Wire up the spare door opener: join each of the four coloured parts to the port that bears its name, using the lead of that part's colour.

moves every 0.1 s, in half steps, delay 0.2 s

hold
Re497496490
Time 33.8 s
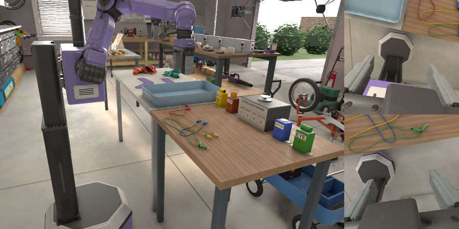C521 R510548498500600500541500409094e433485531 L473524594500600500541500409094e406494637

Re492488474
Re487484461
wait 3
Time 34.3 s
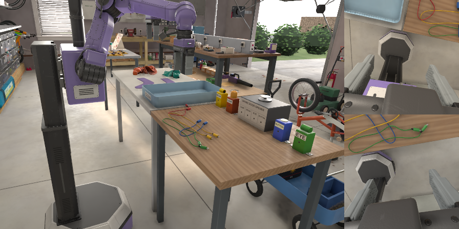C521 R511548498500600500541500409094e432483526 L473524594500600500541500409094e406494637

hold
B500500499
B500500494
B500500485
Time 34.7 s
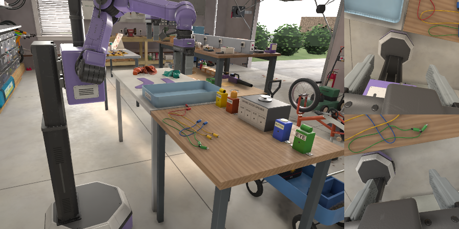C521 R511548498500600500541500409094e432483525 L473524594500600500541500409094e406494637

B500500475
R498500497 B500500467
L500500496 B500500459
R498500497 B500500451
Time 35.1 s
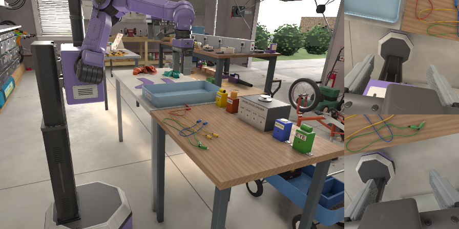C521 R508548492500600500537500407094e430483522 L475524589500600500537500407094e411494635

B500500443
B500500436
B500500430
R499500498 B500500425
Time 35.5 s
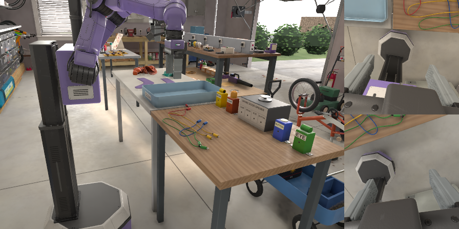C521 R497548474500600500523500403094e424483514 L479524574500600500523500403094e423494629

B500500420
L499498498 B500500417
B500500414
B500500412
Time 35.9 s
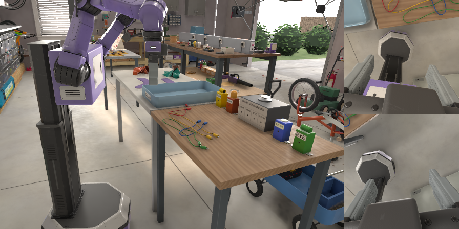C521 R477548449500600500502500400094e414483504 L481524551500600500502500400094e439494616

R497500499 L500500500 B500500411
B500500411
B500500412
B500500414
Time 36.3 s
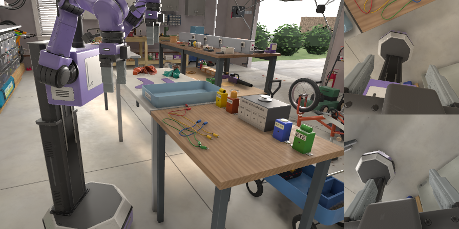C521 R444549425500600500474500403094e401483496 L476524522500600500474500403094e452494598

R500498500 B500500417
B500500421
B500500425
R501500502 B500500431
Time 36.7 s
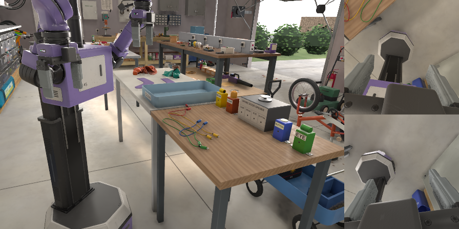C521 R416548413500600500454500411094e386483491 L467524501500600500454500411094e460494579

B500500437
B500500445
B500500452
L502500503 B500500460
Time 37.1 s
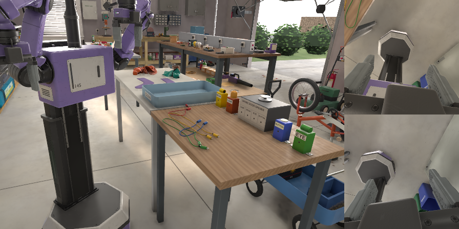C521 R388548408500600500438500421094e375483490 L455524485500600500438500421094e463494563

R503498501 B500500468
B500500477
B500500486
R505500501 B501500495
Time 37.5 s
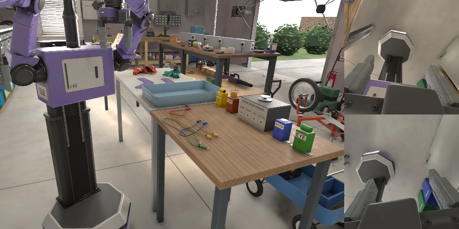C521 R372548407500600500430500428094e369483491 L447524477500600500430500428094e464494555

B507500500
L503500501 B517500501
B529500501
B539500501
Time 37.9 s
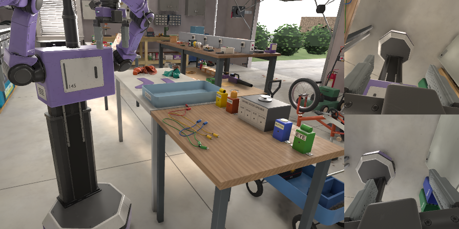C521 R371548407500600500429500430094e370483489 L447523475500600500429500430094e466494552

R505504493 B549500501
B557500501
B564500500
B568500500
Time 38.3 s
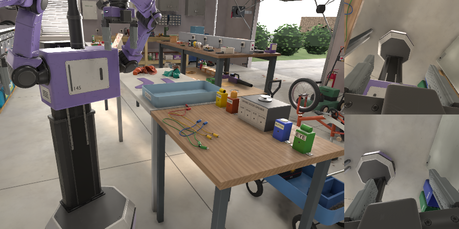C521 R384548395500600500429500429094e383483476 L459524463500600500429500429094e479494539

B571500500
B572500501
B572500501
B569500501
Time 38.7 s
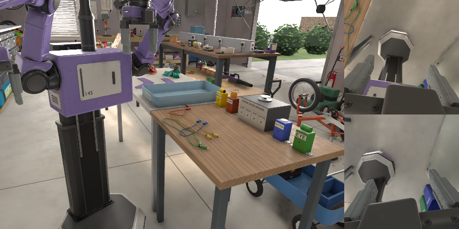C521 R403548375500600500429500429094e403483455 L479524443500600500429500429094e499494519

B564500501
B558500501
B550500500
B541500500
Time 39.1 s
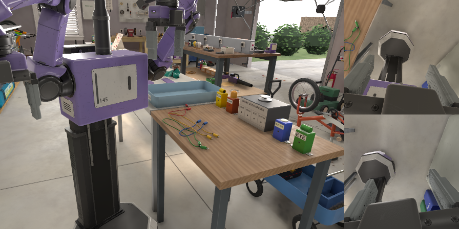C521 R424549355500600500429500429094e422483437 L499524424500600500429500429094e518494500

B530500500
B520500500
B509500501
B502500504
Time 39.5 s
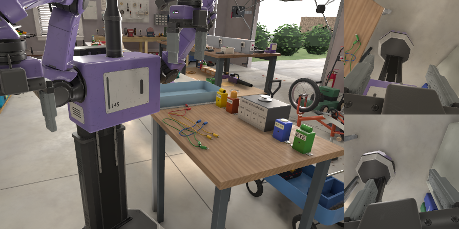C521 R435549344500600500429500429094e432483427 L510524413500600500429500429094e527494491

B500500512
B502500521
R504500500 L503500501 B505500531
B506500540
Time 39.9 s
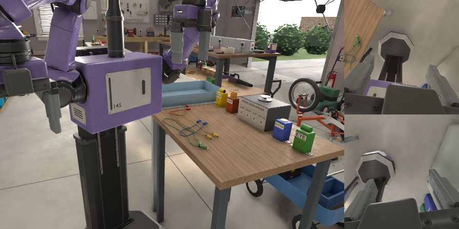C521 R437548344500600500431500428094e434483426 L512524414500600500431500428094e528494493

L507502500 B507500549
L502500503 B507500556
R500498504 B509501563
B509501569
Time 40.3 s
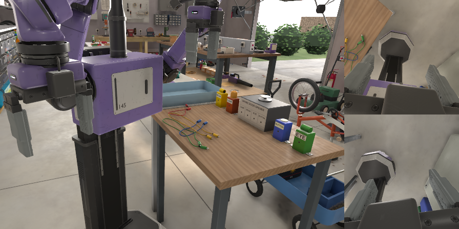C521 R458549342500600500440500420094e445483425 L523524421500600500440500420094e529494503

L503500501 B510501574
R504500500 B511501578
B512501583
B512501586
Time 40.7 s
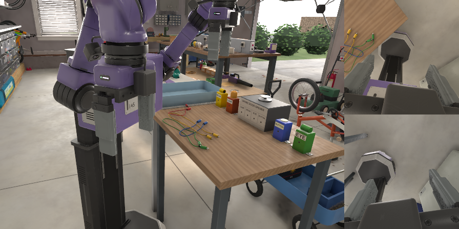C521 R489549347500600500457500410094e461483425 L538524437500600500457500410094e528494519

B512501587
B512501588
B512501588
B512501588
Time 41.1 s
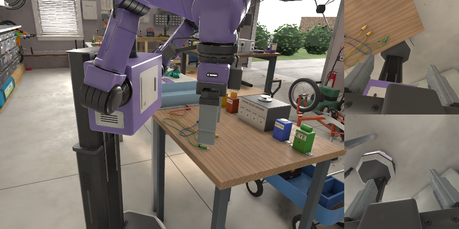C521 R526548360500600500480500402094e480483429 L552524459500600500480500402094e522494536

B511501585
B511501582
B511501578
B510501573
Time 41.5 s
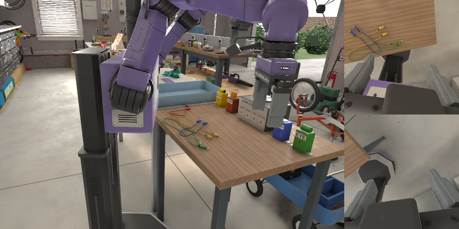C521 R559548383500600500504500400094e497483438 L559524485500600500504500400094e512494552

B509501567
B508501560
B508501553
B506501546
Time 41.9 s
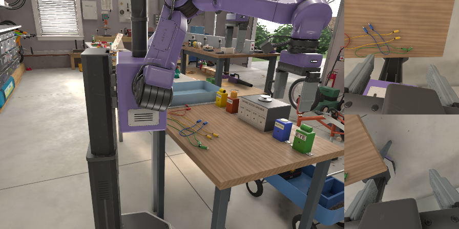C521 R581548407500600500524500403094e509483448 L561524507500600500524500403094e502494563

R498500497 L499500498 B505501537
B504501529
B503501519
B501501510
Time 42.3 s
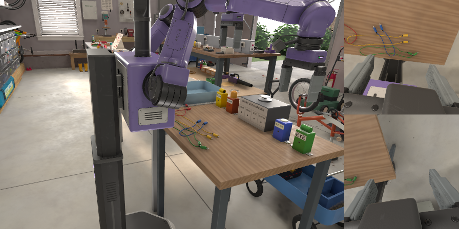C521 R592548423500600500536500407094e515483455 L560524520500600500536500407094e495494568

R498500497 L500500496
hold
hold
hold
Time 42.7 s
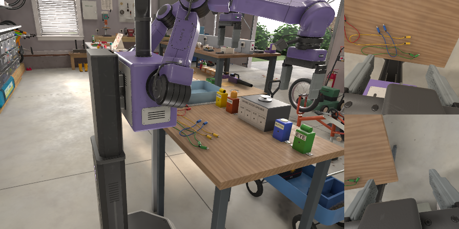C521 R594548427500600500538500408094e516483456 L559524523500600500538500408094e494494568

hold
L497510511500496500460 B500500500
L491522521503490501460
L483544542503482501460
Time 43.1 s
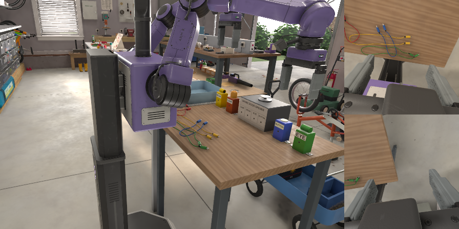C521 R594548426500600500538500408094e516483456 L559524523500600500538500408091e494495569

L476564562504476500476
L469582583505468501500
L465592592507462500500
L465596594509458499500
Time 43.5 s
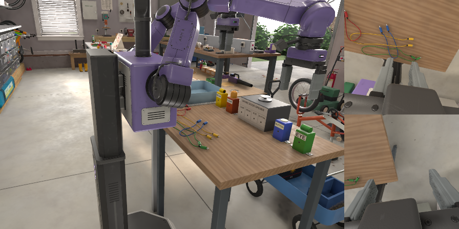C521 R594548426500600500538500408094e516483456 L556533531500600502550502413030e491497579

L465598594509458499500
L464596593509458499500
L463598595509458499500
L463598595509456499500
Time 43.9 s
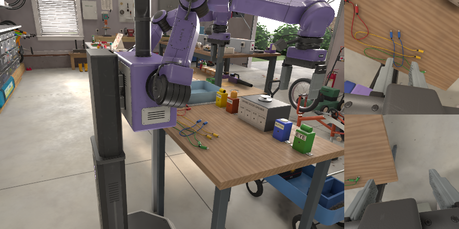C521 R594548426500600500538500408094e516483456 L551547545499600506567505426030e484503594

L463598595510456497500
L463598595510456497500
L465596594510458497500
L465596594510458497500
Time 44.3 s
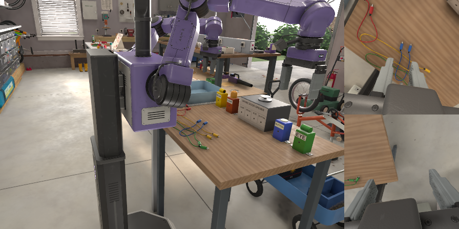C521 R594548426500600500538500408094e516483456 L545564561498599511583508445030e476510605

L465598594510458497500
L463598595510458497500
L463598595510458494500
L463596595510458494500
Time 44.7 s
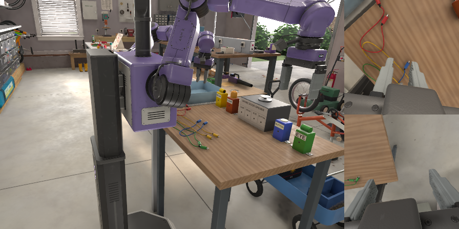C521 R594548426500600500538500408094e516483456 L539580577497599515594508467030e468519613

L465598594510458494500
L465598594510458494500
L464598593511458491500
L466592589511462491500
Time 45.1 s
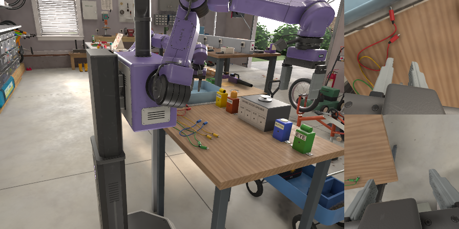C521 R594548426500600500538500408094e516483456 L533598595496598520600506494030e460528618

L469584583509468492500
L476566567507476496500
L481548548505482497500
L490526527503488498500
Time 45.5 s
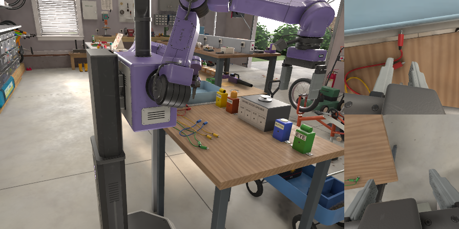C521 R594548426500600500538500408094e516483456 L528611607496597524599501512030e453536620

hold
hold
hold
L500508500
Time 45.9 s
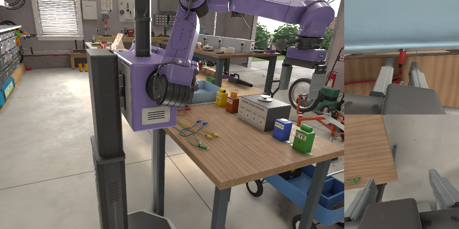C521 R594548426500600500538500408094e516483456 L526616612495597525598500519030e452537621

L501520502
L499532503
L500538504
L499538505
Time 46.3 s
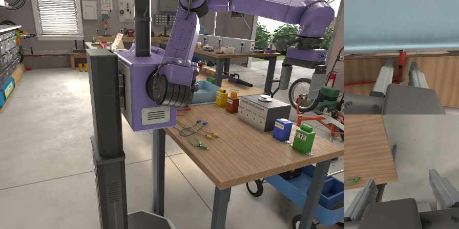C521 R594548426500600500538500408094e516483456 L526619612495597525598500519030e453538621

L500534504
L499522503
L500510500500502500470
hold
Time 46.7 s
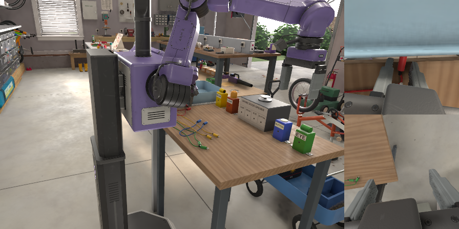C521 R594548426500600500538500408094e516483456 L526624613495597525598500519030e455539621

hold
hold
L500498500
L501486497
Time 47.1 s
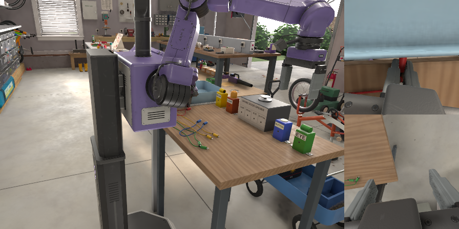C521 R594548426500600500538500408094e516483456 L526625613495597525598500518011e455539621

L501468495500502500500
L510440485497514499500e487492498
L520420475496532500500
L541416460494556501500
L562428448492576502500
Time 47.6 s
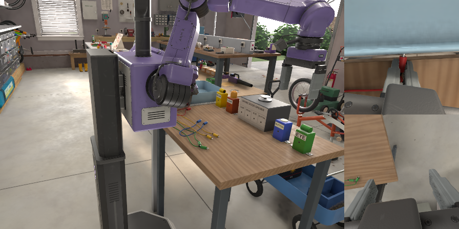C521 R594548426500600500538500408094e516483456 L527619611496597525599500515011e453538621

L588452433494588501500
L605474423493592500500
L619490417496594498500
L623498417498596497500
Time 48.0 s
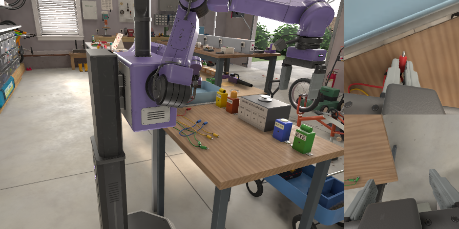C521 R594548426500600500538500408094e516483456 L537608603505598521596501473011e461531619

L629508423501596495500
L630516434502592492500
L626532457504580491500
L613540483505562493500
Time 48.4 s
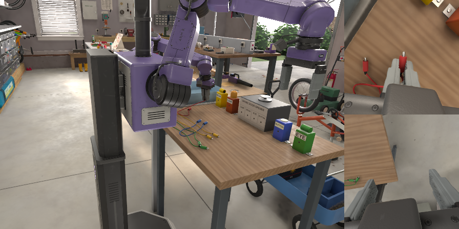C521 R594548426500600500538500408094e516483456 L557607590515598515569500427011e478528613

L587542503503538494500
L560534512
L534522510501506497500
hold
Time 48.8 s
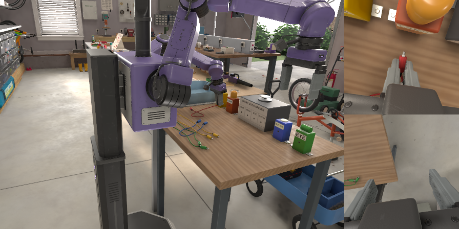C521 R594548426500600500538500408094e516483456 L575613586523597510541500409011e489532609

hold
hold
hold
L507502505
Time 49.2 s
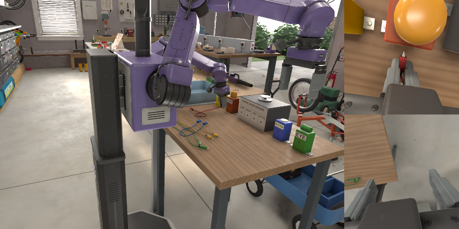C521 R594548426500600500538500408094e516483456 L578615587524597510539500408011e491533609

L514502508
L519500510
L519500510
L517500509
L517500509
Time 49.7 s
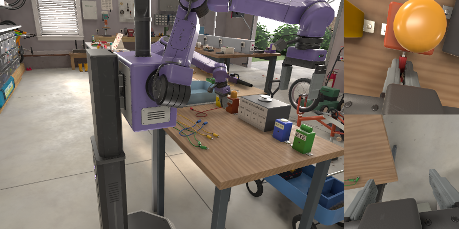C521 R594548426500600500538500408094e516483456 L580616588524597510539500408011e493534608

L519500510
L525500511
L523500512
hold
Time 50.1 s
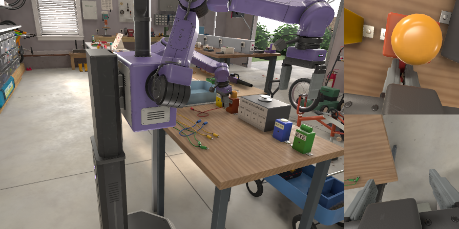C521 R593548426500600500538500408094e516483456 L582616589523597510539500408011e494535606

hold
hold
hold
L517500509
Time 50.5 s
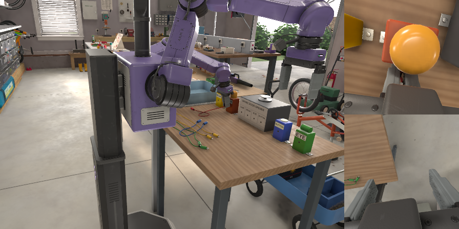C521 R593548426500600500538500408094e516483456 L583616590522597510539500408011e495535606

L519500510
hold
hold
L510498506
L504498502
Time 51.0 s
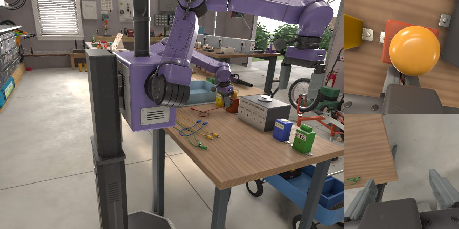C521 R593548426500600500538500408094e516483456 L583616590521597509539500408011e496535606

L501498502
hold
hold
hold
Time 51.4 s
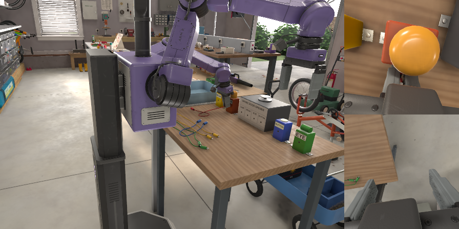C521 R594548426500600500538500408094e516483456 L583616590523597510539500408011e495535606

L500498500
hold
hold
hold
hold
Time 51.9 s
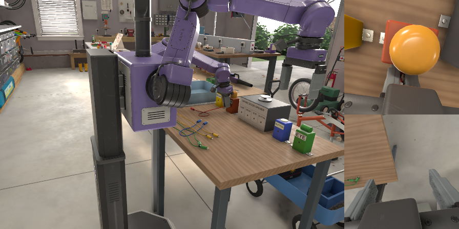C521 R594548426500600500538500408094e516483456 L583616590524597510539500408011e495534606

hold
L497498499500500500519
hold
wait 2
L498494501
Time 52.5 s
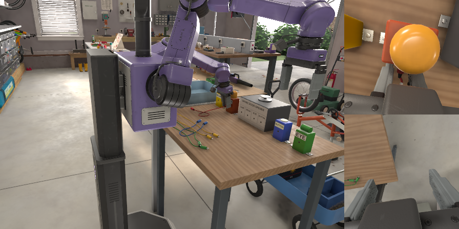C521 R594548426500600500538500408094e516483456 L583616590524597510539500408030e494534607

L495482499
L482466497500492500500
L465450495497478502500e470478513
L442448496493456504500
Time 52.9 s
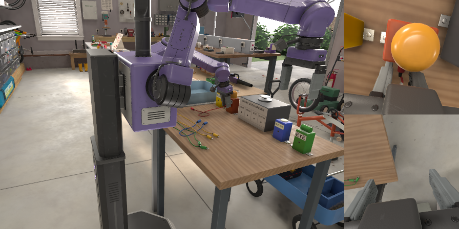C521 R594548426500600500538500408094e516483456 L582613590524597510540500408030e493533607

L423458503492434507500
L408478509491416508500
L401496516493406508500
L400510519495404507500
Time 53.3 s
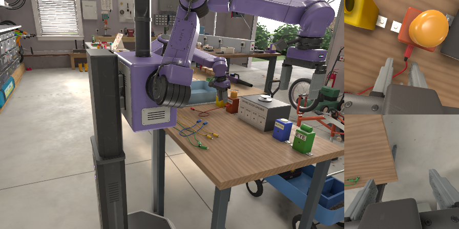C521 R594548426500600500538500408094e516483456 L573606589519597512561498421030e486529610

L401518520498402508500
L401524520501402506500
L402528522503402505500
L404532521506404503500
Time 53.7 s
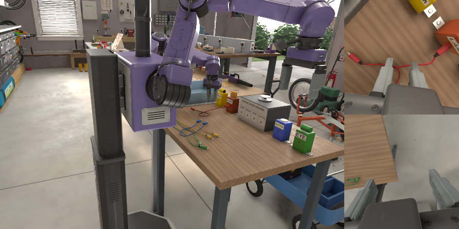C521 R594548426500600500538500408094e516483456 L557608592507598517593499464030e478528614

L405536520509404504500
L418534518511412503500
L436528514512428500500e481520511
L460520507509450499500
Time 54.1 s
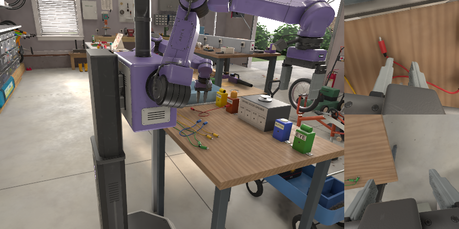C521 R594548426500600500538500408094e516483456 L541613596495598521598501518030e471530616

hold
L491506501503488501500
hold
hold
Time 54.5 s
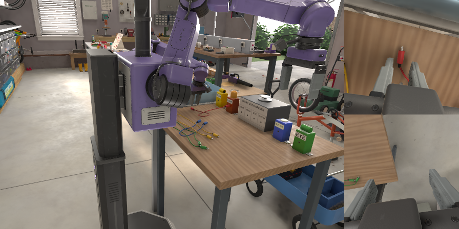C521 R594548426500600500538500408094e516483456 L535616597489597523589500545030e470532618

hold
L501508502
L499518503
L499532503
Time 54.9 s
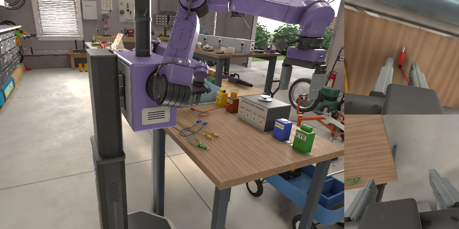C521 R594548426500600500538500408094e516483456 L534616597488597523589500546030e470533617

L498538504
L498540504
L498534504
hold
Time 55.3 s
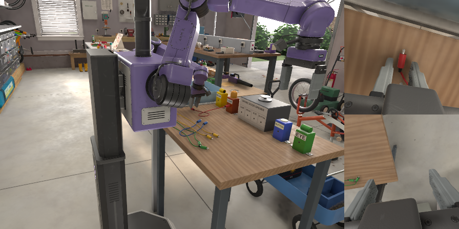C521 R594548426500600500538500408094e516483456 L534622598488597523589500546030e471535618

L500510500500500500470
L500502500
hold
hold
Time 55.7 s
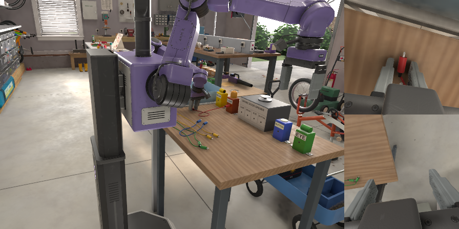C521 R594548426500600500538500408094e516483456 L534625598488597523589500546011e472536618

L500498500
L501486497
L504470495498502501500
L511444487496514500500
L521424476494532501500
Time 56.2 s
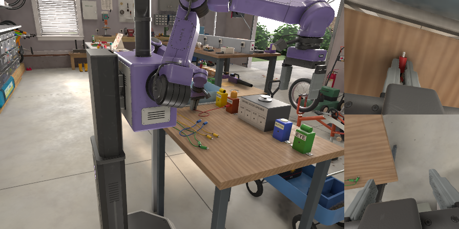C521 R594548427500600500538500408094e516483456 L534623598488597523589500546011e472535618

L537418460491556501500
L555426443490576499500
L575448426490590499500
L589470414490594499500
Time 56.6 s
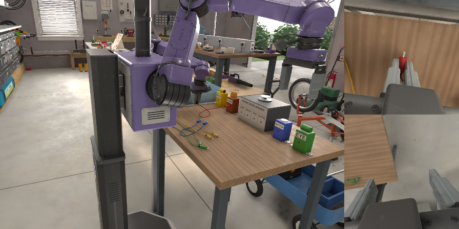C521 R594548426500600500538500408094e516483456 L539611593494598521598502521011e472529616

L601488407494596497500
L605496402495596496500
L609500400499596494500
L609502400500596493500
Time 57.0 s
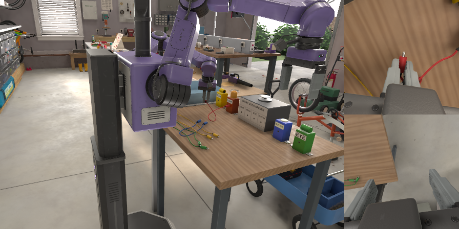C521 R594548426500600500538500408094e516483456 L555607578505598518595501468011e484526610

L614510409504596491500
L617518423506594490500
L614532453507582492500
L604542479507564492500
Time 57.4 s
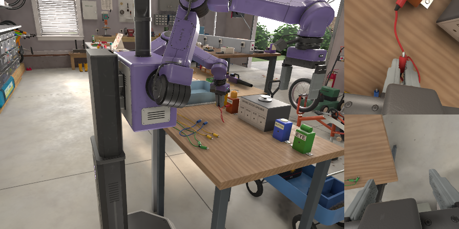C521 R594548426500600500538500408094e516483456 L573608563517598513564499423011e498527601

L582542501504538495500
L557534511502518496500
L532520511
hold
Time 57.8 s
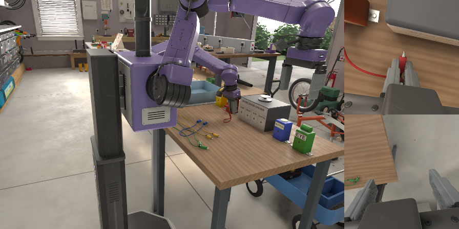C521 R594548426500600500538500408094e516483456 L588614560523597510540500408011e507533595

hold
hold
hold
L507500505
L514500508
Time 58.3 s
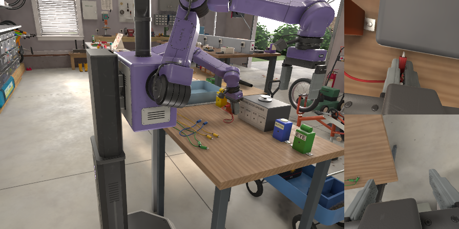C521 R594548426500600500538500408094e516483456 L589615561524597510539500408011e507534594

L519500510
L521500509
L521500509
L521500509
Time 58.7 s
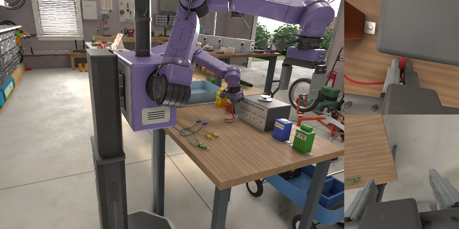C521 R594548426500600500538500408094e516483456 L592615563523597510540500408011e508535593

L525500511
L530500515501500497500
L529500513
hold
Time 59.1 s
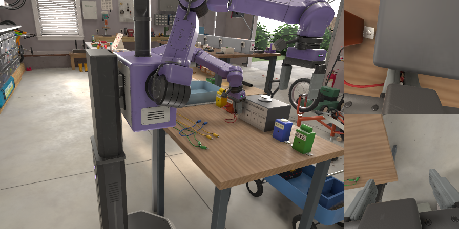C521 R593548426500600500538500408094e516483456 L594615563522597510539500408011e510536591

L510498506
L502498503
L501498502
hold
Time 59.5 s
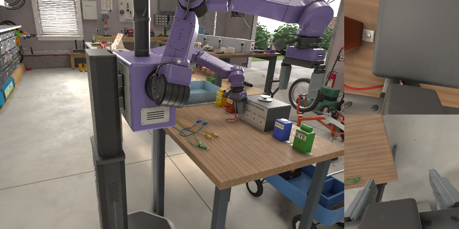C521 R593548426500600500538500408094e516483456 L595616564522597509539500408011e510536591

hold
hold
L501498502
L498498501
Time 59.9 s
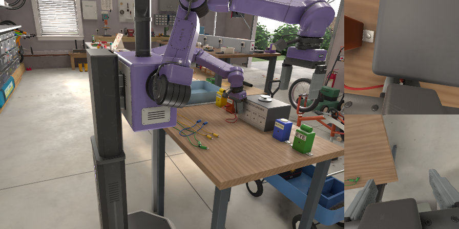C521 R594548426500600500538500408094e516483456 L595616564523597510539500408011e510536592

hold
hold
hold
L498496501500500500519
hold
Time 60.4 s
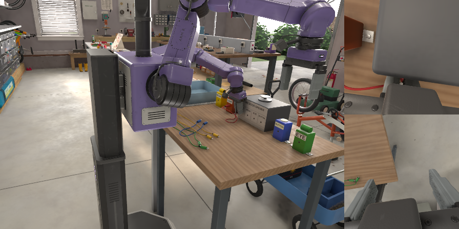C521 R594548426500600500538500408094e516483456 L595616564524597510539500408011e510536592

hold
L499500498
L499498498
L495488496
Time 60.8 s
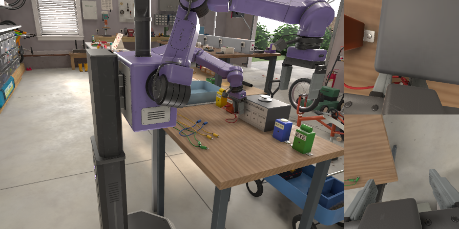C521 R594548426500600500538500408094e516483456 L595615564524597510539500408030e509536592

L487472494
L472452479500508500500
L455442462501518502500
L437450435500534504500e473468518
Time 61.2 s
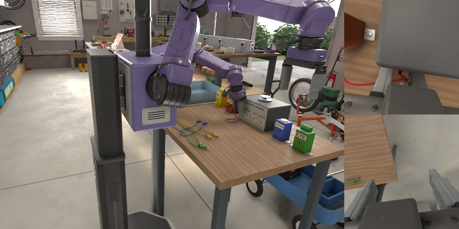C521 R594548426500600500538500408094e516483456 L593612563524597510539500408030e508533593

L424468412501546506500e478474513
L416492394500562507500
L413506386499572505500
L411516383499580505500
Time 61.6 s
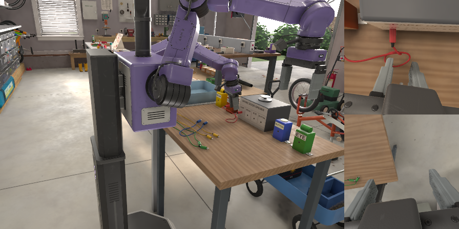C521 R594548426500600500538500408094e516483456 L582605550524597505517501401030e504528595

L412518380498582504500
L412522380498584501500
L415528381497582499500
L420534389496576498500
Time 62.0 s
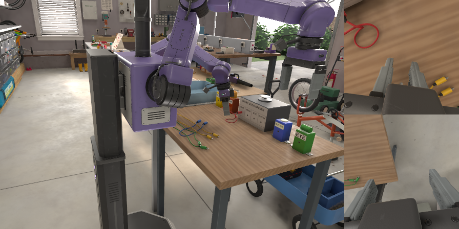C521 R594548426500600500538500408094e516483456 L567608531521598494471500404030e504528595

L427538401495564496500
L442536423495550496500
L460530447497536495500
L478518471499522498500
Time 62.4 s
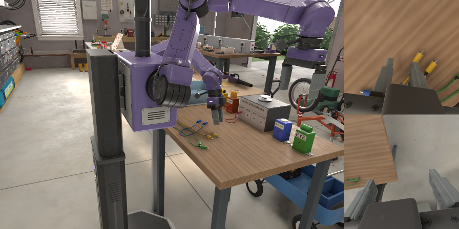C521 R594548426500600500538500408094e516483456 L555614514519597484437500423030e508530592

L490508487
hold
hold
hold
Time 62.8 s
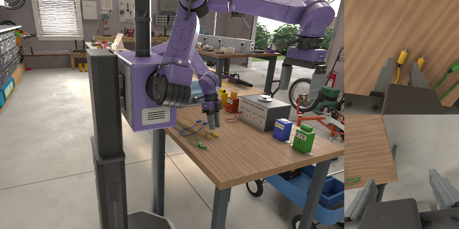C521 R594548426500600500538500408094e516483456 L552616510518597482429500429030e509531590

L500510500
L502520499
L502534496500502500500
L502540496
L501540495
L501534497
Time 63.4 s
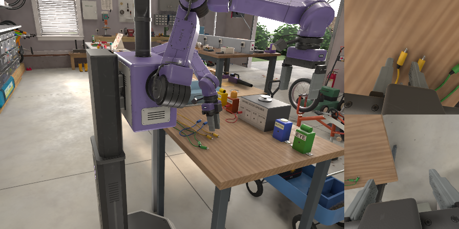C521 R594548426500600500538500408094e516483456 L552620510518597482429500429030e511533589

L501522497
L502510499499500498470
hold
hold
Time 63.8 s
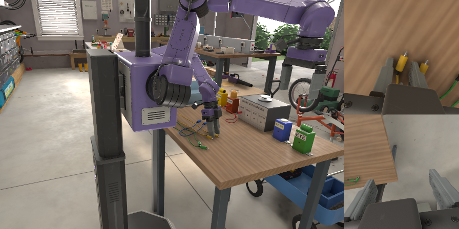C521 R594548426500600500538500408094e516483456 L553625509518597482429500430030e512536588

hold
L500498500
L506490494
L514478485
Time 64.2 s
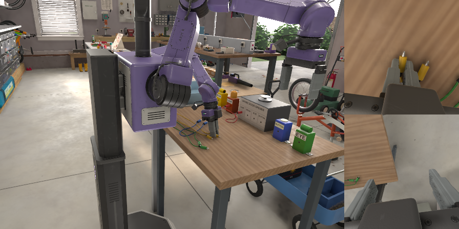C521 R594548426500600500538500408094e516483456 L553625509519597482429500430012e512536588

L529470470501494502500
L540466454501488502500
L549470441499478503500
L557474435499472503500
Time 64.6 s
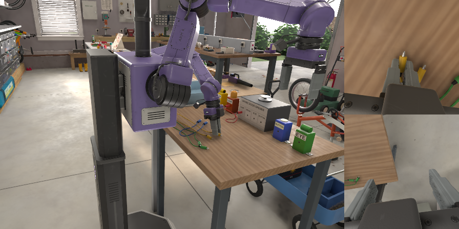C521 R594548427500600500538500408094e516483456 L556621505518597482431500428012e514534585

L565480428502462503500
L573480426502456503500
L572480440502450503500
L567480468501448502500
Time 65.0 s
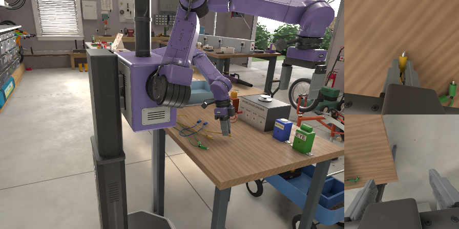C521 R594548427500600500538500408094e516483456 L567617494519597487446499416012e520535571

L553482516500448500500
L541482559502448499500
L529484599502448499500
L521484624502448499500
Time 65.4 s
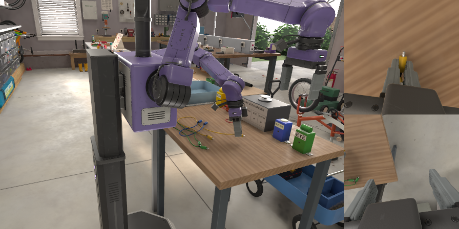C521 R594548426500600500538500408094e516483456 L576614493521598494473499404012e522535564

L516484636502448499500
L515484642502448499500
L513484643501448497500
L515486642501448497500
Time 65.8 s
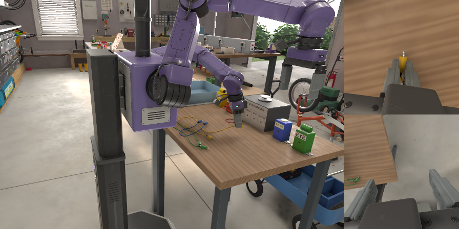C521 R594548426500600500538500408094e516483456 L580612514523597501502500400012e517531576

L523492639502454496500
L535500632502460496500
L551516612502468496500
L560528588501476497500
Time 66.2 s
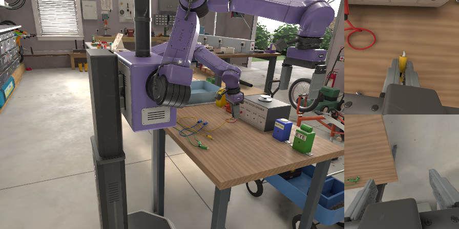C521 R594548426500600500538500408094e516483456 L583610537523597507529500404012e511530586

L558532556501486497500
L548528535
L530518515
hold
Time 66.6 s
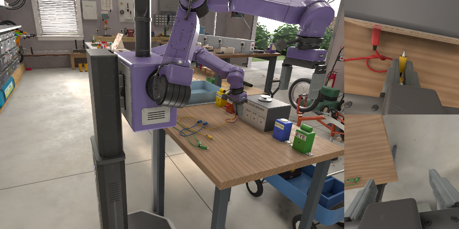C521 R594548426500600500538500408094e516483456 L593615549523597510539500408012e513534586

hold
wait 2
L507500500
L514500504
L517500506
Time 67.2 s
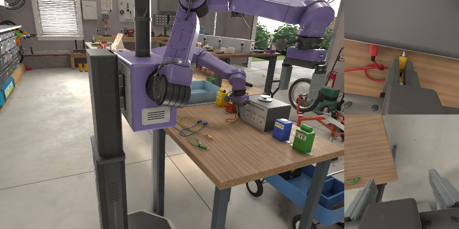C521 R594548426500600500538500408094e516483456 L594616550524597510539500408012e514536586

L518500508
L518500508
L519500510
L522498510
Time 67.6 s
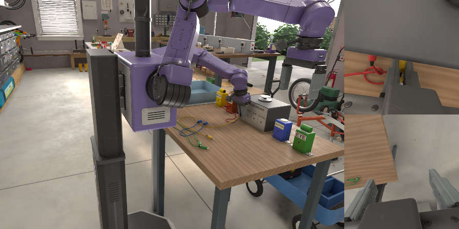C521 R594548426500600500538500408094e516483456 L597616551524597510539500408012e515537584

L528500512
L526500513
L521500509
L510500506
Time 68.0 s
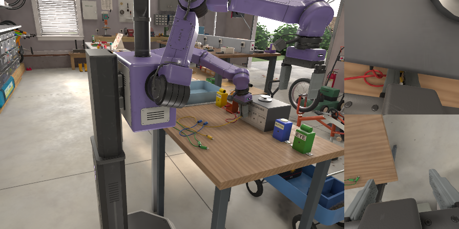C521 R593548426500600500538500408094e516483456 L599616552523597510539500408012e516538583

L504500502
hold
hold
hold
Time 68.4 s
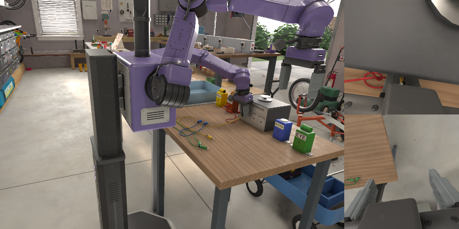C521 R594548426500600500538500408094e516483456 L599616552523597510539500408012e516538583

hold
L503500501
L499500498
hold
hold
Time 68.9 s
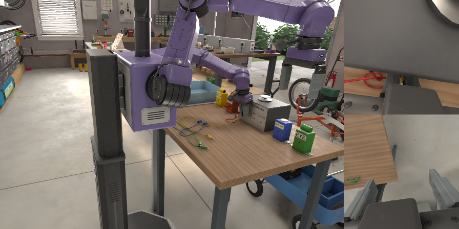C521 R594548426500600500538500408094e516483456 L599616552523597510539500408012e515538583

hold
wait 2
L497500499500500500518
hold
hold
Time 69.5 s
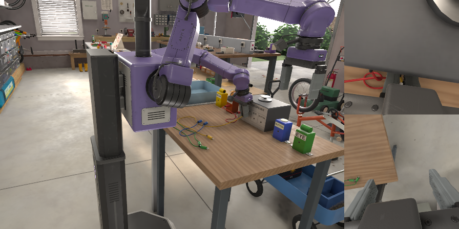C521 R594548426500600500538500408094e516483456 L599616552524597510539500408012e515537584

L500498500
L500496500
L497488499
L490474494500502500500
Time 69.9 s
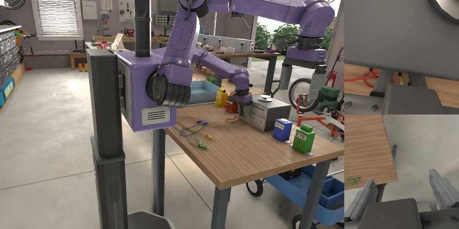C521 R594548426500600500538500408094e516483456 L599616551524597510539500408030e515537584

L475456485498508501500
L459444473499516503500
L437448455500528504500
L419462436501538506500
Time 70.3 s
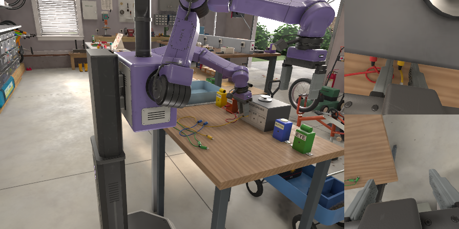C521 R594548426500600500538500408094e516483456 L596610550524597509536500407030e513533585

L407484422500552507500
L401500412499562505500
L400510410499568505500
L399516409498570504500
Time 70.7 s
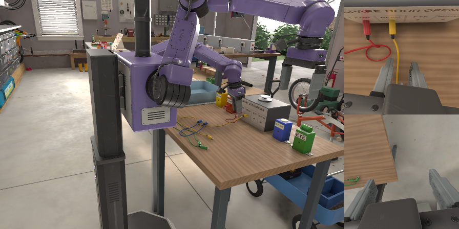C521 R594548426500600500538500408094e516483456 L582605538523597503511501401030e509528589

L400516408498570504500e494504510
L399516406498572501500
L400520408497572499500
L402526411496570498500
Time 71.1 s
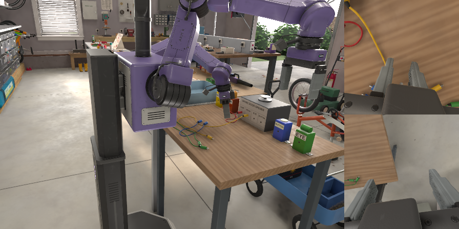C521 R594548426500600500538500408094e516483456 L566608523521598494471500404030e507527591

L408532417496562498500
L418536427496554498500
L437532444498542497500
L457526462498532497500
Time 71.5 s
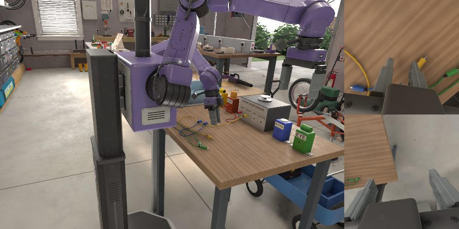C521 R594548426500600500538500408094e516483456 L550612509519597485438500421030e509529589

L476516479
L490508490497510499500
hold
hold
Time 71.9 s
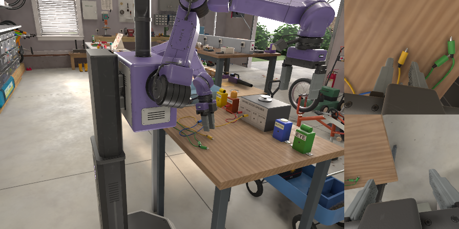C521 R594548426500600500538500408094e516483456 L545616504518597481428500431030e511530588

L500500500500500500500
hold
L500506500
L500514500
L502526499
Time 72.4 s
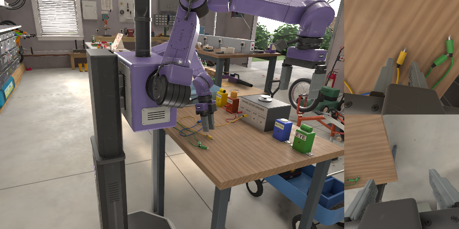C521 R594548426500600500538500408094e516483456 L545616504518597481427500431030e511530588

L502536496
L502540496
L502538496500498500500
L501528497
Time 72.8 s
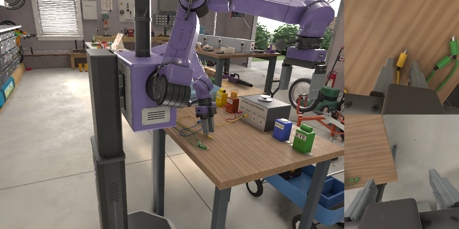C521 R594548426500600500538500408094e516483456 L545621503518597481427500431030e512533587

hold
hold
L500500500
hold
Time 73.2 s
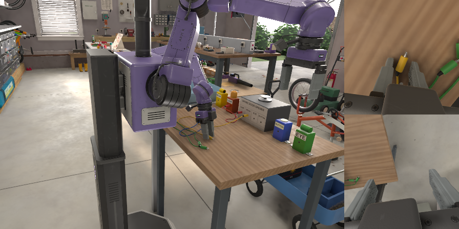C521 R594548426500600500538500408094e516483456 L545625503518597481428500431030e513535586

L500500500500500500470
hold
L500500500
hold
L498492501
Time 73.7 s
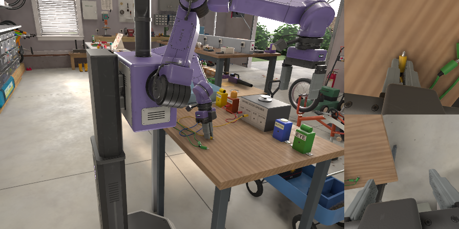C521 R594548426500600500538500408094e516483456 L545625503518597481428500431012e513535586

L498476504
L496452509500498500500
L496426521501494502500
L500410537501486502500
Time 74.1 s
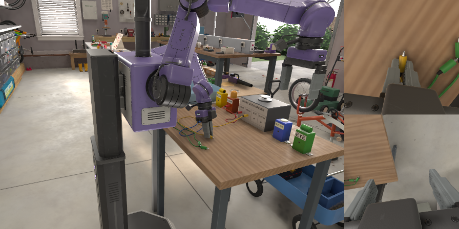C521 R594548426500600500538500408094e516483456 L545622504518597481428500431012e512533587

L505406557502478503500
L517418581502470503500
L527432602503462505500
L537444620503456505500
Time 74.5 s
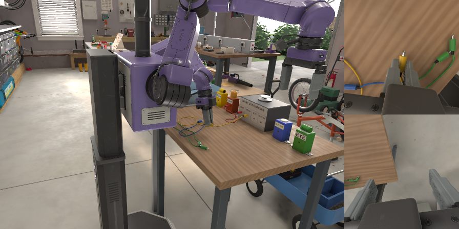C521 R594548426500600500538500408094e516483456 L545607512519597484436500424012e504525593

L543452630503454505500e432492558
L542458637502452503500
L542464640504452502500
L538472645503452501500
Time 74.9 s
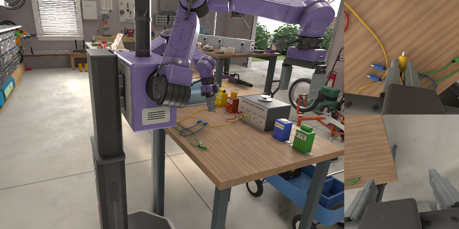C521 R594548426500600500538500408094e516483456 L552598532520597489456499410012e493523603

L528484648503452501500
L518500651503452501500
L507516651503452501500
L499528651503452498500
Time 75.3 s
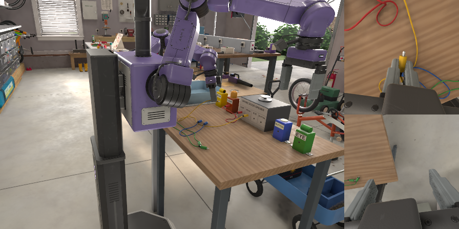C521 R594548426500600500538500408094e516483456 L557595555521598495482499402012e482524610

L496534648502452496500
L493536647502452496500
L493538647502452496500
L496540645502456496500
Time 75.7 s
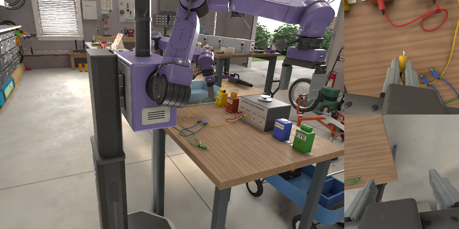C521 R594548426500600500538500408094e516483456 L557600580523597502509500400012e471528616

L506546642502460496500
L523552628501468497500
L543560607501474497500
L554556577501484497500
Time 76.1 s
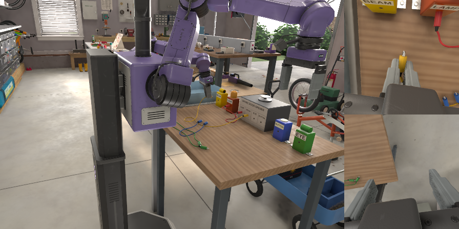C521 R594548426500600500538500408094e516483456 L557607603523597508532500405012e466533619

L553546548
L540530525
hold
L510504501502500499500
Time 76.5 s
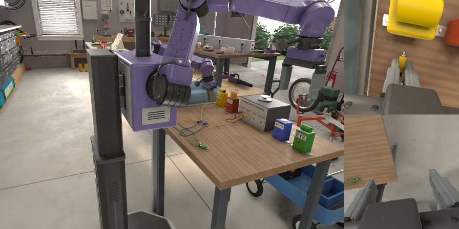C521 R594548426500600500538500408094e516483456 L565615613523597509539500408012e473536618

hold
L500500500
hold
L500500500
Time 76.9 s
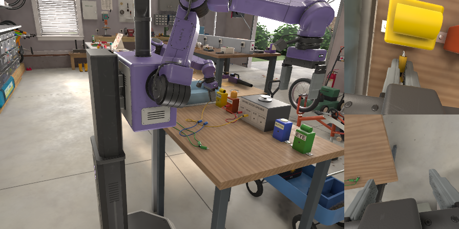C521 R594548426500600500538500408094e516483456 L567616614524597510539500408012e474536617

L508500502
L515502505
L518502508
L518500508
L518500508
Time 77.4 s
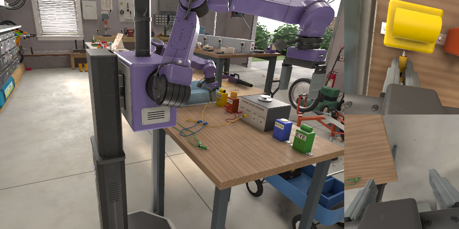C521 R594548426500600500538500408094e516483456 L568616615524597510539500408012e476536617

L518500508
L524500509
L530500512501500497500
hold
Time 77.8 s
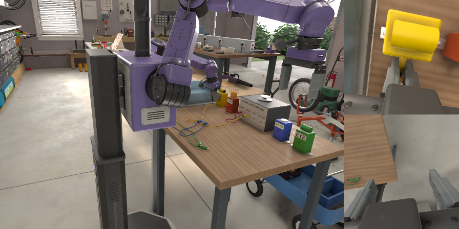C521 R593548426500600500538500408094e516483456 L570616615523597510539500408012e479537616

hold
L510500506
L504500502
hold
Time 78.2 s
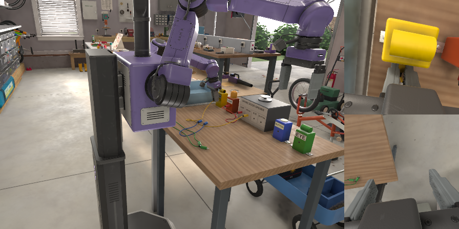C521 R593548426500600500538500408094e516483456 L571616616522597509539500408012e480537615

hold
hold
L505500501
hold
hold
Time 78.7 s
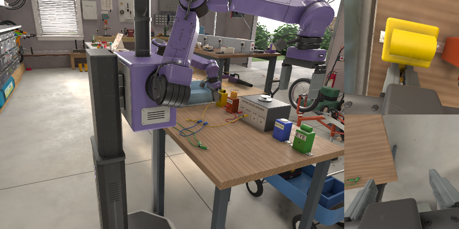C521 R594548426500600500538500408094e516483456 L571616616523597510539500408012e479537615

L502500499
L499500498
hold
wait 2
L499500498500500500518
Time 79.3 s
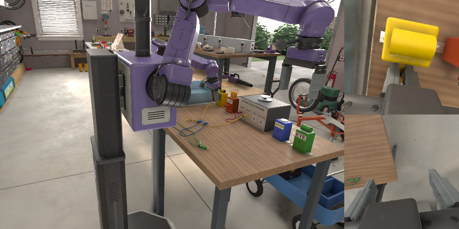C521 R594548426500600500538500408094e516483456 L571616616524597510539500408012e479537616

hold
hold
hold
L498498501
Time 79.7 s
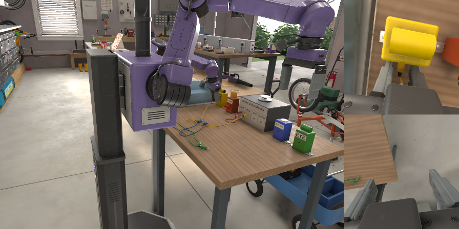C521 R594548426500600500538500408094e516483456 L571616616524597510539500408030e479537616

L495488499
L488472495
L473446493e464486509
L454424492
L430410494
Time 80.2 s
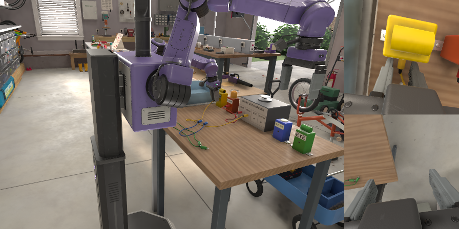C521 R594548426500600500538500408094e516483456 L570612615524597510539500408030e476535616

L410408497
L396416500
L388424502
L395436503
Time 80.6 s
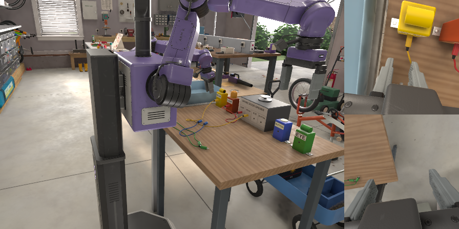C521 R594548426500600500538500408094e516483456 L557597615525596510539500408030e461532619

L407444503
L423454503e426514496
L441466502e443486489
L460476502e460468486
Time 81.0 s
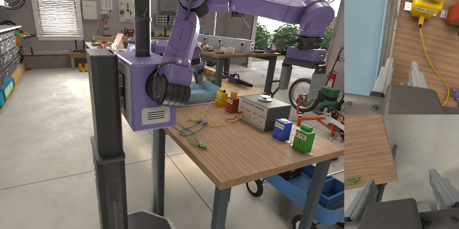C521 R594548426500600500538500408094e516483456 L541587615525596510539500408030e444536620

L478486501e475470489
L489494502
hold
hold
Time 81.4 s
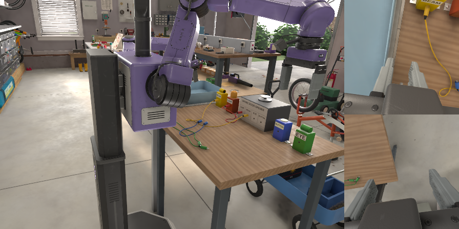C521 R594548426500600500538500408094e516483456 L536584615524596510539500408030e439533618

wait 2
R500502500500502500500
R499506505498504501500
R499514514499510503500e501500502
R498524524498516504500e501500502
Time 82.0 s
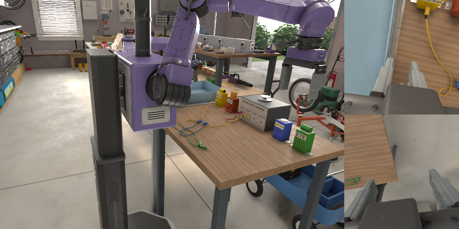C521 R594548426500600500538500407094e516483456 L535584615524597510539500408030e439532618

R498532533496524505500e500500500
R496542541494532506500e502502503
R492550551492538507500e503502505
R487558558491544508500e501502506
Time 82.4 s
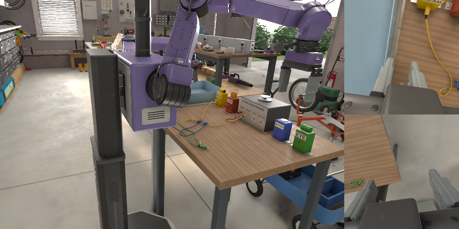C521 R594552430498600498529499404094e516483456 L535584615524597510539500408030e439532618

R483564566488548507500e501502506
R478570573487554505500e501504509
R470576580483556503500e501504509
R462580582482560501500e499504510
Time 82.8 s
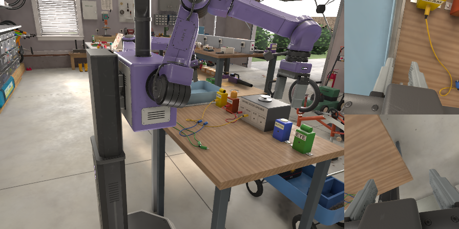C521 R592562440492599494504494400094e516484458 L536584615524597510539500408030e439532618

R454580584478560499500e499502510
R448580586478562494500e499502510
R441580585479562491500e499502510
R434580585479562487500e496504509
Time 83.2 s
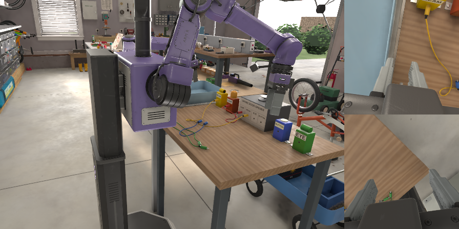C521 R586575454488598486471483406094e516485460 L536584615524597510539500408030e439532618

R424578581479562484500e496504509
R418574578482560481500e496502509
R415570572485558479500e495502507
R412564567487556478500e495502507
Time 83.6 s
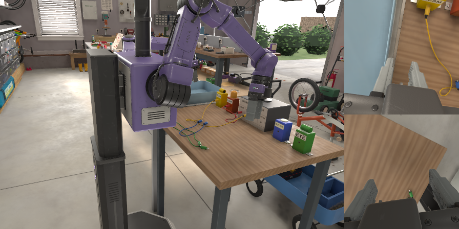C521 R575588468489597477439475425094e516485462 L536585615524597510539500408030e439532618

R411560561491552477500e495502507
R409554555493550476500e494502506
R410548548496546477500e494500506
R411544542499544478500e495502503
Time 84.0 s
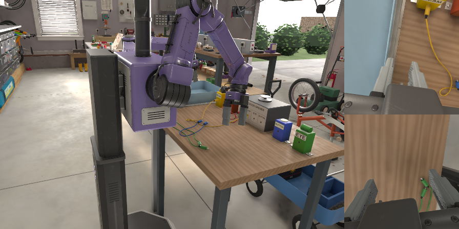C521 R560599479494596472416479449094e515486464 L536584615524597510539500408030e439532618

R415538537501540481500e495500503
R420532530503536485500e497500502
R428526523504532486500e497500502
R437522518505528488500e498500501
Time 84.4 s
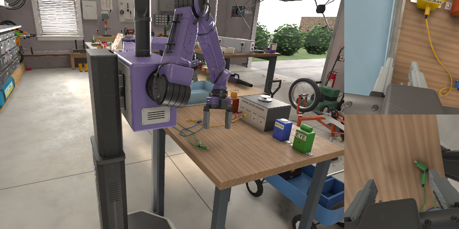C521 R546607486499596471405490471094e513486465 L535584615524597510539500408030e439532618

R446518515506524490500e498500501
R456514512505520493500e498500501
R467510507503514494500e500500500
R477508504502510496500
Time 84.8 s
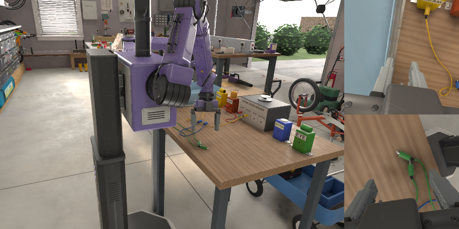C521 R535610489501596473401498487094e513486465 L535584615524597510539500408030e439532618

hold
hold
hold
hold
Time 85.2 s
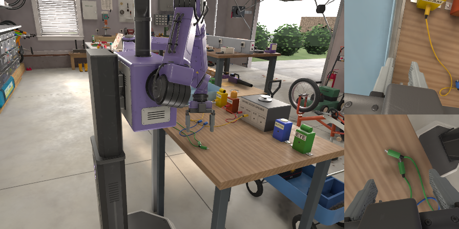C521 R532611490502597474400500492094e512486465 L535584615524597510539500408030e439532618

R500506500e500508500 L500506500e500508500
R500518500e500520500 L500518500e500520500
R500534500e500534500 L500534500e500534500
R500538500e500540500 L500538500e500538500
R500530500e500532500 L500530500e500530500
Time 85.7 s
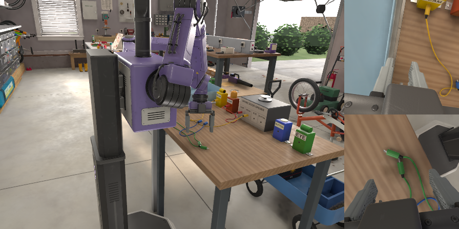C521 R531613490502597474400500492094e513488465 L535586615524597510539500408030e439535618

hold
R500504500
hold
hold
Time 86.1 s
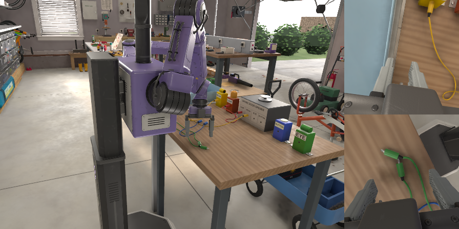C521 R532618490502597474400500492094e512492465 L536591616524597510539500408030e439539618

R502502499500500500460
R501508497503498501460
R501516495504496500460
R501526490507496500466
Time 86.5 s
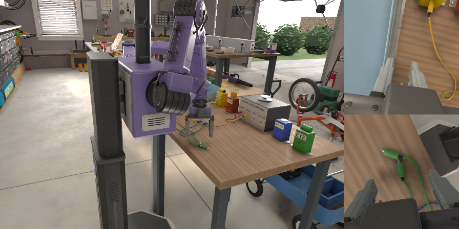C521 R532618490502597474400500492070e513492465 L535591616524597510539500408030e439539618

R503532489507496500500
R502532487
R503528489
hold
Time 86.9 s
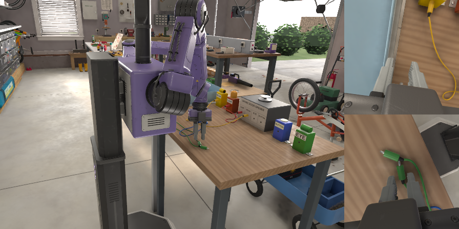C521 R532622488502598478400500490021e514494467 L535591615524597510539500408030e439539618

R500508496502500499479
hold
R499502498
hold
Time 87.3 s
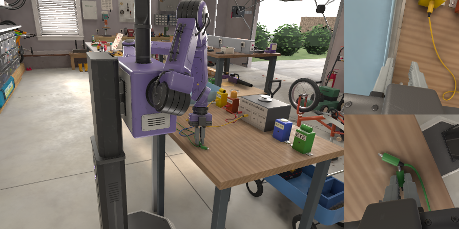C521 R532625487503598479401500490011e515494468 L535591616524597510539500408030e439539618

R502500499
R502488499
R505474497501498502500
R512452493501492502500
R522440490502482503500e502472427
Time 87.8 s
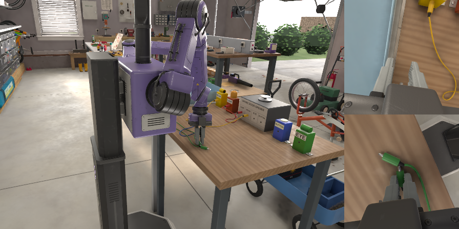C521 R532624487503598479401500490011e514493467 L535591616524597510539500408030e439539618

R539440487502468503500e514474420
R556448486505456504500
R578462483505440504500
R595476480507430505500
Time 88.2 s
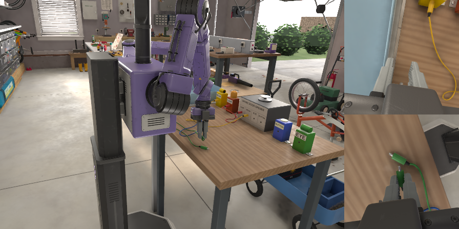C521 R536615486503598481402499478011e516489455 L535591616524597510539500408030e439539618

R610486475506422503500e571512424
R623492473506420503500e580522419
R632494472504418500500e582530413
R635494470506418499500
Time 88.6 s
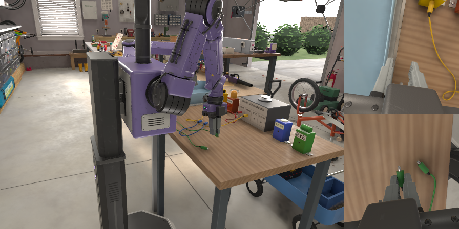C521 R552611482506599487418498442011e527490441 L535591616524597510539500408030e439539618

R637494469504418495500
R637494469504418495500
R635496470501418495500e565560416
R636496472500418493500e563568417
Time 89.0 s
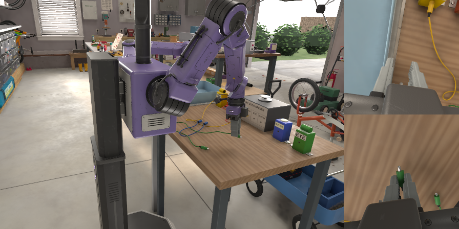C521 R574609478510599495453500412011e540498426 L535591616524597510539500408030e439539618

R638496471499418491500e557574423
R639498473500420488500e551576436
R638504478498426489500e549576458
R634512487498436489500e552574482
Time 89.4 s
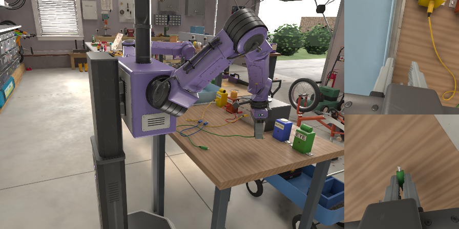C521 R596609473514599501498502400011e549509413 L536591615524597510539500408030e439539618

R624522502499450491500e552568507
R607532514500464493500e551560524
R581532520501478495500
R555526519
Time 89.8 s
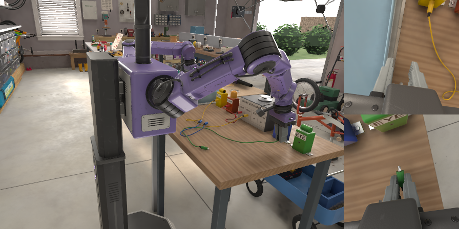C521 R617611471518598507533500406011e558521412 L535591615524597510539500408030e439539618

R530514515501496497500
R512506509
hold
hold
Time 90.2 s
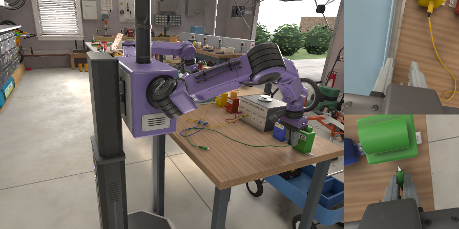C521 R626615473519598508540500408011e562525416 L536591615524597510539500408030e439539618

hold
R507500505
R516500507
R519500510
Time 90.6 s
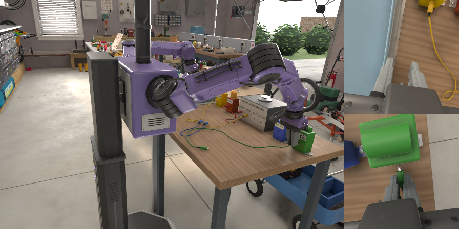C521 R627616474519598508540500408011e562525417 L535591615524597510539500408030e439539618

R520502507
R518502508
R518500508
R525498511501500497500
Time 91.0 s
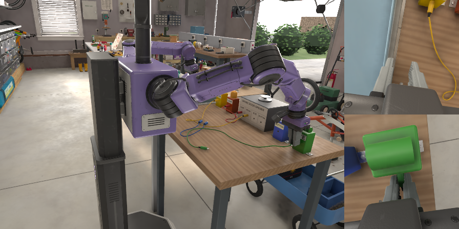C521 R629616475518598508540500408011e563527419 L535591615524597510539500408030e439539618

R529500513
R528500512
R522500510
R510498506 L504502502
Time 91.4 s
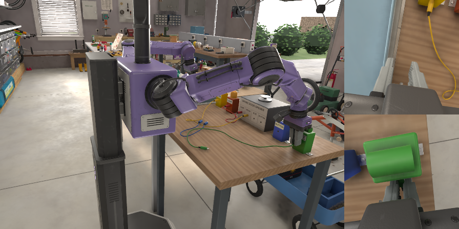C521 R631616475518598507540499408012e565528422 L535590615524596510539500408030e439539618

R505498504
hold
R504498502
hold
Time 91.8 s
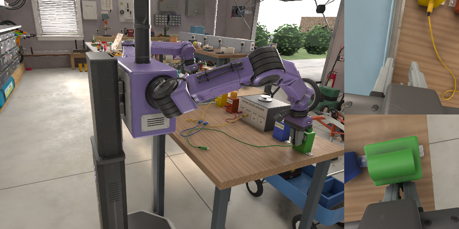C521 R631616476518598507540499408012e564527421 L535590615524597510539500408030e439539618

hold
hold
R502498503
R501498502
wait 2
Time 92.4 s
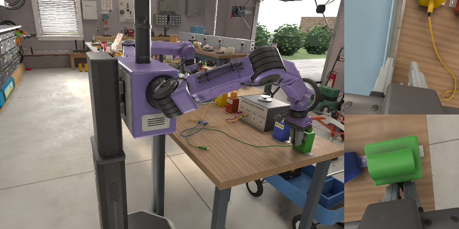C521 R631616476519598507540499408012e564527421 L535590615524597510539500408030e439539618

hold
R499498503502500499518
hold
L500500500
hold
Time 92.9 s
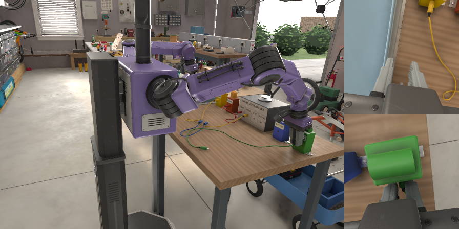C521 R631616476519598508540500408030e564527421 L535591616524597510539500408030e439539618

R498494497 L501502490
R493480495 L500504477500504500500e504508502
R482458489e482480473 L500510449500508500500e506508503
R466434478e470468457 L499514418500512500500e513500502
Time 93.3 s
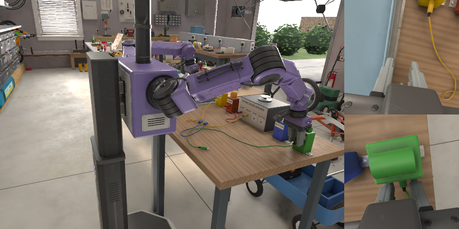C521 R631614475519598508540500408030e564526420 L536591614524597510538500408030e439539618

R450416462e454458437 L498520388500514500500e522484499
R436408442e439456419 L497522368499518503500e533470497
R427412426e429464405 L497524356499522503500e544460493
R421418416e421478396 L497526351498524501500
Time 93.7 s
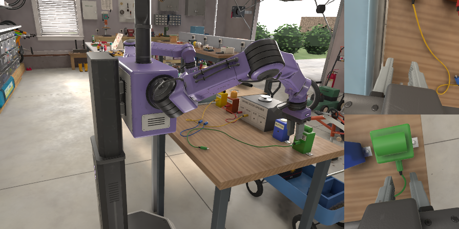C521 R624603471520598508540500408030e557520411 L535594599524597509532500405030e442537618

R420428414e418492395 L497528351498524501500
R423436415e420508398 L497528351498524501500
R433446428e434530411 L497526351498524501500
R449460444e455544427 L497526351497524499500
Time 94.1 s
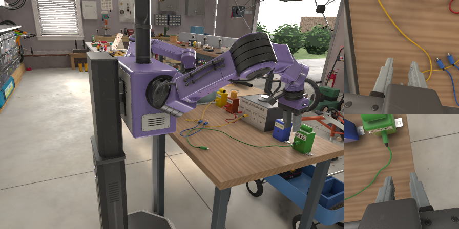C521 R612590457520598509540500408030e544518393 L535598575524597506519501402030e453529616

R467476463e476542451 L499528350497524499500
R485488481e490526475 L499528350497524499500
L500528352497524499500
L497528351497524499500
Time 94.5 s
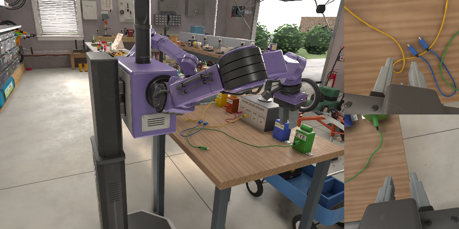C521 R605584450520598509540500408030e538524383 L535603550524597503506501400030e471521610

L497526351497524499500
L499526350497524499500
L499526350497524499500
L499528350497524499500
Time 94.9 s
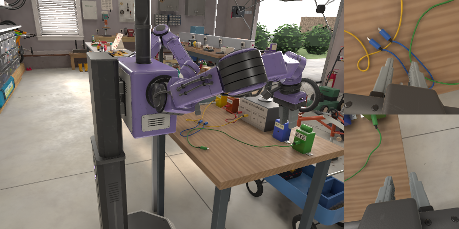C521 R605584449519598508540500408030e538525383 L534607526524597499493501400030e491517596

L499528350497524499500
L499526350496524498500
L498524353498522497500
L499524359498520497500
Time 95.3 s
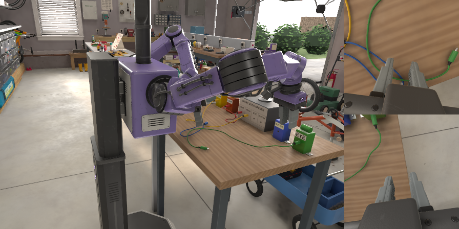C521 R605584449519598508540500408030e538524383 L534612502524597495480500402030e507519577

L499520378499516498500
L500516408499514498500
L500510440
hold
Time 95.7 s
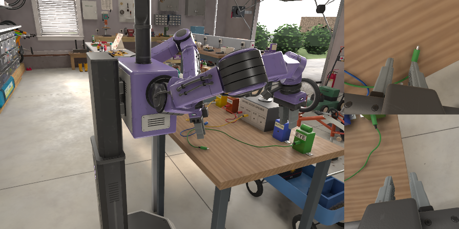C521 R605584449519598508540500408030e538525383 L534615481524597493470501405030e515522559

hold
hold
hold
L502508499
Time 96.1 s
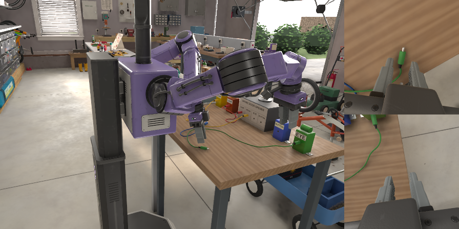C521 R605584449519598508540500408030e538525383 L534616478525597492468500405030e516523556

L502520499
L503532498
L504540500
L504538500
L502534499
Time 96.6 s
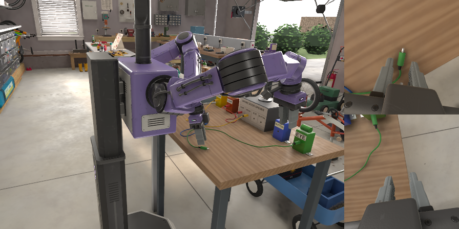C521 R605584449519598508540500408030e538525383 L534619478525597492468500405030e518525555

L502522499
hold
hold
hold
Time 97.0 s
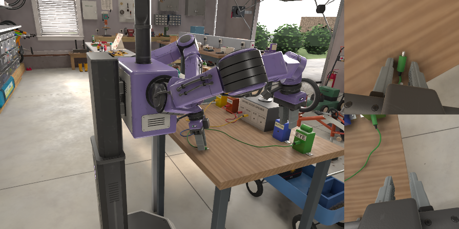C521 R605584449519598508540500408030e538525383 L535625477525597492468500405030e519528553

L498500501498500501470
hold
hold
hold
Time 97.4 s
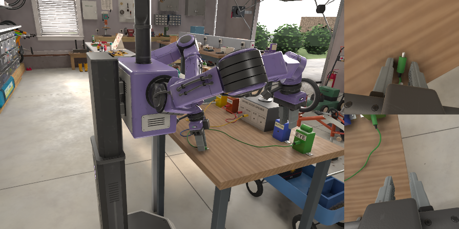C521 R605584449519598508540500408030e538525383 L534625477524597491468500405012e519528554

L500496500
L498484501
L497468502
L500440507500496500500
L505420513500492500500
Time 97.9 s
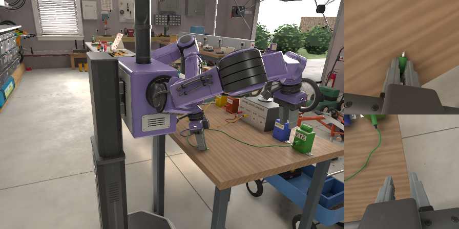C521 R605584449519598508540500408030e538525383 L534624477524597491468499405012e518527554

L527416526501486502500
L552428537501480502500
L584452549501474502500
L609474557501468502500
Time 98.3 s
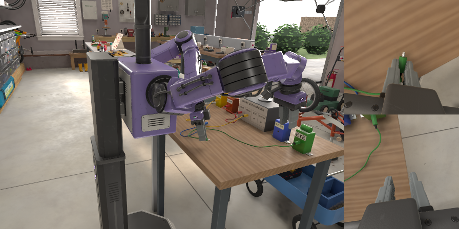C521 R605584449519598508540500408030e538525383 L536612480524597492473499404012e515521560

L624490562501466502500
L629498566501464502500
L624500574502464499500
L620500583502464499500
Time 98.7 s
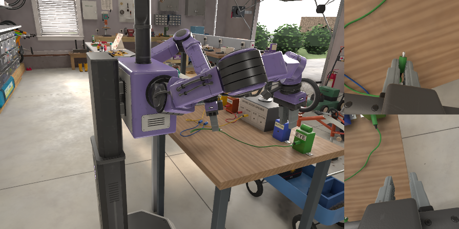C521 R605584449519598508540500408030e538525383 L554607489524597497490499400012e515523564

L607500597501464497500
L594500610501462497500
L577500622501462497500
L568500629501464497500
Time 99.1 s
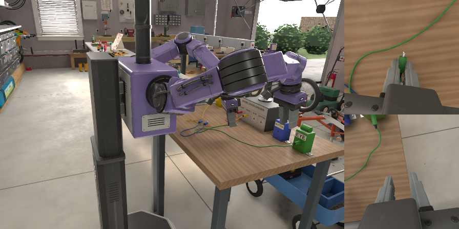C521 R605584449519598508540500408030e538525383 L573607503524597502511500401012e515526568

L566508630501468497500e491510540
L570518621501472497500
L575530602502478499500
L577540580502484499500
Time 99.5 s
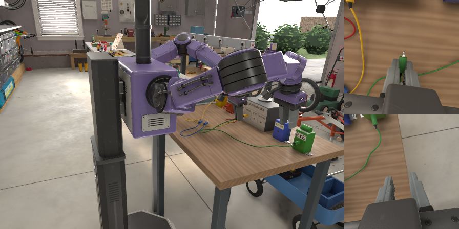C521 R605584449519598508540500408030e538525383 L585608524524597507530500405012e514528575

L566540554502490499500
L550534531
L529520513
hold
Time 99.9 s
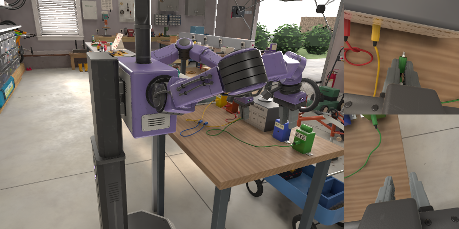C521 R605584449519598508540500408030e538525383 L597614537523597510539500408012e517535574

L504502500
hold
hold
hold
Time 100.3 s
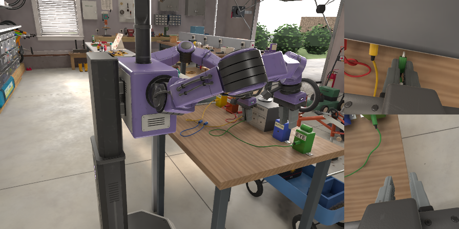C521 R605584449519598508540500408030e538525383 L600616538524597510540500408012e518537573

L506498503
L513498506
L518500508
L518500508
L518500508
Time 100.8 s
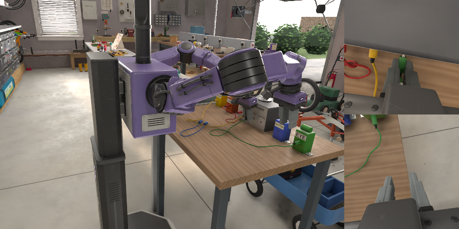C521 R605584449519598508540500408030e538525383 L601616539523597510540500408012e519538573

L518500508
L522500510
L528500512
L525500511
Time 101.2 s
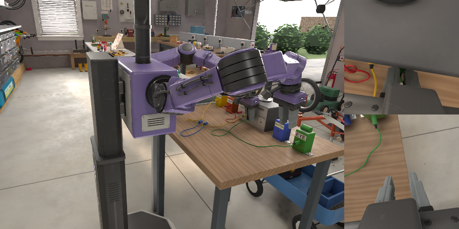C521 R604584449520598508540500408030e538524383 L603615540523597510540500408012e520539571

hold
L510500506
L504500502
hold
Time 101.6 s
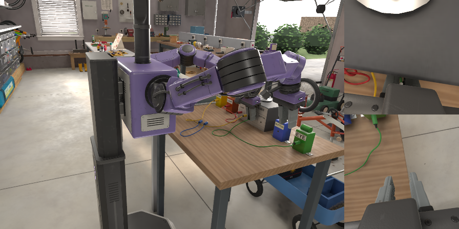C521 R604584449520598508540500408030e538525383 L604615540522597510540501408012e520540570

hold
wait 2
L503500501
L500500500
L499500498
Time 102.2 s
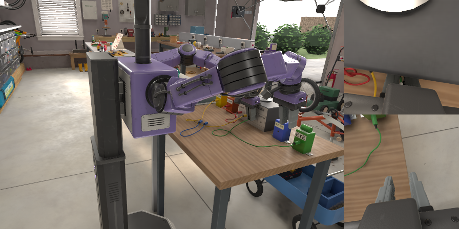C521 R605584449519598508540500408030e538525383 L604616540523597510540500408012e520540571

hold
hold
hold
hold
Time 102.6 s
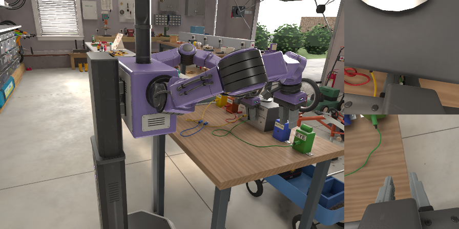C521 R605584449519598508540500408030e538525383 L604616540524597511540500408012e520539571

L499500498500500500518
hold
hold
hold
R498500504 L498498501
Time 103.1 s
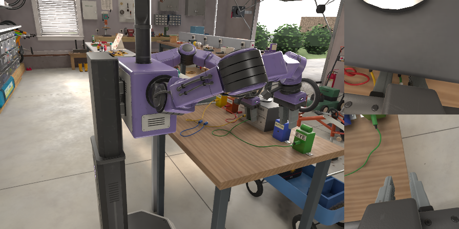C521 R605584449519598508540500408030e538525383 L604616540524597511540500408030e520539571

R491504512500498500500e506508499 L493486500
R481510527500496500500e513516499 L486468499
R464520553500492500500e524522505 L471444505
R448528578500490500500e533520513 L454428520
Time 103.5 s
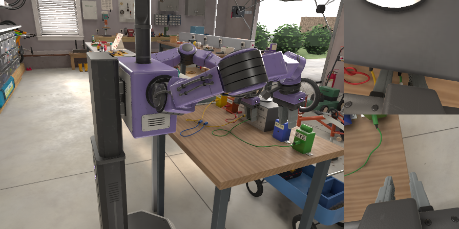C521 R604585451519598508540500409030e538525383 L603614540524597511540500408030e519538572

R434534601502486499500e536502530 L432428546
R426536615502482499500e539480547 L418436573
R421540620502480499500e537462564 L409452594498500501500
R421540622502480499500e540456576 L407464607
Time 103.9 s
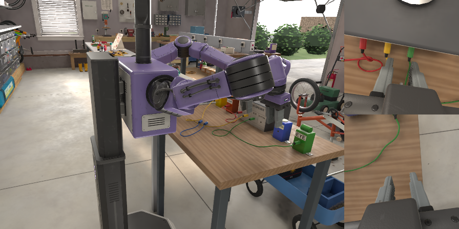C521 R595590465519598510547500411030e544526387 L594603545524596511540500408030e511528581

R421542622502480499500e539456588 L406472612
R421542622503480501500e536452602 L406474612
R420542621503478501500 L406474612
R420542621504480500500 L406474612
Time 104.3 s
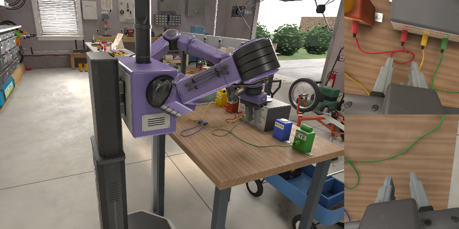C521 R582597485518598512556499417030e550518401 L579597563524596510539499408030e495523597

R421540622503480498500e529472622 L406474612
R422542621503480498500e526482628 L406474612
R422540621503480498500e521492631 L407474611
R422542621503480498500e513500634 L407474611
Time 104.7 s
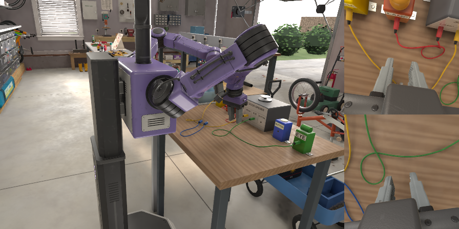C521 R569604505518597515565500424030e555513422 L564592581524596510539499408030e475522609

R421540622503480498500e505506633 L406474612
R421540620503480498500e498514633 L406474612
R424538616503482498500e491518628 L410476608
R430536607503484498500e485522617 L418478598
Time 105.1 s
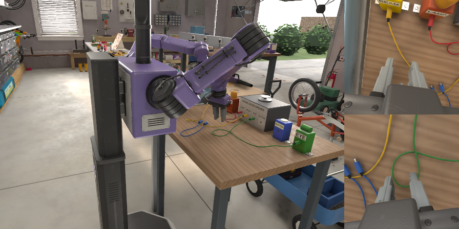C521 R556610525517597517573500432030e557513444 L549588600525596510539499408030e454528616

R446530587502486499500 L436484577e426514496
R460522563502490499500 L451488556e446478483
R481512534 L472492532503498501500e467462480
R492504514 L486494515
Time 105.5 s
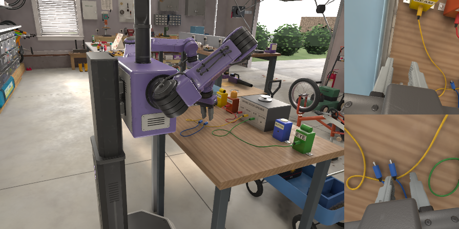C521 R546616540516597519579499438030e555517461 L537585614524597509539499408030e441533617

hold
hold
hold
hold
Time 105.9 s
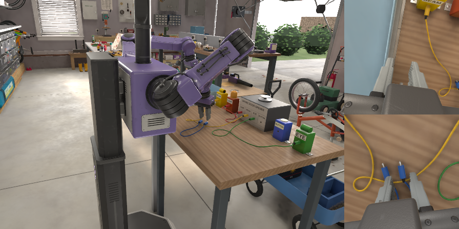C521 R545616542516597520579500439030e554517463 L535584615524596510540500408030e438530615

R505506504500500500489
R508514507
R509530508
R506540506
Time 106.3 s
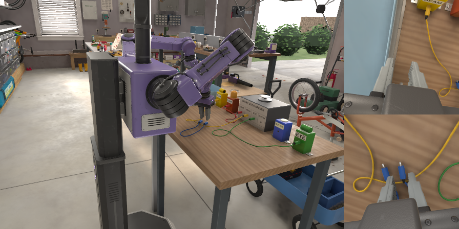C521 R545617542516597520579500439019e554518463 L535584615524596511540500408030e438530615

R503542501
R498536497
R497522495
hold
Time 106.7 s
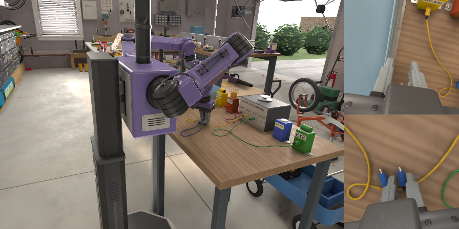C521 R546624543516597520579499439019e554521467 L535584616524596511540500408030e438530615

R499502498
hold
R499502498501500502481
hold
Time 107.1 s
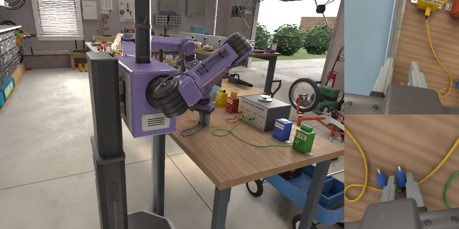C521 R546625543516597520579499439019e554521467 L535584616524596511540500408030e438530615

hold
R499502498500500500500
R499500498
R498488497
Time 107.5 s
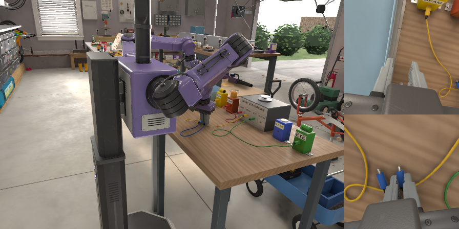C521 R546625543516597521579500439011e555521467 L535584616524596511540500408030e438530615

R497472495e501490486
R501444490500504500500e499476470
R509424483500508500500e497466455
R527418475500514500500e497462446
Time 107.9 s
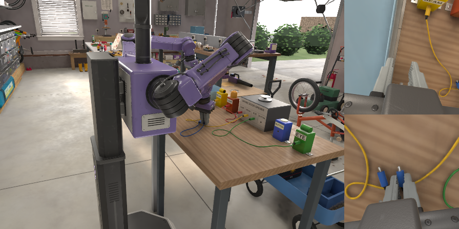C521 R546621542516597520579500439011e554519465 L535584616524596510540500408030e438530615

R548426467498520501500e501468442
R579446461498526501500e508482442
R602468457498530501500e514494444
R620486451498534501500e518504448
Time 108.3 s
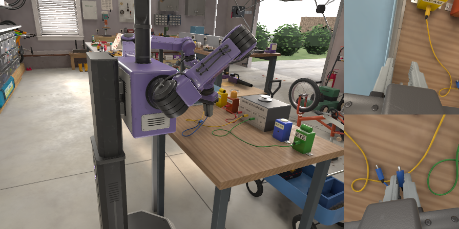C521 R552609537518597519572500431011e554514455 L535584616524596511540500408030e438530615

R626496450500536500500e520510454
R629500451500536500500e519514461
R630504453499534498500e520518467
R632512461499532498500e521526481
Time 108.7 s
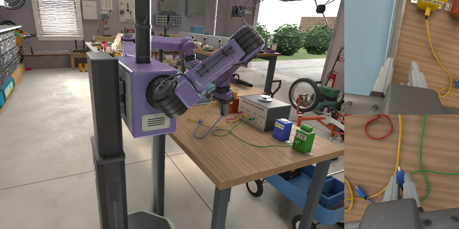C521 R572607529520597515557501418011e558515447 L536584616524596511540500408030e438530615

R629522471501528497500e524536493
R619534489501522497500e525544511
R601540504501516497500e525550523
R576538511
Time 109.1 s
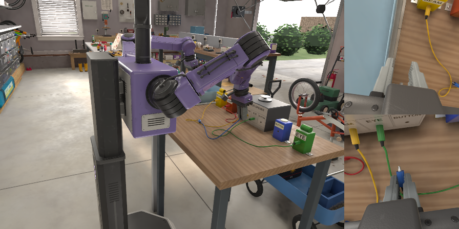C521 R593610524523597511543500410011e562520445 L535584615524596511540500408030e438530615

R550530515
R528518512
hold
hold
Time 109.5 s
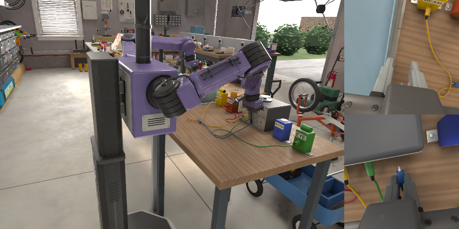C521 R604615526524597510539500408011e564527449 L536584616524596511540500408030e438530615

hold
R506500503
R514498508
R519498510
R519498510
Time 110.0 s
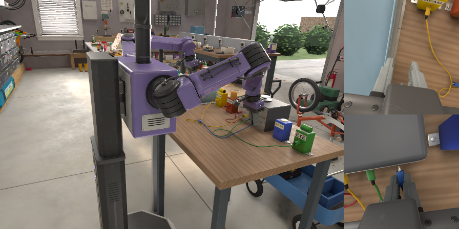C521 R605616526524597510540500408011e565528450 L535584616524596511540500408030e438530615

R518500508
R519500510
R525500511
R529500513
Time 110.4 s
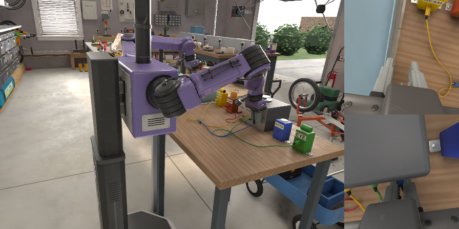C521 R608616528523597510540500408011e565530451 L535584615524596511540500408030e438530615

R528500512
R522500510
R510498506
R504498502
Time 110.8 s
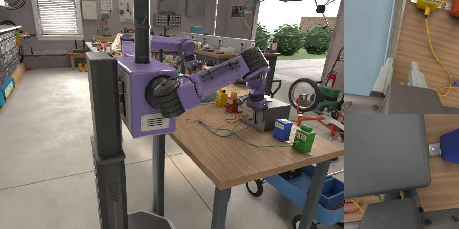C521 R610616528522597509539500408011e565531453 L535584615524596511540500408030e438530615

hold
hold
R502498503
hold
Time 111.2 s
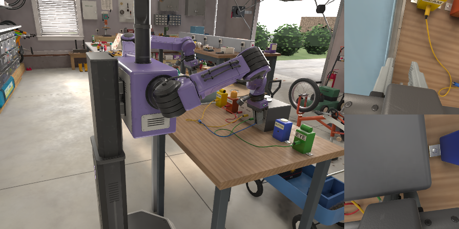C521 R610616528523597509539500408011e565530453 L535584615524596511540500408030e438530615

hold
R501498502
R498498501
hold
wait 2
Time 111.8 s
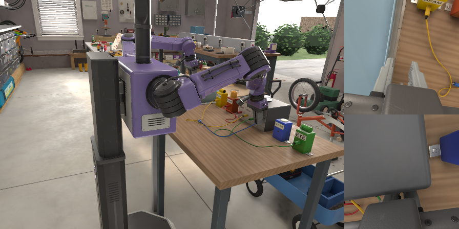C521 R610616528524597510539500408011e565530452 L536584616524596511540500408030e438530615

R498498501500500500519
hold
hold
hold
R499498498
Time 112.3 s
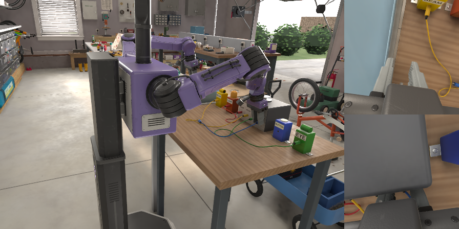C521 R609616529524597510539500408030e565530453 L535584616524596511540500408030e438530615

R495488496
R488474495e498488485
R472456495500492500500
R452444500499482503500
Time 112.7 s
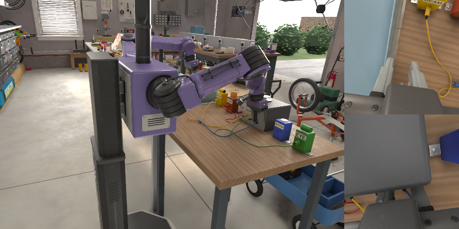C521 R609614528524597510539500408030e565529452 L536584616524596511540500408030e438530615

R426448508498468504500
R402462518496456505500
R383484529494444506500e493486492
R374500538494432506500
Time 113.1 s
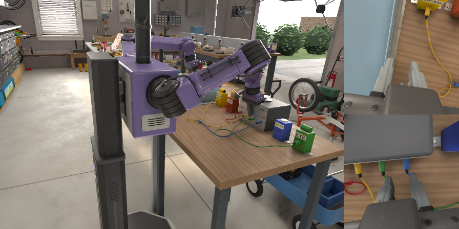C521 R598606529521597512552500415030e563523447 L535584615524596511540500408030e438530615

R372512542496426505500
R370516543499422505500e507516512
R369516541500422504500e509520516
R369516541502420503500e509526520
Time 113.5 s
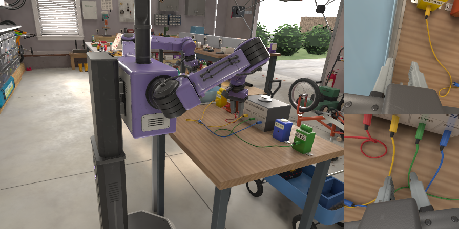C521 R578607536513598516581499442030e563523448 L535584616524596511540500408030e438530615

R370520543504420502500e508528526
R373526541507422500500e506532534
R381532539507430500500e505534536
R395536533507440500500e505536536
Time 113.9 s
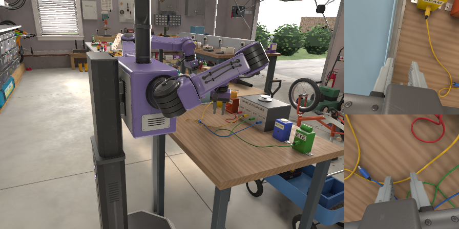C521 R556610543503598521599501484030e564528452 L535584616524596511540500408030e438530615

R420532526506454499500e504532530
R446526518506466499500
R471516510504480500500
hold
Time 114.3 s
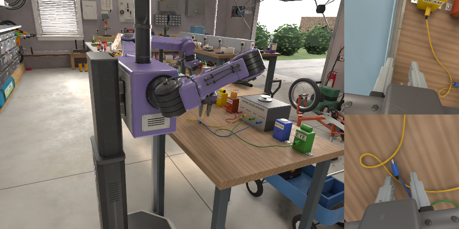C521 R542615548497597525599500514030e564533458 L535584616524596511540500408030e438530615

hold
hold
R500508500493500500489
R500520500486500496500
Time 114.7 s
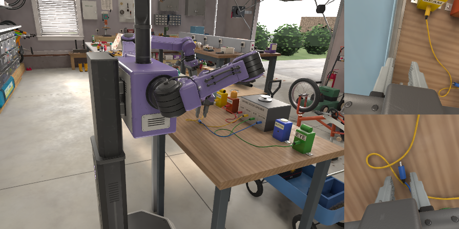C521 R540616548495597526598500518030e565534458 L535584616524596511540500408030e438530615

R500532500481500495500
R501540502481500495500
R500538504
R500532504493500500500
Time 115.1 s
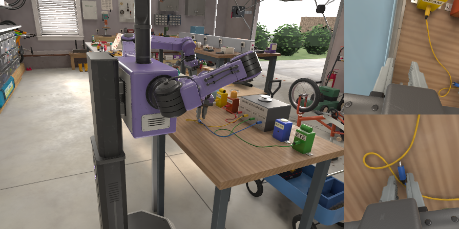C521 R540620548497598517598500518019e563535464 L535584616524596511540500408030e438530615

R499520503
R501510502498500501481
R500504500500500500500
hold
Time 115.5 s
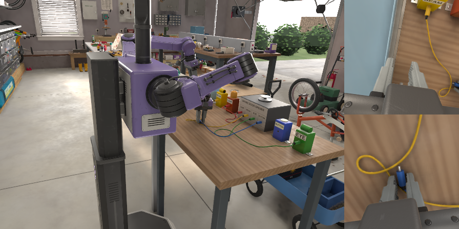C521 R540625549497599514598500518012e562537467 L535584616524596511540500408030e438530615

hold
R500498500
R501486497e501496495
R503470494500502500500e502488487
R508442486500508500500e501470474
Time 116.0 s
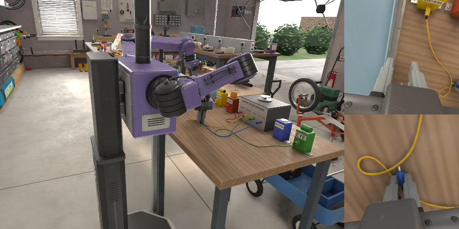C521 R540624549497599514598500518012e562537467 L535584616524596511540500408030e438530615

R517422474497516499500e499452462
R536418458497526499500e501446446
R553428444496536500500e503448433
R577452430497548502500e506458423
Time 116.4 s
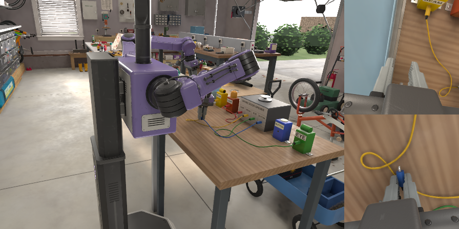C521 R542613545499599514599500511012e562530461 L535584616524596510540500408030e438530615

R595472420497558502500e506468418
R607488413497564502500e505476416
R612496410496568500500e504480419
R614498409497568499500e502484423
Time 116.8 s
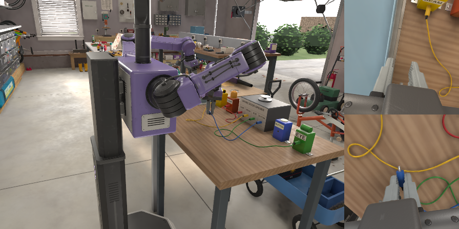C521 R554607535501599512599501486012e563524448 L535584616524596510540500408030e438530615

R614500409497568499500e499488427
R614500409499568498500e497492430
R613500407499568498500e495494436
R614500409501568497500e494496441
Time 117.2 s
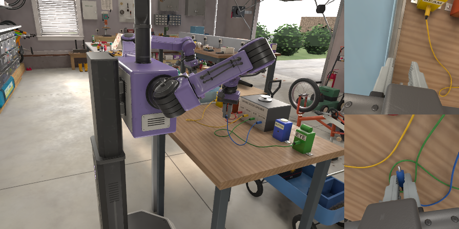C521 R573607520505599510586501449012e563522435 L535584616524596510540500408030e438530615

R613502412501566497500e493498448
R617508418501560497500e499508462 L500500500
R618518432501550497500e506518478
R616530456501540497500e516530504
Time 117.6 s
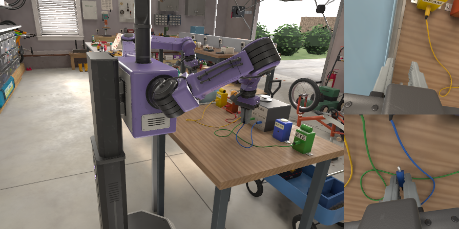C521 R591607505509599508561501421012e562522426 L535584615524596510540500408030e438530615

R606542483501530497500e522538526
R581540504e523536535
R555534512e517530534
R529520511e510518522
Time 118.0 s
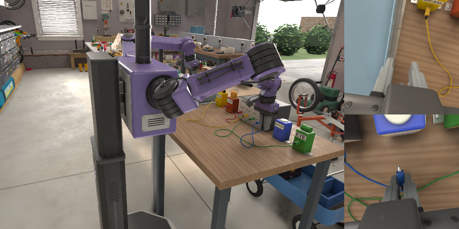C521 R610612498511599506541501409012e565528428 L536584615524596511540500408030e438530615

R513510506501500497500e504508511
Re502504503
hold
hold
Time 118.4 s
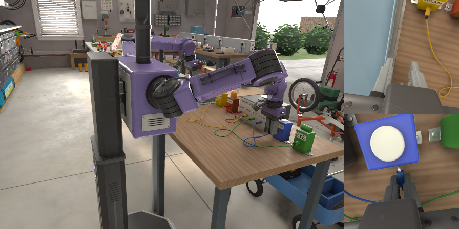C521 R615616500513599506539500408012e567530431 L536584616524596511540500408030e438530615

hold
R506498506
R514498508501500497500
R518498511
R519500510
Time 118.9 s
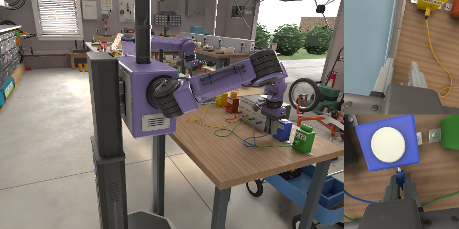C521 R616615500513599506539500408012e567530431 L536584616524596511540500408030e438530615

R518500508
R520498507
R524498509
R526500513
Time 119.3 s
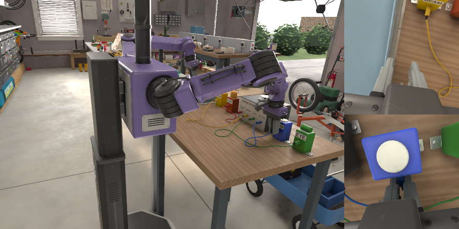C521 R618615501514599506539500408012e567531433 L535584616524596511540500408030e438530615

R525500511
R517500509
R512500505
R506500503
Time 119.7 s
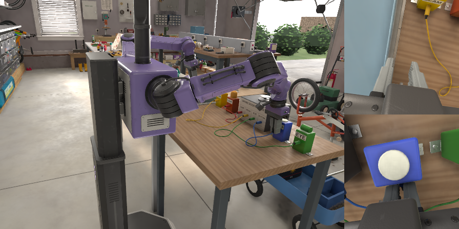C521 R620615502512599505539500408012e568533436 L535584615525596511540500408030e438530615

R504500502
hold
hold
hold
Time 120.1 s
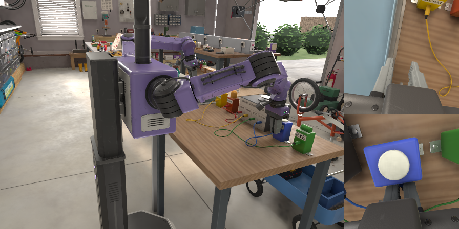C521 R620615502513599505539500408012e568532435 L535584615524596511540500408030e438530615

R501500502
R498500501
hold
hold
hold
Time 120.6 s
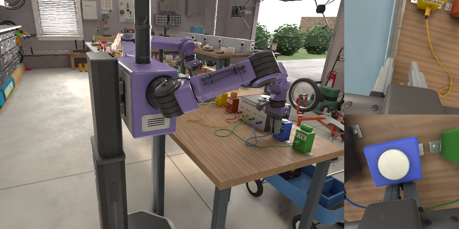C521 R620615502514599505539500408012e568531434 L536584616524596511540500408030e438530615

R498500501500500500518
hold
hold
hold
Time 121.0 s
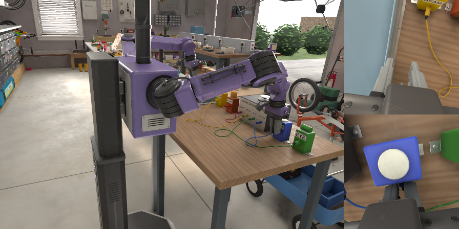C521 R620615502514599506539500408030e567531434 L536584616524596511540500408030e438530615

R499496498
R495484496
R487468494e493486481
R470440488
R451416480500500500530
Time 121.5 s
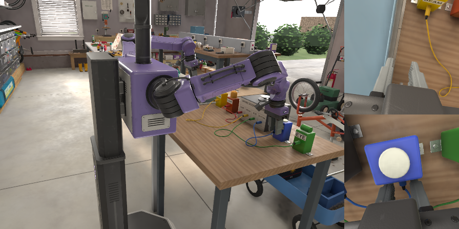C521 R619614502514599506539500408030e567530433 L536584616524596511540500408030e438530615

R432400470
R416398463e453438428
R405404460
R407414459
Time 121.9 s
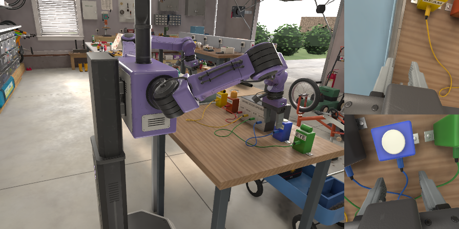C521 R611601498515599506539500408060e561521424 L536584616524596510540500408030e438530615

R423434466
R444454475
R467476487
hold
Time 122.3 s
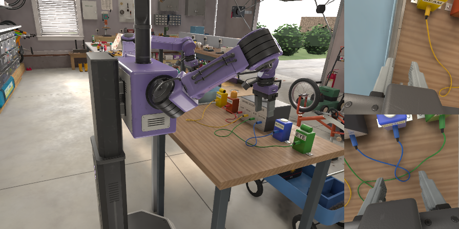C521 R597587492515599506539500408060e554514414 L535584615524596511540500408030e438530615

R496498498
hold
hold
hold
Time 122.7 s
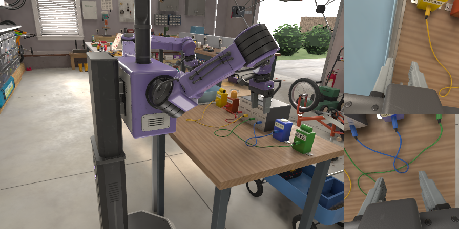C521 R594585491514599506539500408060e553513413 L536584616524596511540500408030e438530615

hold
hold
hold
hold
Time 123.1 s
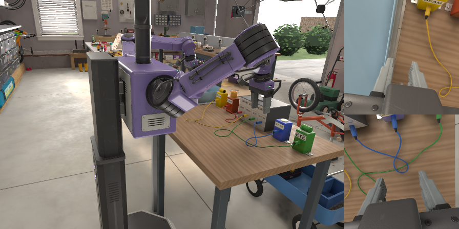C521 R594585491514599506539500408060e553513413 L536584616524596511540500408030e438530615

hold
hold
hold
hold
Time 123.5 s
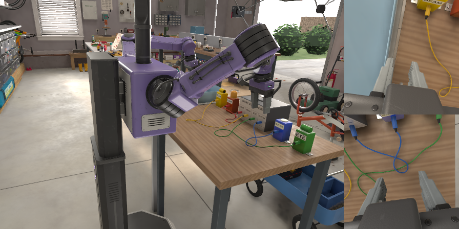C521 R594585491514599506539500408060e553513413 L536584616524596511540500408030e438530615

done
